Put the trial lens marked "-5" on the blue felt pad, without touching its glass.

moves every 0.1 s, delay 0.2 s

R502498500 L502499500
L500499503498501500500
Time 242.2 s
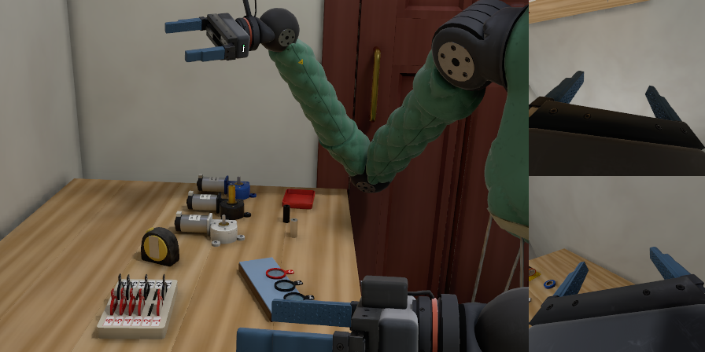C520 R458532542410507457457465583110e572620620 L500571361403507522477467409110e651646359

L497500508495502500500
L493502515492504501500
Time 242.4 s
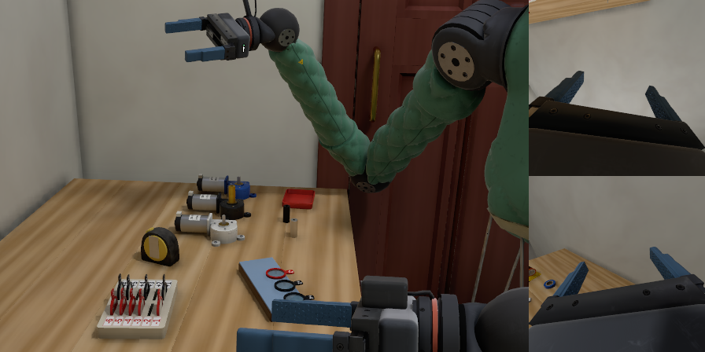C520 R458532542410507457457465583110e572620620 L500571361403507522476467409110e651646359

L490504522488506501500
L488504527485507501500
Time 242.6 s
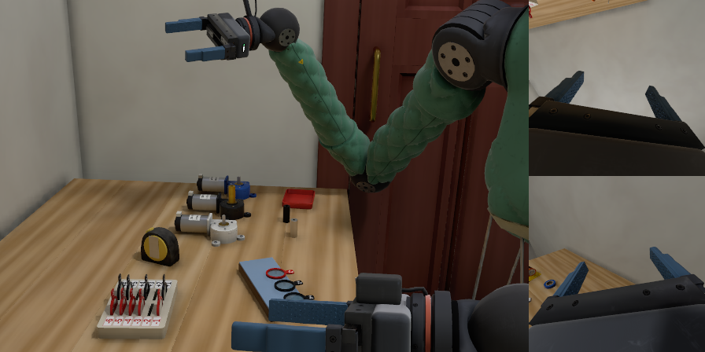C520 R458532542410507457457465583110e572620620 L499571364403508524475463411110e650646358

L486505530483508501500
L486507530483508501500
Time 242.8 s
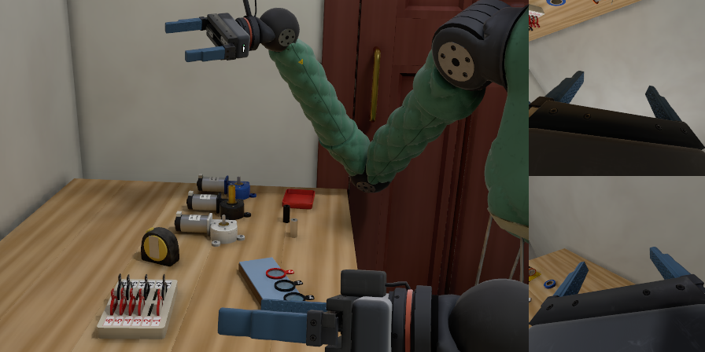C520 R458532542410507457457465583110e572620620 L496573369404510528471454416110e649645356

L485506531482508501500e482485483
L486506531482508501500
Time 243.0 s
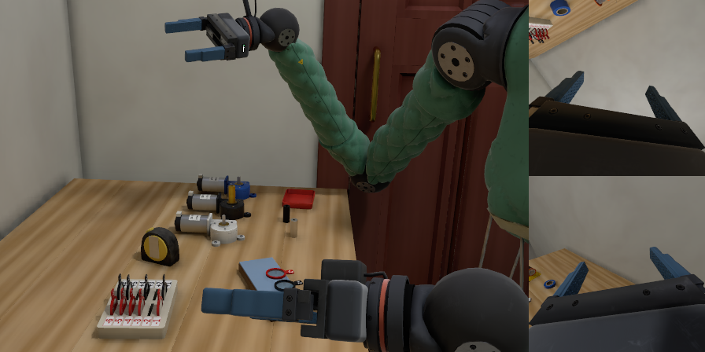C520 R458532542410507457457465583110e572620620 L493574375406513532467444424110e646642353

L486506531482508500500
L486507531482509500500
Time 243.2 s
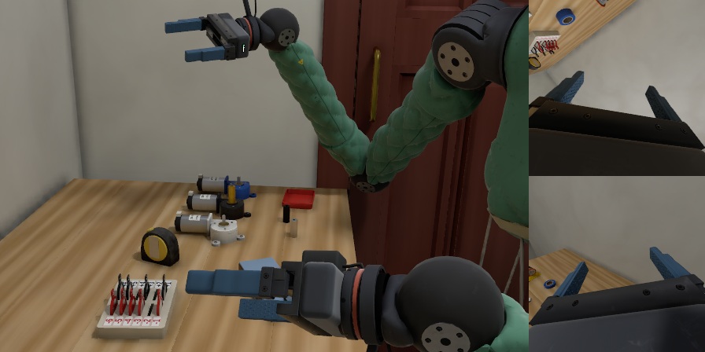C520 R458532542410507457457465583110e572620620 L489576382408517535463434434110e643640350

L486506529482509501500
L486507529482508501500
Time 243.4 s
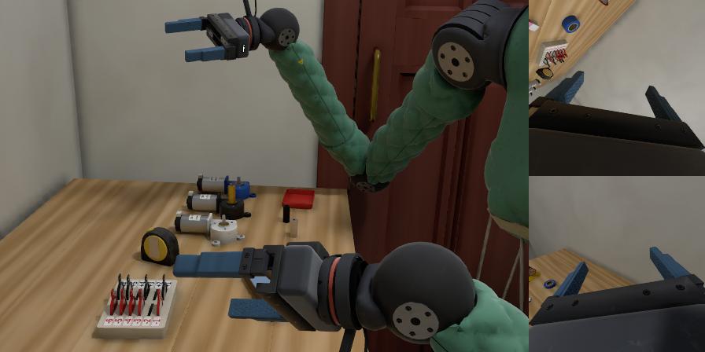C520 R458532542410507457457465583110e572620620 L486577389410522538460426446110e639637347

L486507530482508501500
L486507530482509501500
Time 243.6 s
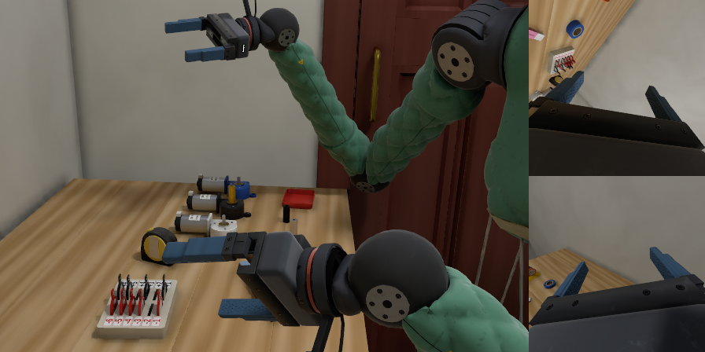C520 R458532542410507457457465583110e572620620 L483579395412526540457419459110e634633345

L487507528482509500460e472481491
L487507527482508500460e471480492
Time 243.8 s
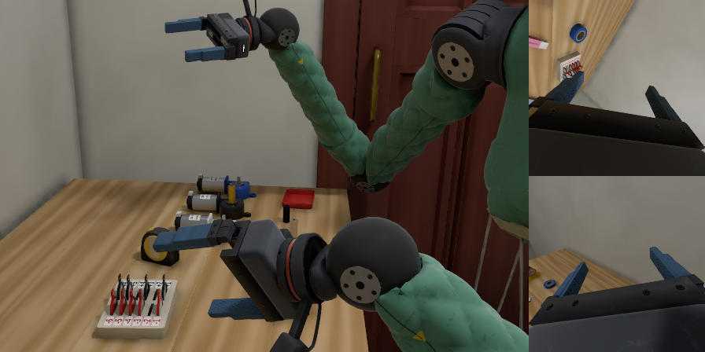C520 R458532542410507457457465583110e572620620 L479581401414531541456414473110e629631344

L487507526483508501460
L487507527482508501460
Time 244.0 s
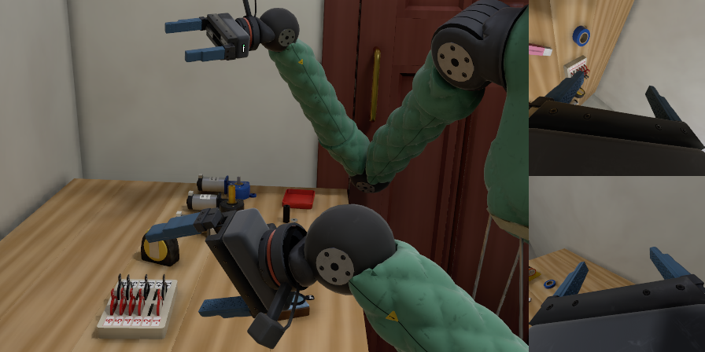C520 R458532542410507457457465583110e572620620 L476583407417537542455412488100e623627342

L487508527482508501460
L488508527482508500500
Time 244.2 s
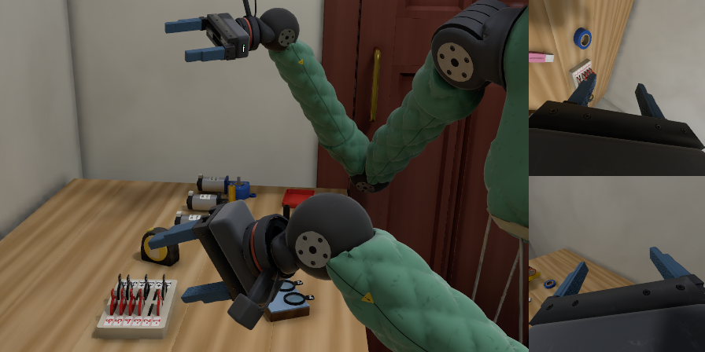C520 R458532542410507457457465583110e572620620 L473585413419541542455411502060e618623341

L488508526482508500500
L488507525482509501500e469478501
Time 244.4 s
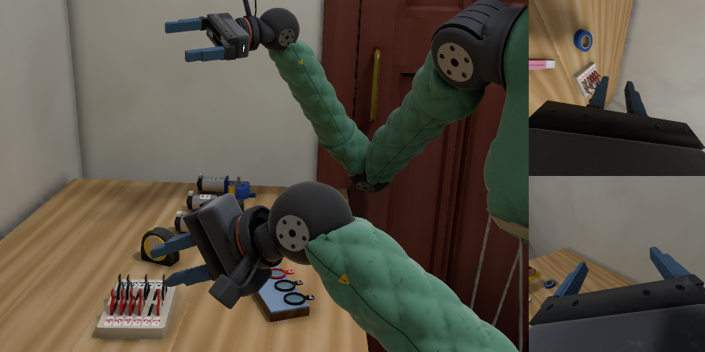C520 R458532542410507457457465583110e572620620 L469587419421547541456412517030e612619341

L488507524482509501500e470477502
L488508524482508501500e469478505
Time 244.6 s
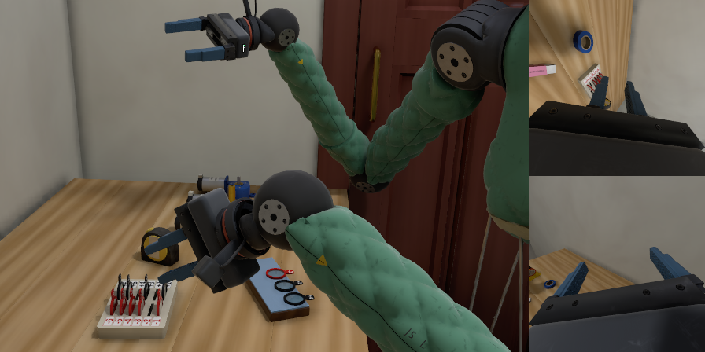C520 R458532542410507457457465583110e572620620 L466589425424552539458415531030e605616341

L488508524482508501500e469479507
L488509524482508500500e469479509
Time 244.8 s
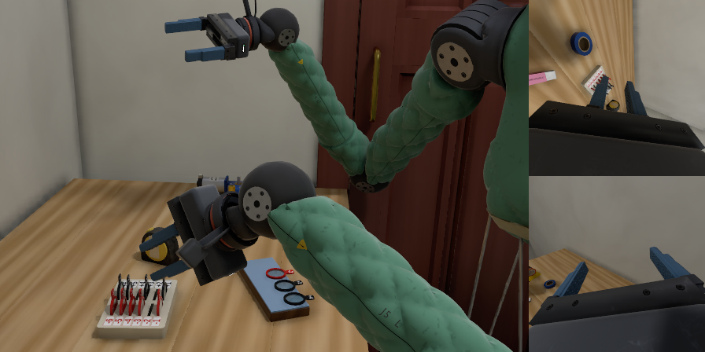C520 R458532542410507457457465583110e572620620 L464591430426556536461420545030e599611341

L488508524483508500500e469478510
L489508523482508501500
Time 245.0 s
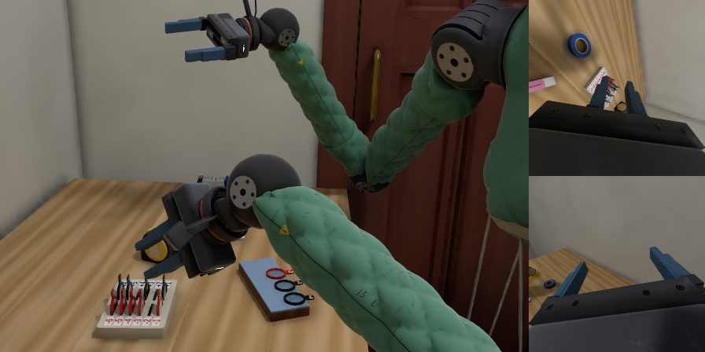C520 R458532542410507457457465583110e572620620 L460593435427560533465426557030e593607342

L489509521482508501500
L489509522482508501500
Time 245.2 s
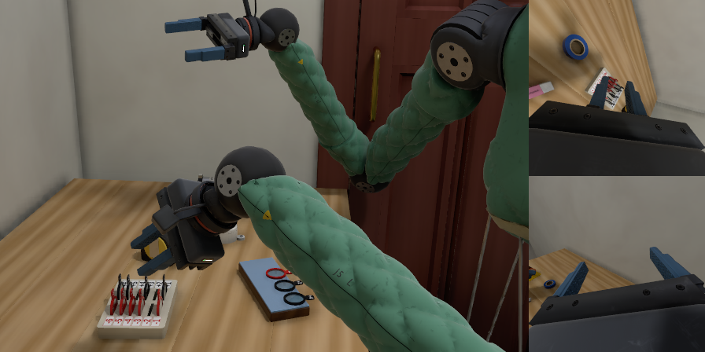C520 R458532542410507457457465583110e572620620 L458596440429564529468434568030e587602344

L489509522482508501500
L489509521482508501500
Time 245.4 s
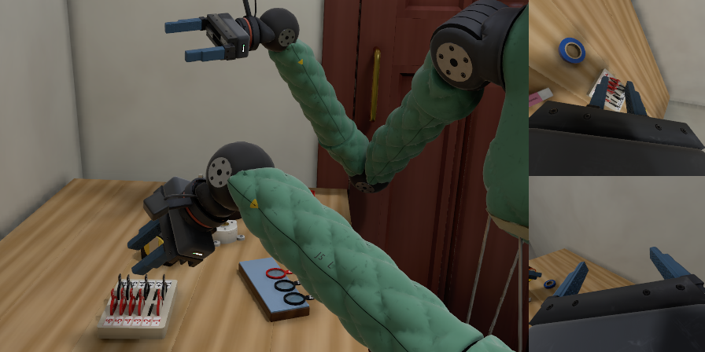C520 R458532542410507457457465583110e572620620 L455598444430567524473444578030e581598346

L489510520482508500500e472476517
L490511520482508500500e473476518
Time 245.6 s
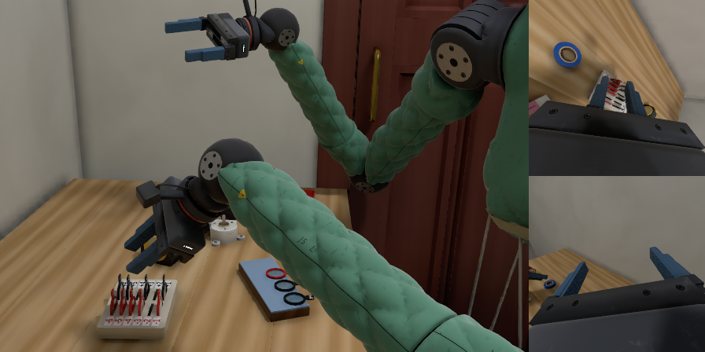C520 R458532542410507457457465583110e572620620 L452600449431570519478455587030e576594349

L490511520482509501500e474479520
L490512518483508501500e477483521
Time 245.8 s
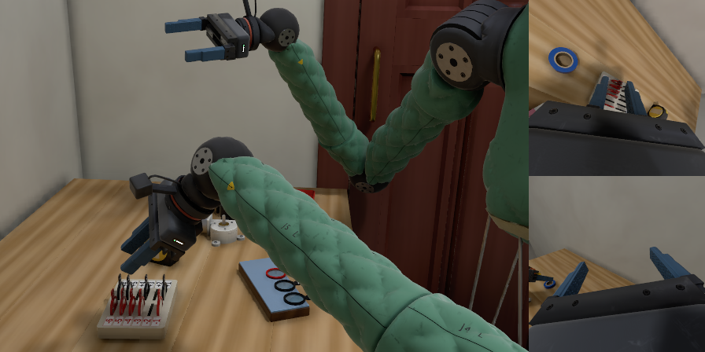C520 R458532542410507457457465583110e572620620 L449603454432572514484467593030e570589352

L491511516485507501500e479485521
L493510514488506501500
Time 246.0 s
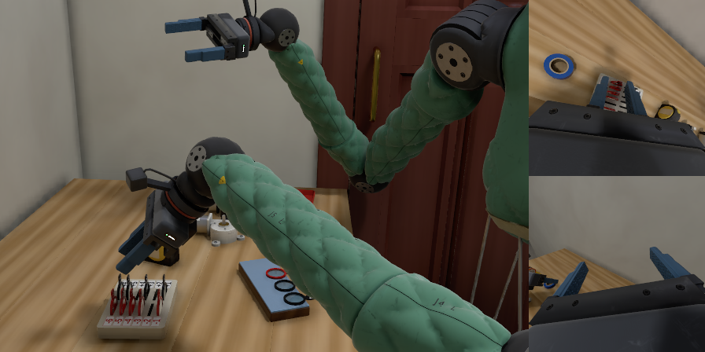C520 R458532542410507457457465583110e572620620 L447606458432573509490479597030e565584356

L495510510490504500500
L497508508493503500500
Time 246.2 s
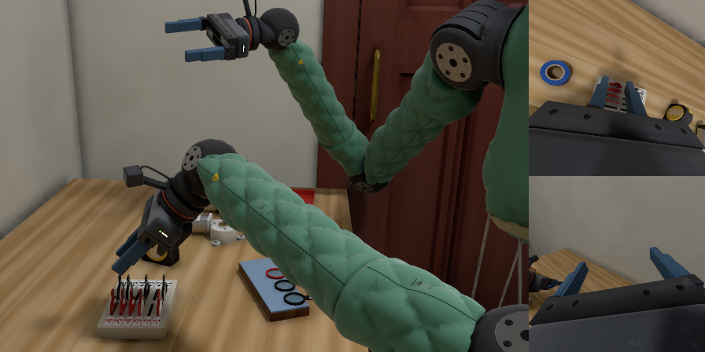C520 R458532542410507457457465583110e572620620 L445609461432573504495490599030e561581359

L498506506495502500500
L499504505
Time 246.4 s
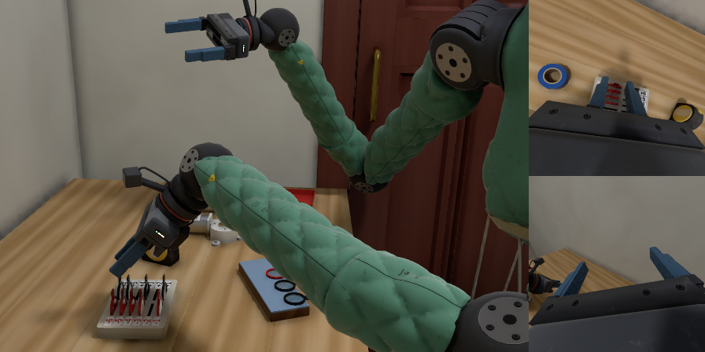C520 R458532542410507457457465583110e572620620 L443611463432573501498496600030e559579362

L500501503499501501500
L501500500
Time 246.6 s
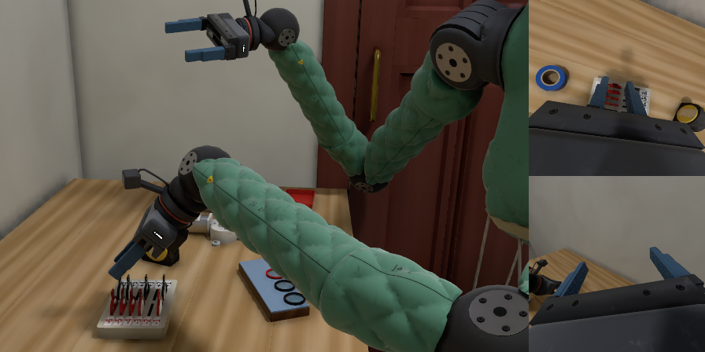C520 R458532542410507457457465583110e572620620 L443613465432573500499499600030e557578364

L501499499500500500500
hold
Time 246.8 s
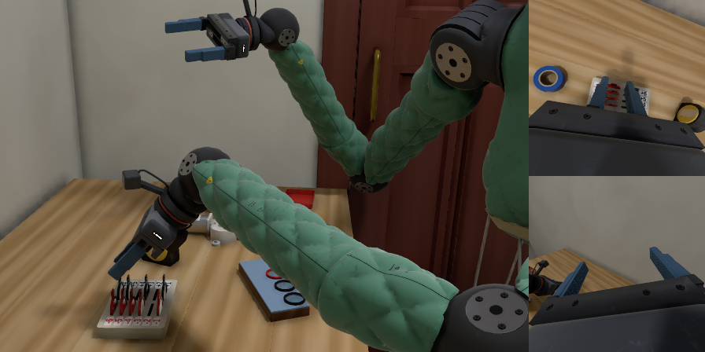C520 R458532542410507457457465583110e572620620 L442613465432573500500500600030e557579365

hold
hold
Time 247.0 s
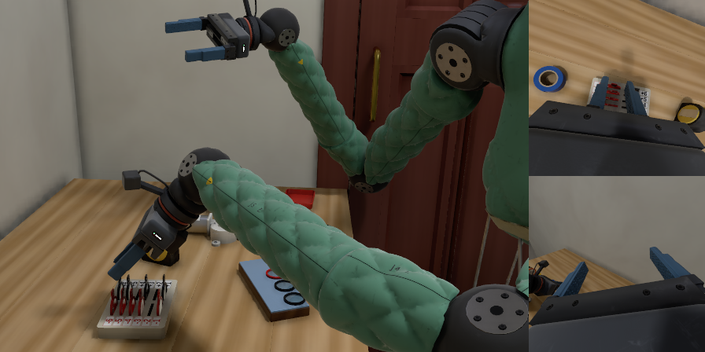C520 R458532542410507457457465583110e572620620 L442613465432573500500500600030e557579365

hold
L502498500
L503497500
hold
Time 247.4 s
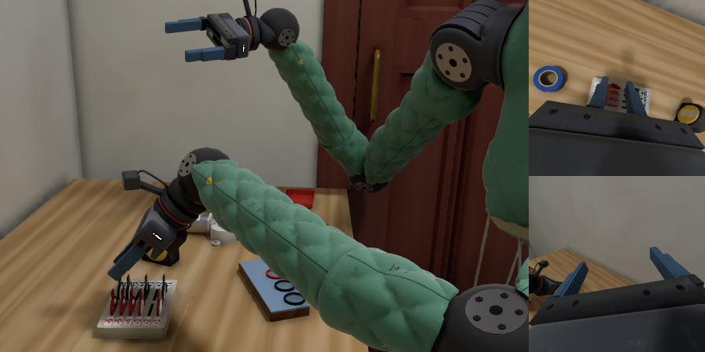C520 R458532542410507457457465583110e572620620 L442613465432573500500500600030e557579365

L502497499
hold
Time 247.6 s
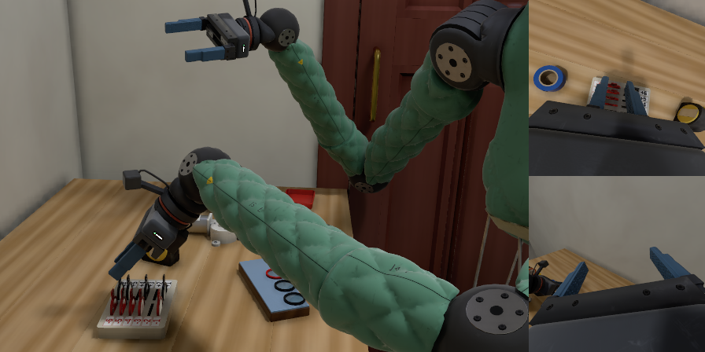C520 R458532542410507457457465583110e572620620 L443613465432573500500500600030e557579365

hold
L501503500
L501509501
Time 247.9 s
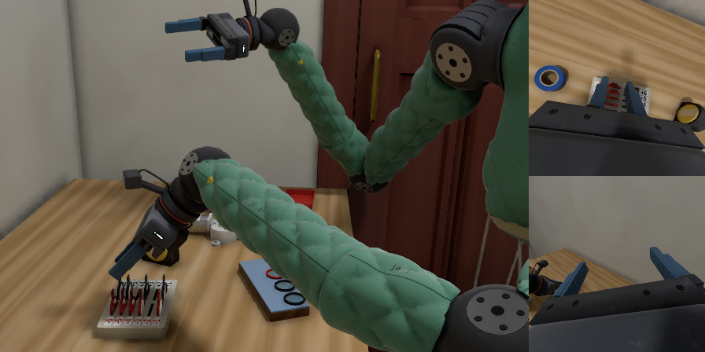C520 R458532542410507457457465583110e572620620 L443613465432573500499500600030e557579364

L501513501499500501500
L500514500e499505506
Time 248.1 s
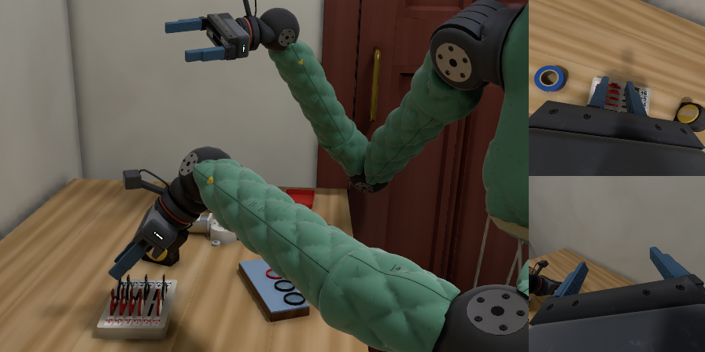C520 R458532542410507457457465583110e572620620 L443614465432573500500500600030e557579365

L501513500
L501510500
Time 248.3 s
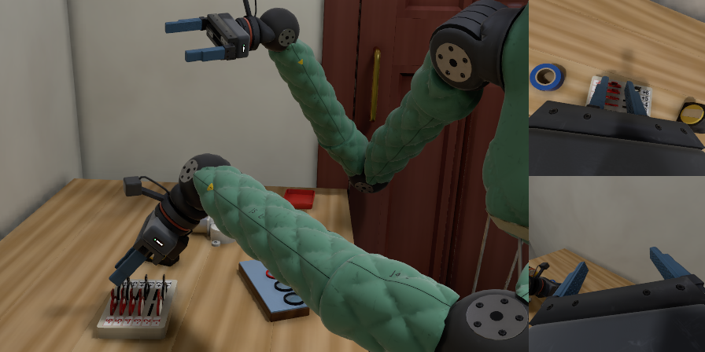C520 R458532542410507457457465583110e572620620 L443617465432573500500500600030e558581365

L502507500
L502503500
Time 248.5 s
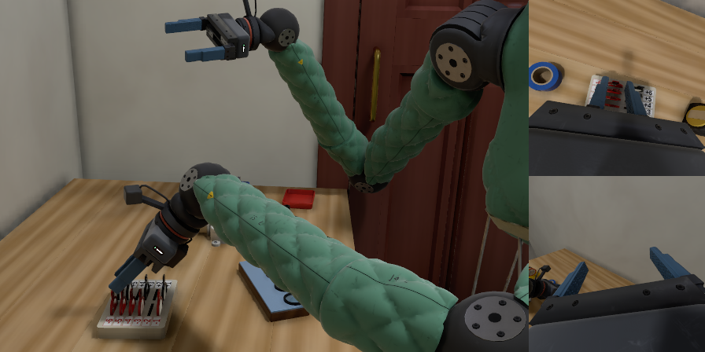C520 R458532542410507457457465583110e572620620 L442620465431573499499501600030e558581366

hold
L501499499
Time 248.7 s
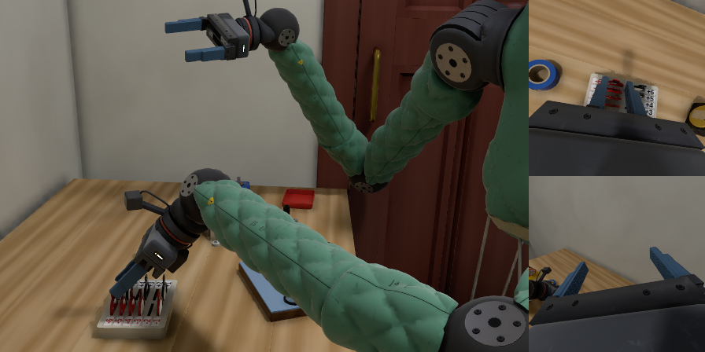C520 R458532542410507457457465583110e572620620 L442622465431573499500501600030e558583366

L501499499500500500470
hold
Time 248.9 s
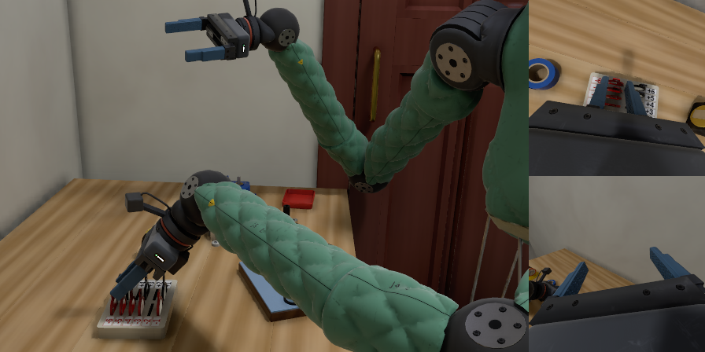C520 R458532542410507457457465583110e572620620 L443622465431573499500501600030e558583366

hold
hold
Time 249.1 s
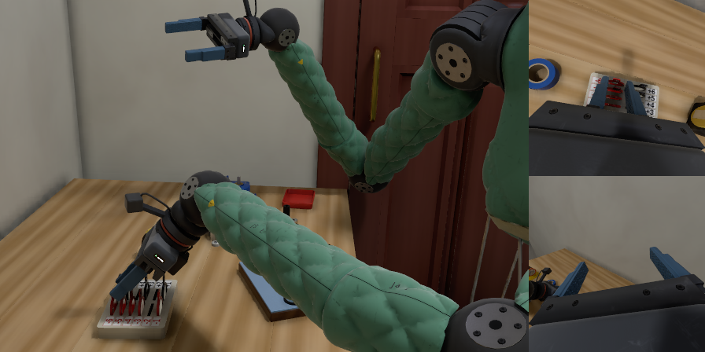C520 R458532542410507457457465583110e572620620 L443623465432573499500501600030e558583366

hold
hold
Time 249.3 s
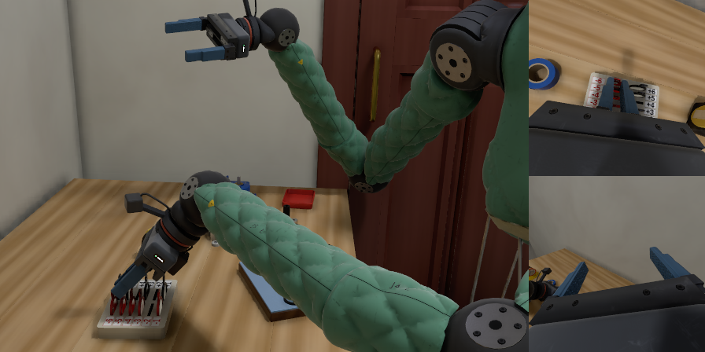C520 R458532542410507457457465583110e572620620 L443623465432573499500501600013e558583366

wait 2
L501494500
L501488500
L501478500
L502472501500501500500e493485501
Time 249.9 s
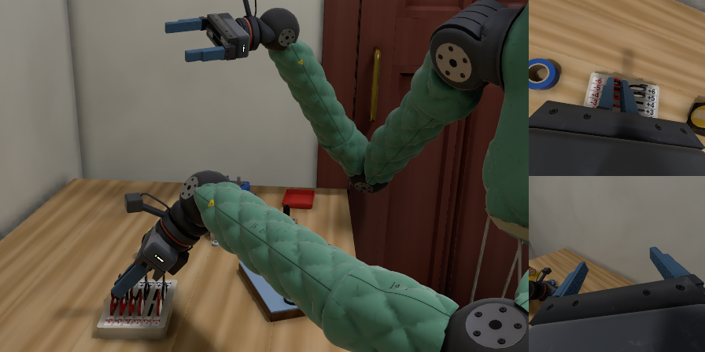C520 R458532542410507457457465583110e572620620 L442622465432573499499501600013e558583366

L504471503496504500500
L505474505491507500500
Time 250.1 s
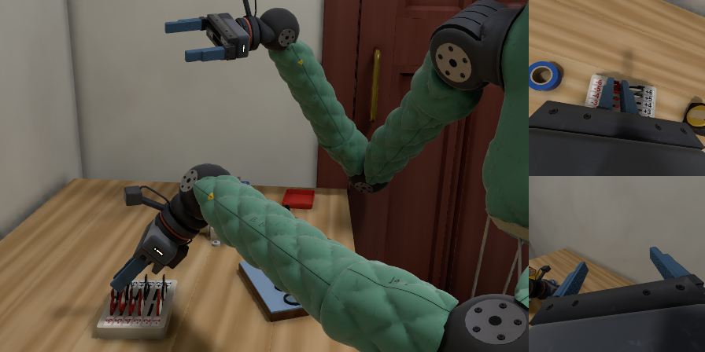C520 R458532542410507457457465583110e572620620 L442618465431573499500501600013e558581365

L507482508488510500500
L508487509486513500500
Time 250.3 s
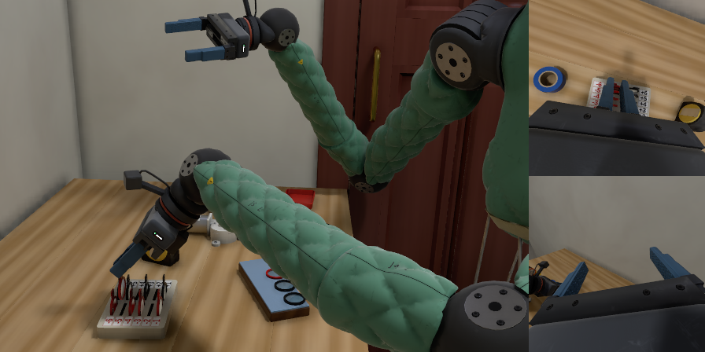C520 R458532542410507457457465583110e572620620 L443612466431573499502503600013e556577365

L511491511485514500500
L512492511486513500500e489476506
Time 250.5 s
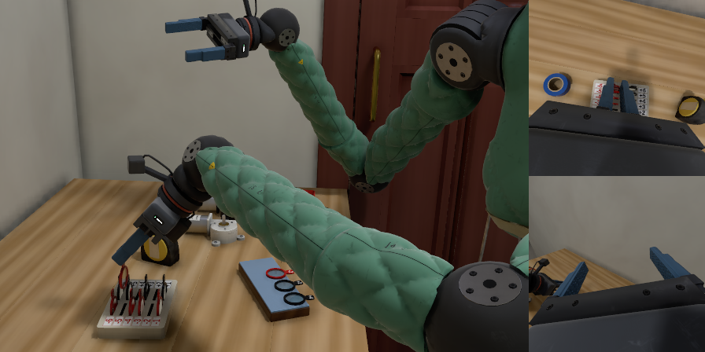C520 R458532542410507457457465583110e572620620 L444608467431573498509511599013e554572365

L513493512486513499500
L514493513486513499500
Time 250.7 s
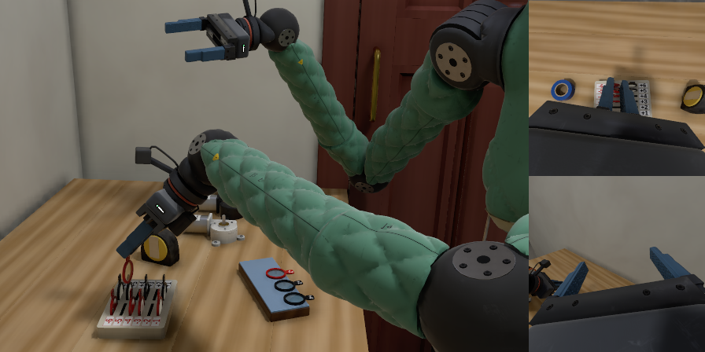C520 R458532542410507457457465583110e572620620 L446607469431572497519522596013e552567365

L515495513485513499500
L516496513485513499500
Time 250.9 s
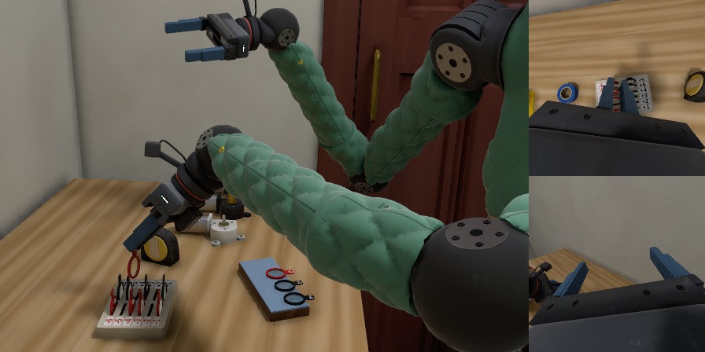C520 R458532542410507457457465583110e572620620 L448606472431572496528532590013e550561365

L518497514486513499500
L519498514486513499500e491477511
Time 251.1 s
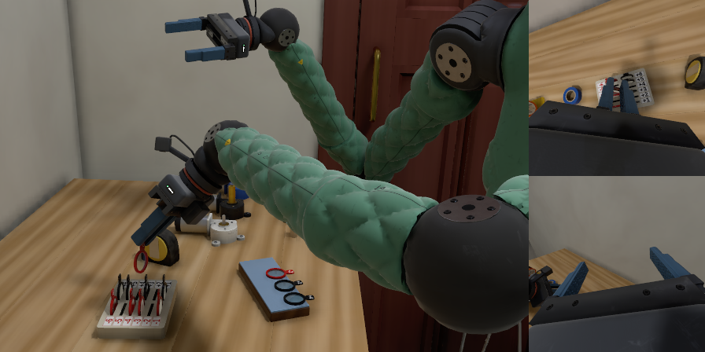C520 R458532542410507457457465583110e572620620 L451605475431572495537541583013e549556366

L519499514485513499500
L519499515485513499500
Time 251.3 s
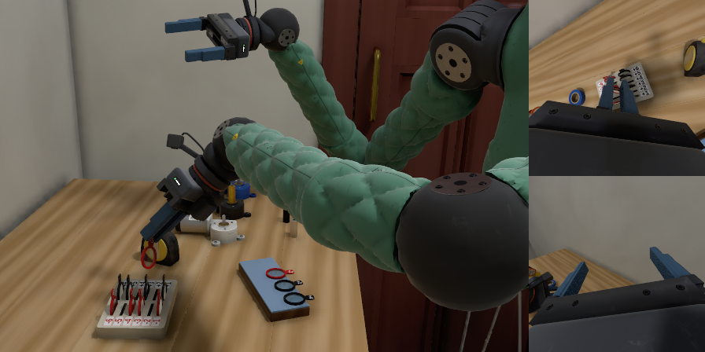C520 R458532542410507457457465583110e572620620 L455605478431572494545550574013e547552368

L520501515485513499500
L521501515485513498500
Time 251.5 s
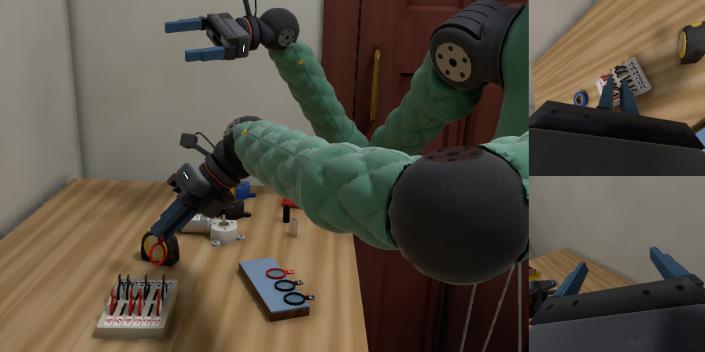C520 R458532542410507457457465583110e572620620 L458605481431572493552557564013e545546370

L522502515485513498500
L522502514485513498500
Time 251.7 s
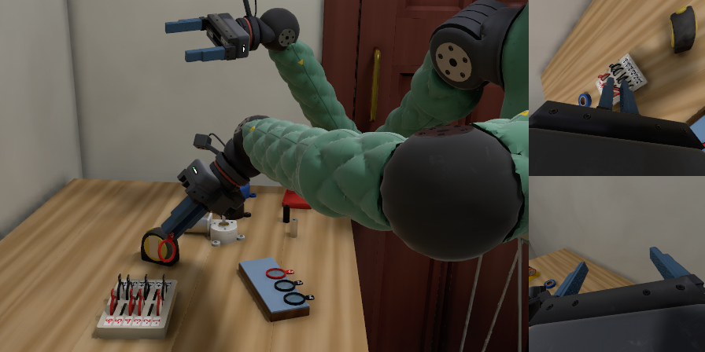C520 R458532542410507457457465583110e572620620 L462605484430571491558563552013e544542372

L523503514485513498500e492481519
L522503514486512498500e492481521
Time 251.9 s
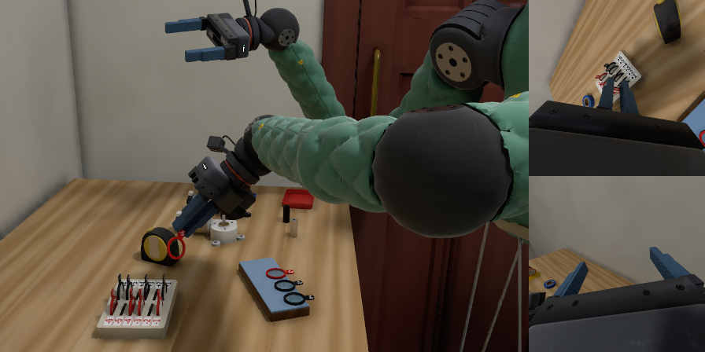C520 R458532542410507457457465583110e572620620 L466606487430571490563567539013e542538375

L523504515485513498500e492481522
L523505514485513498500e492484524
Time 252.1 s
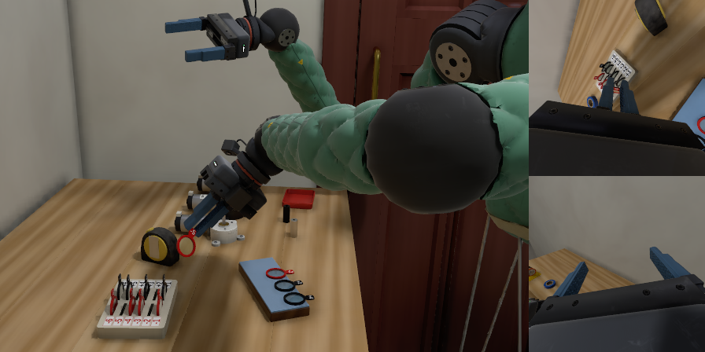C520 R458532542410507457457465583110e572620620 L471607490430571489567570525013e541534379

Re499501500 L523506513485513498500e493485524
L522505513485512497500e494487522
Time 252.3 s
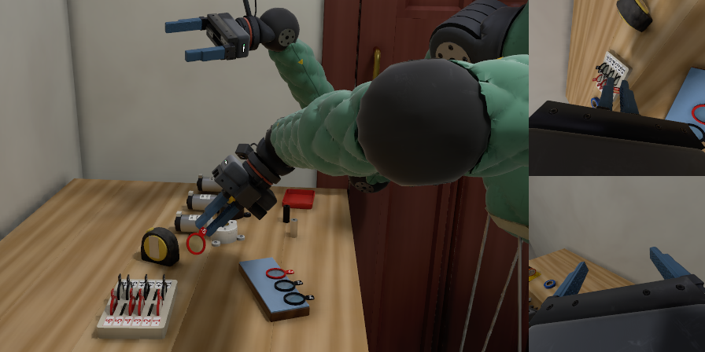C520 R458532542410507457457465583110e572620620 L475608494430571488570571511013e539529383

L523507512485513497500e495506519
Re499499500 L522505512485513497500e497523510
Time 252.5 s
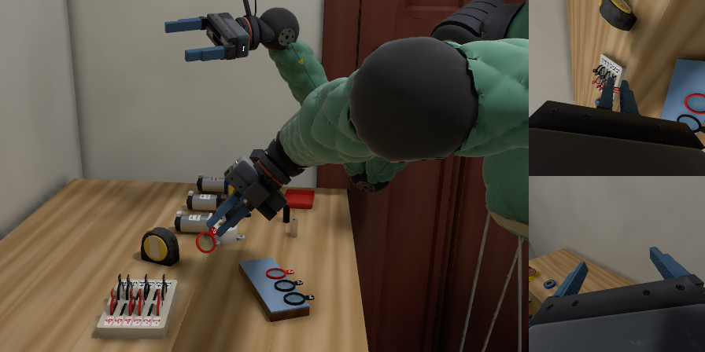C520 R458532542410507457457465583110e573620620 L480609497430570487571570496013e538525387

L522507511485513497500e498533508
Re498502501 L522509511485512497500e499534509
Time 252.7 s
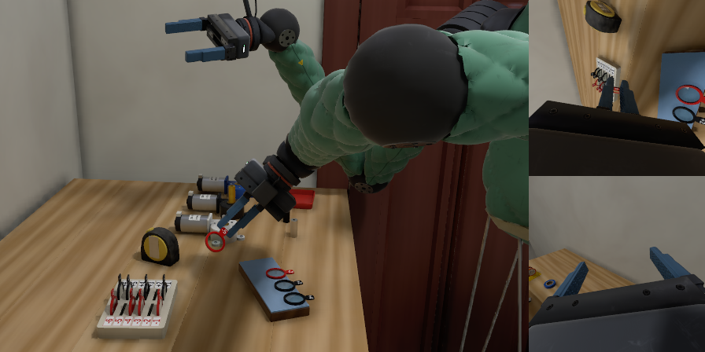C520 R458532542410507457457465583110e572620620 L484611499430570486572567482013e537525391

R501499501 L501499501500500500500
Re503502499 L492497497e500490500
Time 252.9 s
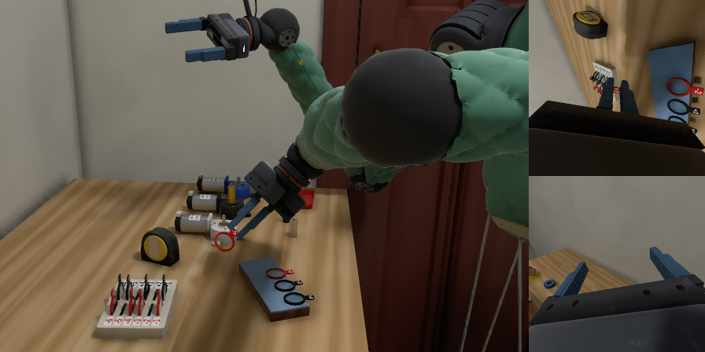C520 R459532542410508457457465583110e572621620 L489613502431570485571563467013e537532392

hold
R503497500
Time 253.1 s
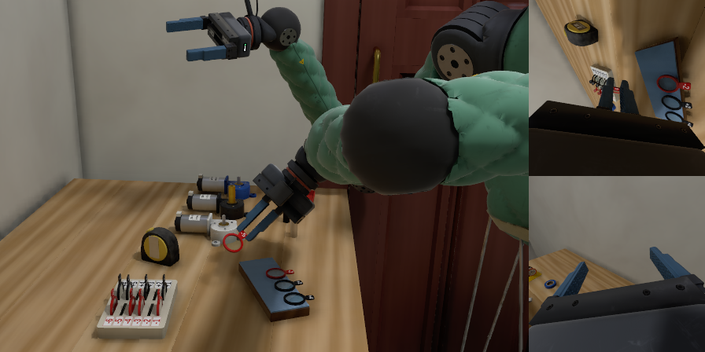C520 R459532542410507457457465583110e571621620 L491614503431570484570561463013e537538392

hold
L501498500
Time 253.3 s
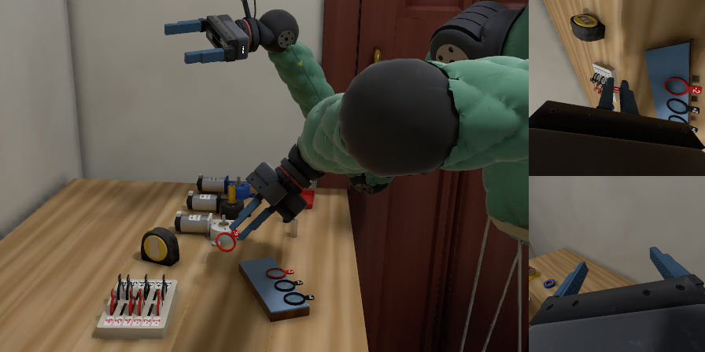C520 R458533542410507457457465583110e572621620 L489613502431570485571563467013e536531392

R501501501
R501505504499500501500 L502499501499501500500
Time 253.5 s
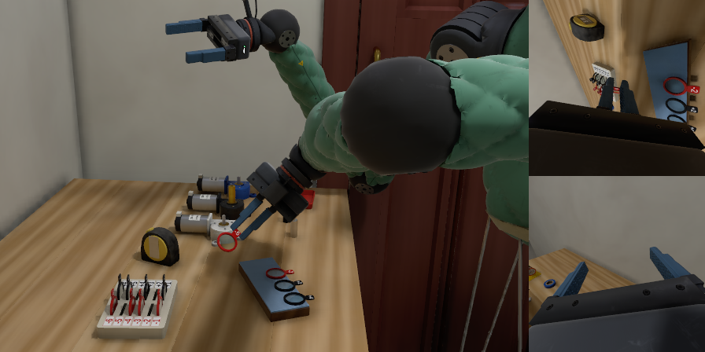C520 R459532542410507457457465583110e572621620 L489613502431571485571563467013e537532392

R503509507498499503500 L505499502497502500500e499503505
R504510508497499504500 L509500503495504499500e499507505
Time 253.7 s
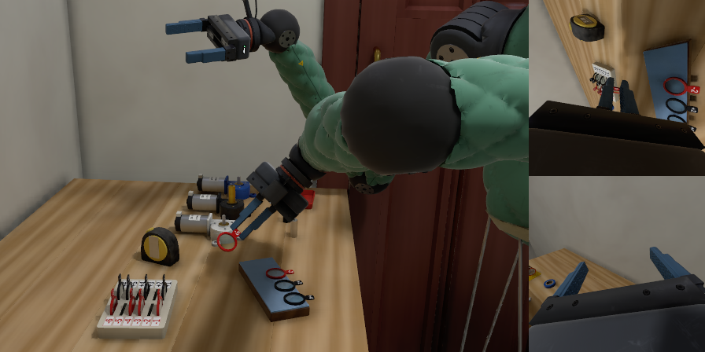C520 R458533542410507457457465583110e572621620 L489613502431571485571563467013e537532392

R504512509497499504500 L512501505493506499500e499512505
R503513510497499504500 L515503506490509498500e499517507
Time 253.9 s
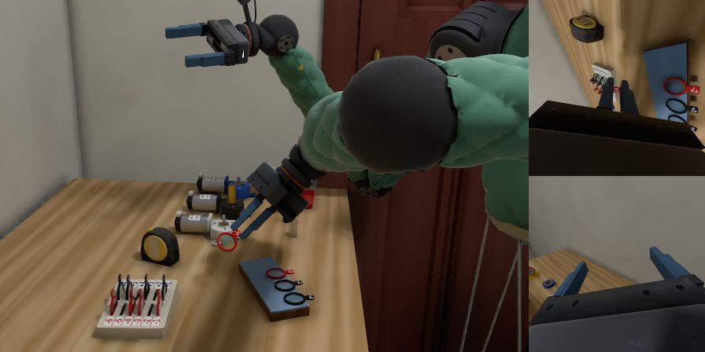C520 R458535544410505456457466584110e576624618 L490613502431570484571562465013e536532393

R503514510497499504500 L517505507488510498500e499521509
R502510508498499503500 L516505508487511498500e498512512
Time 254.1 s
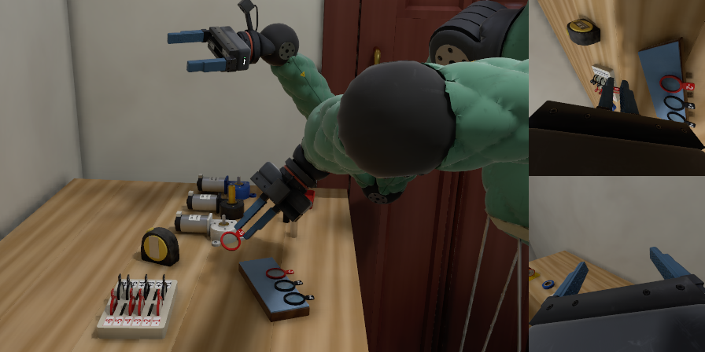C520 R459538546410502456458466584110e582627616 L492614503431570484570559459013e536534393

R502506505499499502500 L516506508487511498500e498508513
Re505500500 L515506506487511497500e498510512
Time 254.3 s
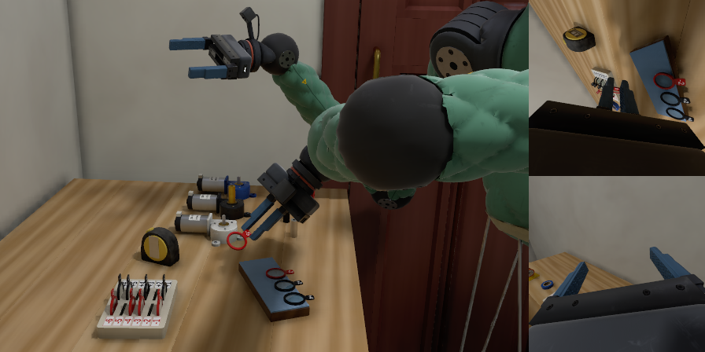C520 R459541548411498455458467585110e587630614 L495615505431570483567554449013e536537394

R502499500 L516507506486511497500e498509512
L515507505486511497500e498508512
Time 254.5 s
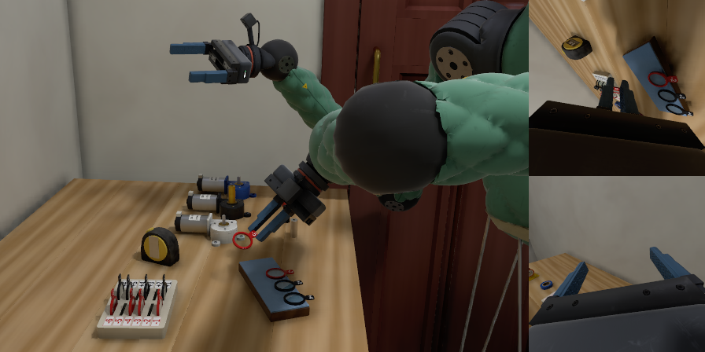C520 R459543549411497454458467585110e591630614 L498617507430570482563547439013e536539397

L513506504487511497500e499509510
L512508504487511496500e499508510
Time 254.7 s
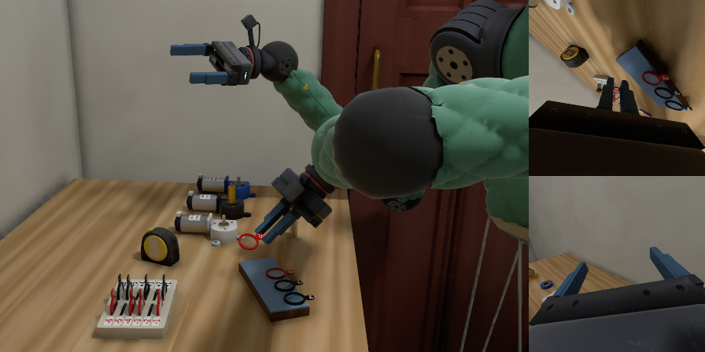C520 R459543549411496454458467585110e591631614 L501619508431569481559539429013e535541399

R502498500 L512508503487511497500e499508511
L512508503487511497500e500512509
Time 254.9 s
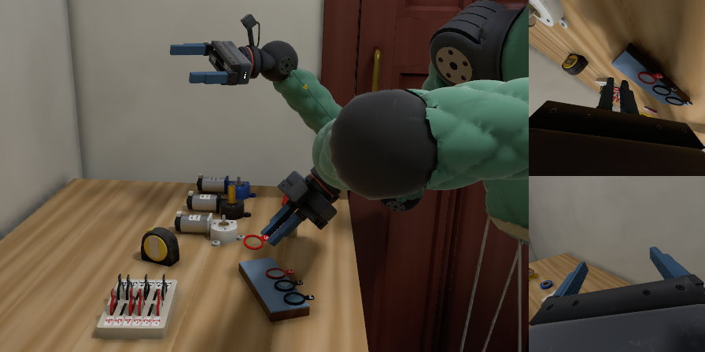C520 R459543549411496454458467584110e591631614 L504620509431569480553531421013e535542401

L510508502488510497500e501517505
L508507501489509497500e502520502
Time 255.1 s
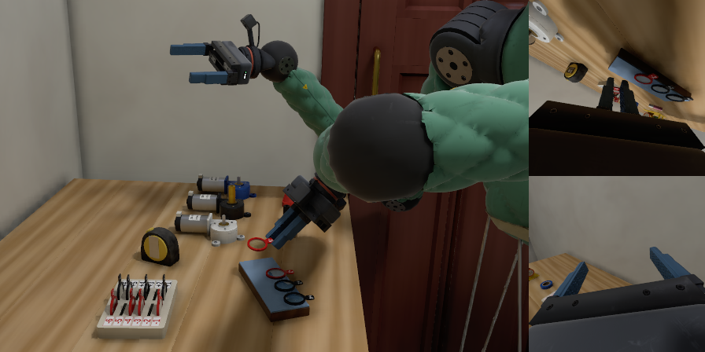C520 R459543549411496454458467584110e591631614 L506622510431569479547521414013e535543403

L506506500491507497500e503522501
L505504500493506498500e503518501
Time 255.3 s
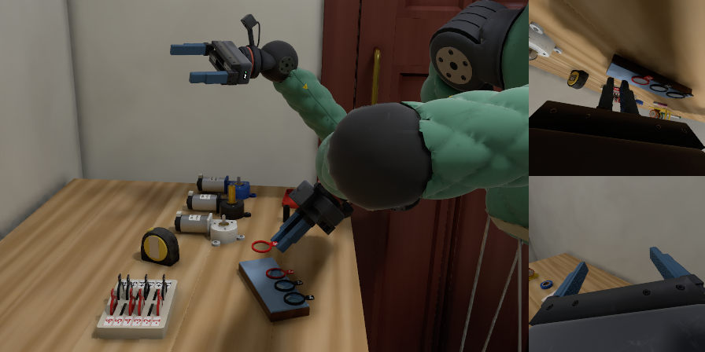C520 R459543549411496454458467584110e591630614 L508624510431568478541512410013e535546404

L504502500496504499500e502512500
L503501500498502500500e503515499
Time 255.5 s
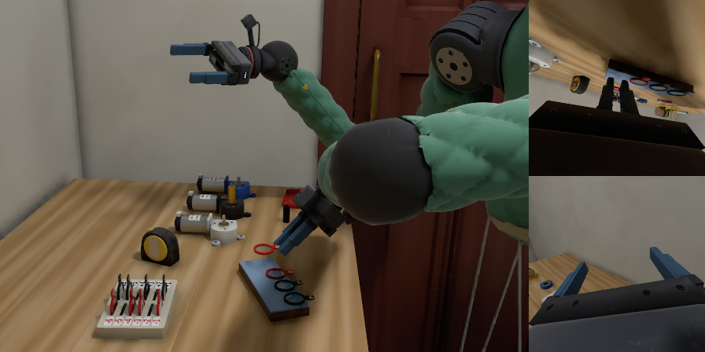C520 R459543549411496454458467584110e591631614 L509626510431569477536504407013e536551403

Le502511500
hold
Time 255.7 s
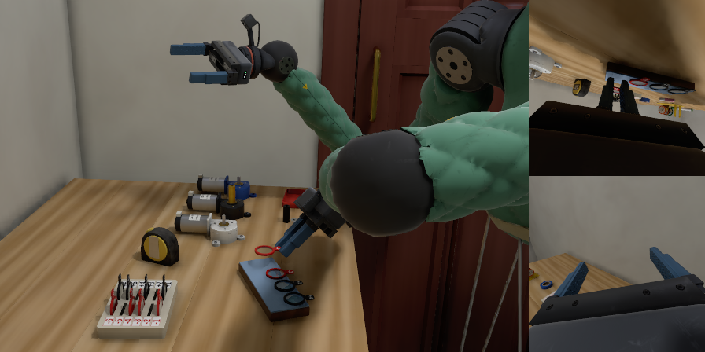C520 R459543549411496454458467584110e591630614 L510627510431568477533501406013e536553403

hold
hold
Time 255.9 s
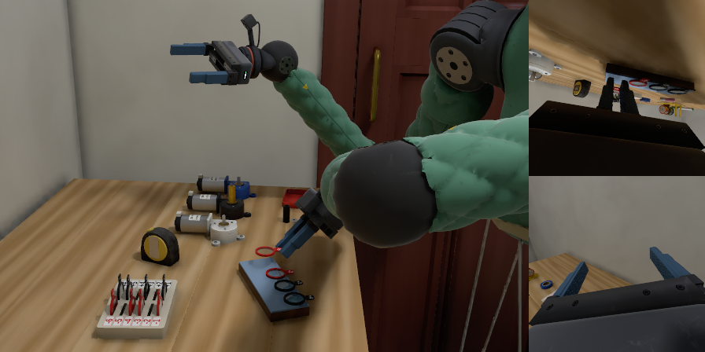C520 R459543549411496454458467584110e591630614 L510627510431568476532500405013e537556403

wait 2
R502497499
R503497498
hold
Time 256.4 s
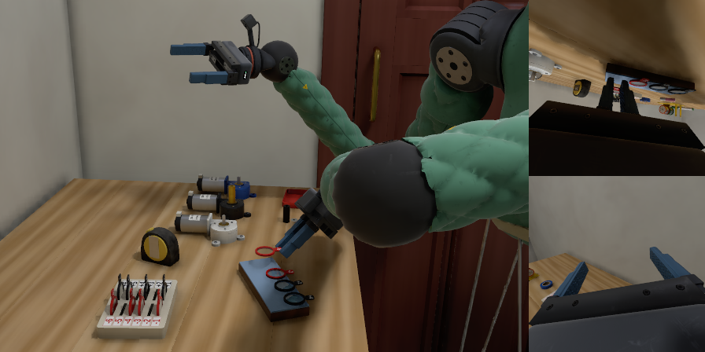C520 R459543549411496454458467584110e591631614 L510627510431568476532500405013e537555403

hold
hold
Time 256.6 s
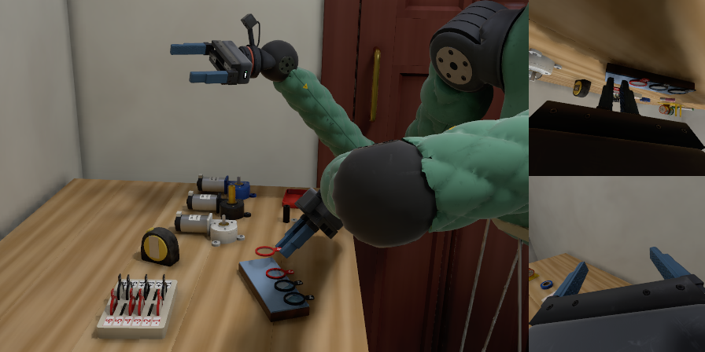C520 R459543549411496454458467584110e591631614 L510627510431568477532500405013e537555403

L502503500500500499500
L502507500
L502509500
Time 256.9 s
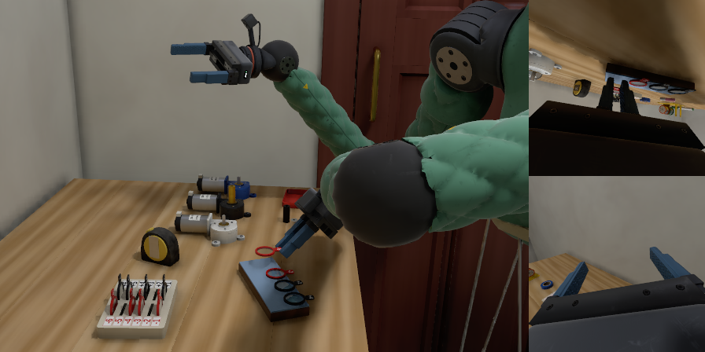C520 R460543549411496454458467584110e591631614 L510627510431568477532500405013e537555403

L501509500501500500500
L501508500
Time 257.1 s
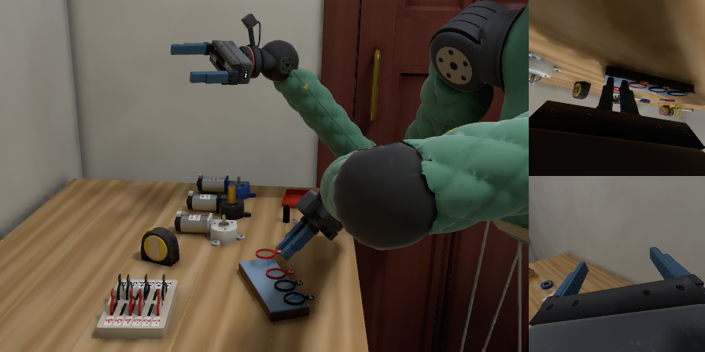C520 R460543549411496454458467584110e591631614 L510629510431569477532500405013e537556403

L501506500
L502503500
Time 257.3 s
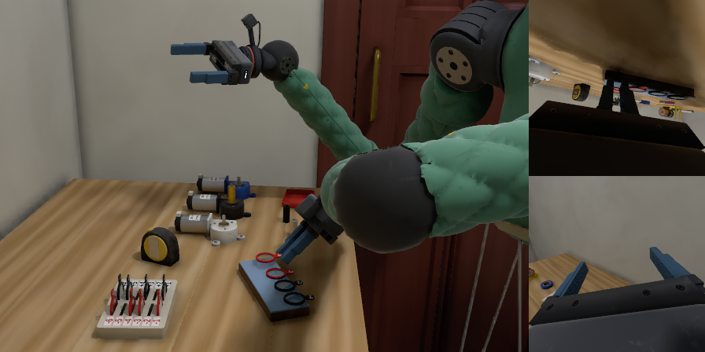C520 R460543549411496454458467584110e591631614 L510631511431569477532500405013e537558403

L502501500
hold
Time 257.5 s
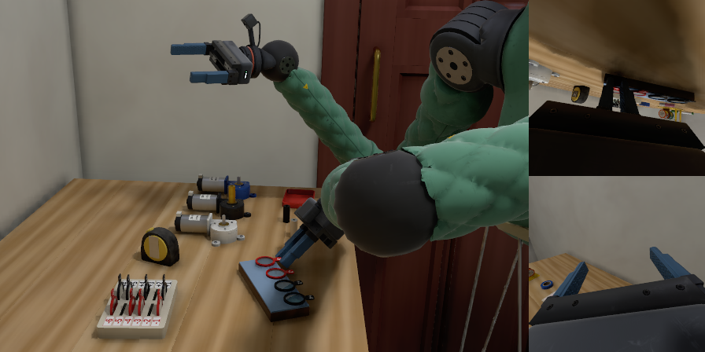C520 R460543549411496454458467584110e591631614 L510632511431569477532501405013e537559403

hold
L501499500500500499518
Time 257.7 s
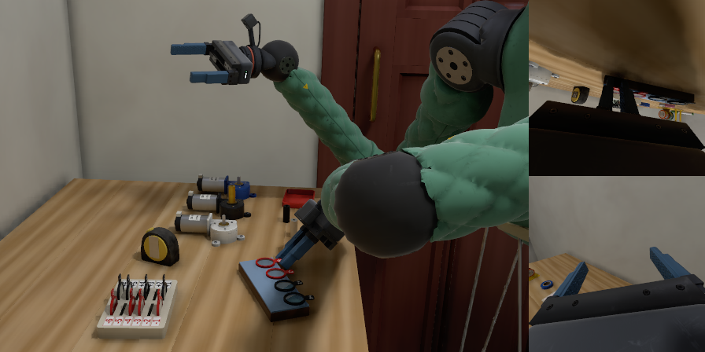C520 R460543549411496454458467584110e591631614 L510633510431569477532501405013e537559403

hold
hold
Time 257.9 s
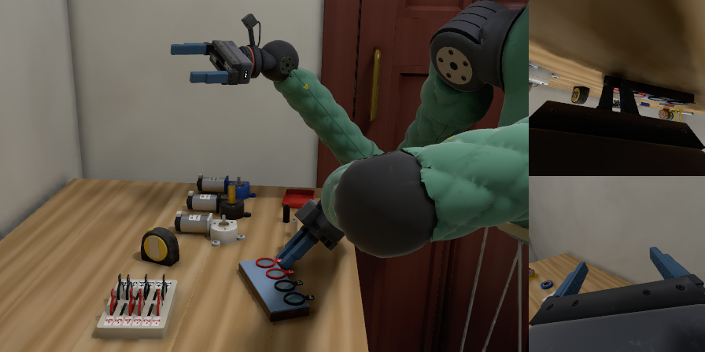C520 R460543549411496454458467584110e591631614 L510633511431569477532501405013e537559403

hold
L502498500
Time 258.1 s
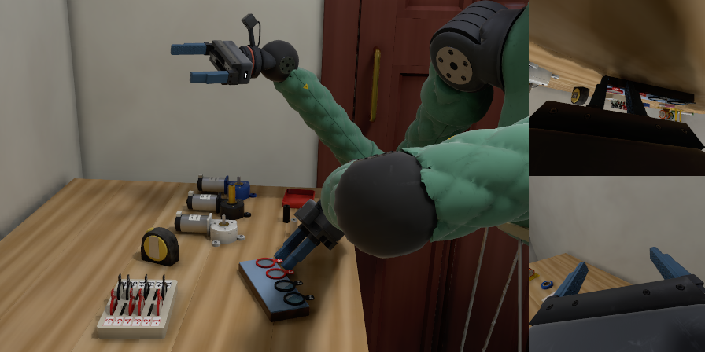C520 R460543549411496454458467584110e591631614 L510633511432569477532500405031e537559403

L504494501
L508488502
L513479503
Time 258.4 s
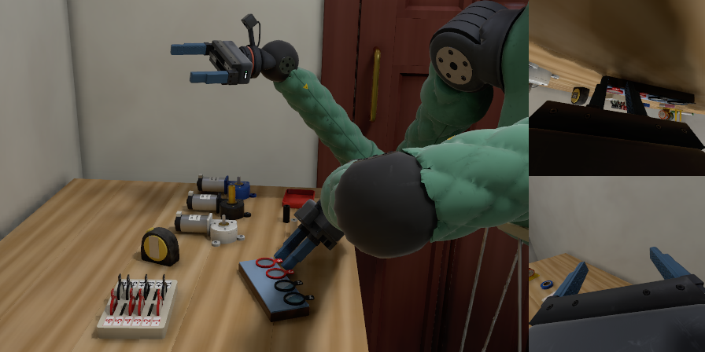C520 R460543549411496454458467584110e591631614 L510633511432570477532500405031e538559403

L517471505
L520465506e499497505
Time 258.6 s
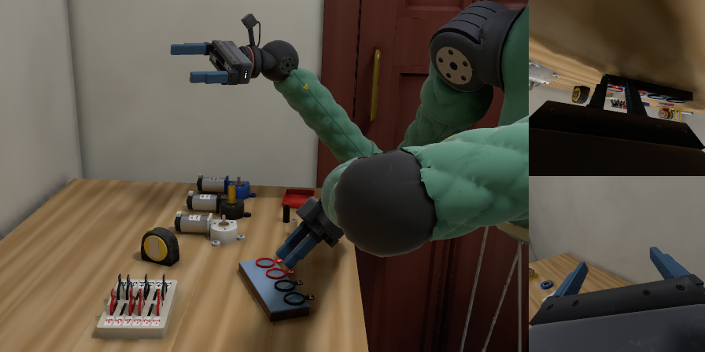C520 R460543549411496454458467584110e591631614 L511631511432570477532500405031e537558403

L522462507e501507504
L521465506e503516504
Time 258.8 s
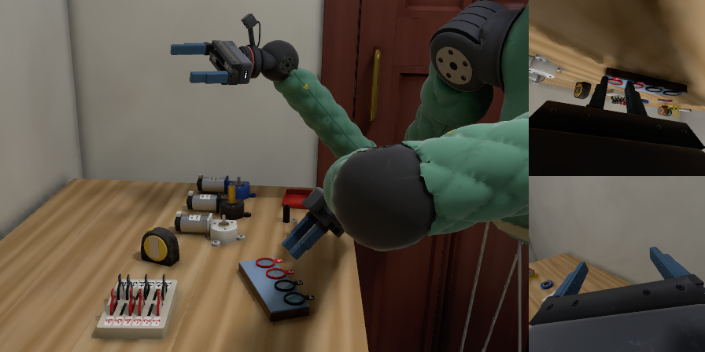C520 R460543549411496454458467584110e591631614 L515625512432570477532500405031e537556404

L517472505e504520504
L512481503e504519504
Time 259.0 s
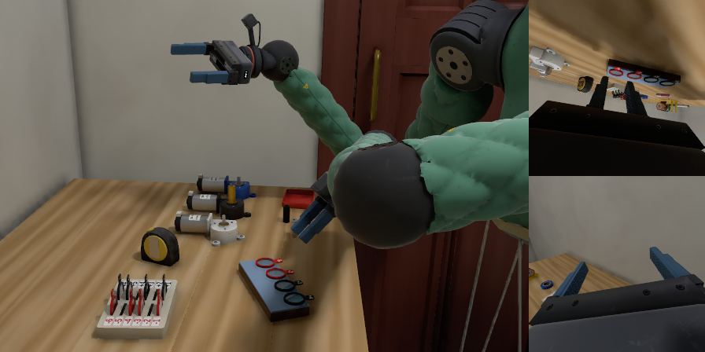C520 R460543549411496454458467584110e591631614 L519617514432570477532500405031e537557404

L508487502e504517504
L504493501
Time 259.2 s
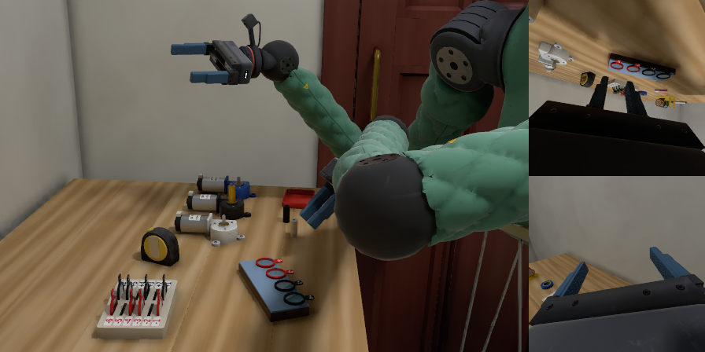C520 R460543549411496454458467584110e591631614 L523611515432570477532500405031e538561404

L502497500
hold
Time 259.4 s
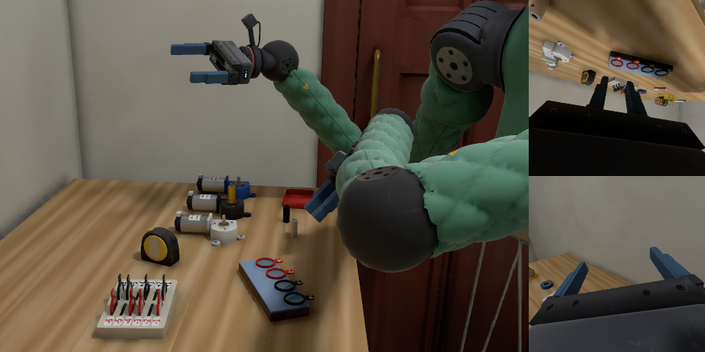C520 R460543549411496454458467584110e591631614 L524609515432570477532500405031e539565405

hold
hold
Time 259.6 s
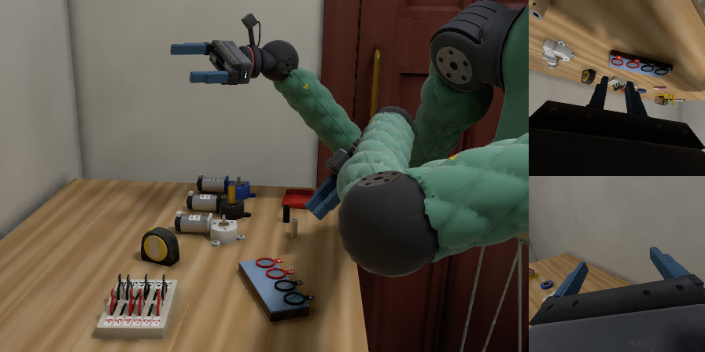C520 R460543549411496454458467584110e591631614 L524608515432570477532500405031e539565405

hold
hold
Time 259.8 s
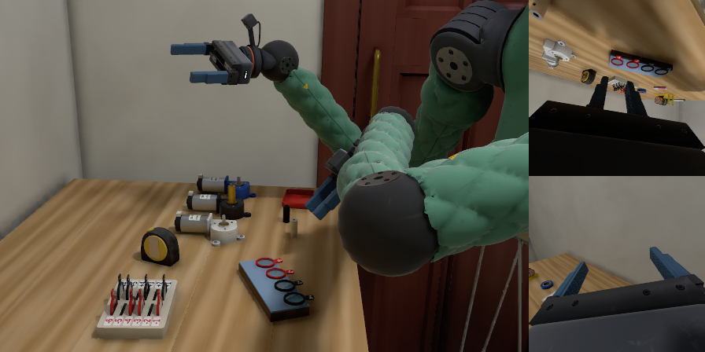C520 R460543549411496454458467584110e591631614 L525608515432570477532500405031e539565405

hold
hold
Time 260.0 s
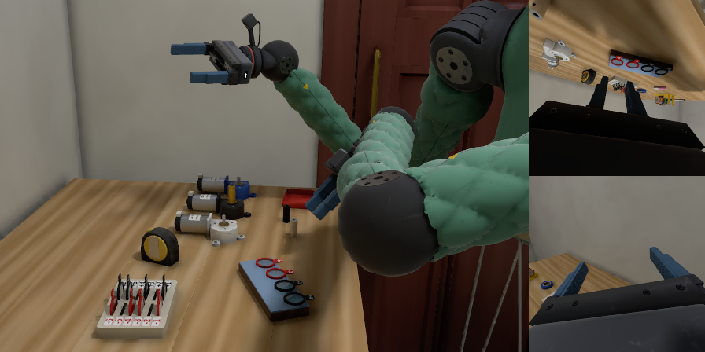C520 R460543549411496454458467584110e591631614 L525608515432570477532500405031e539565405

hold
hold
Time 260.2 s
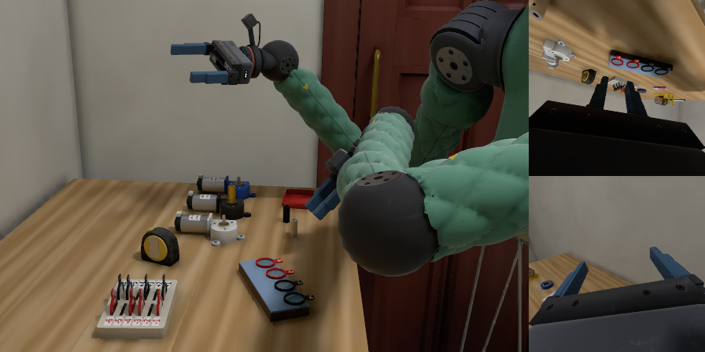C520 R460543549411496454458467584110e591631614 L525608515432570477532500405031e539565405

done
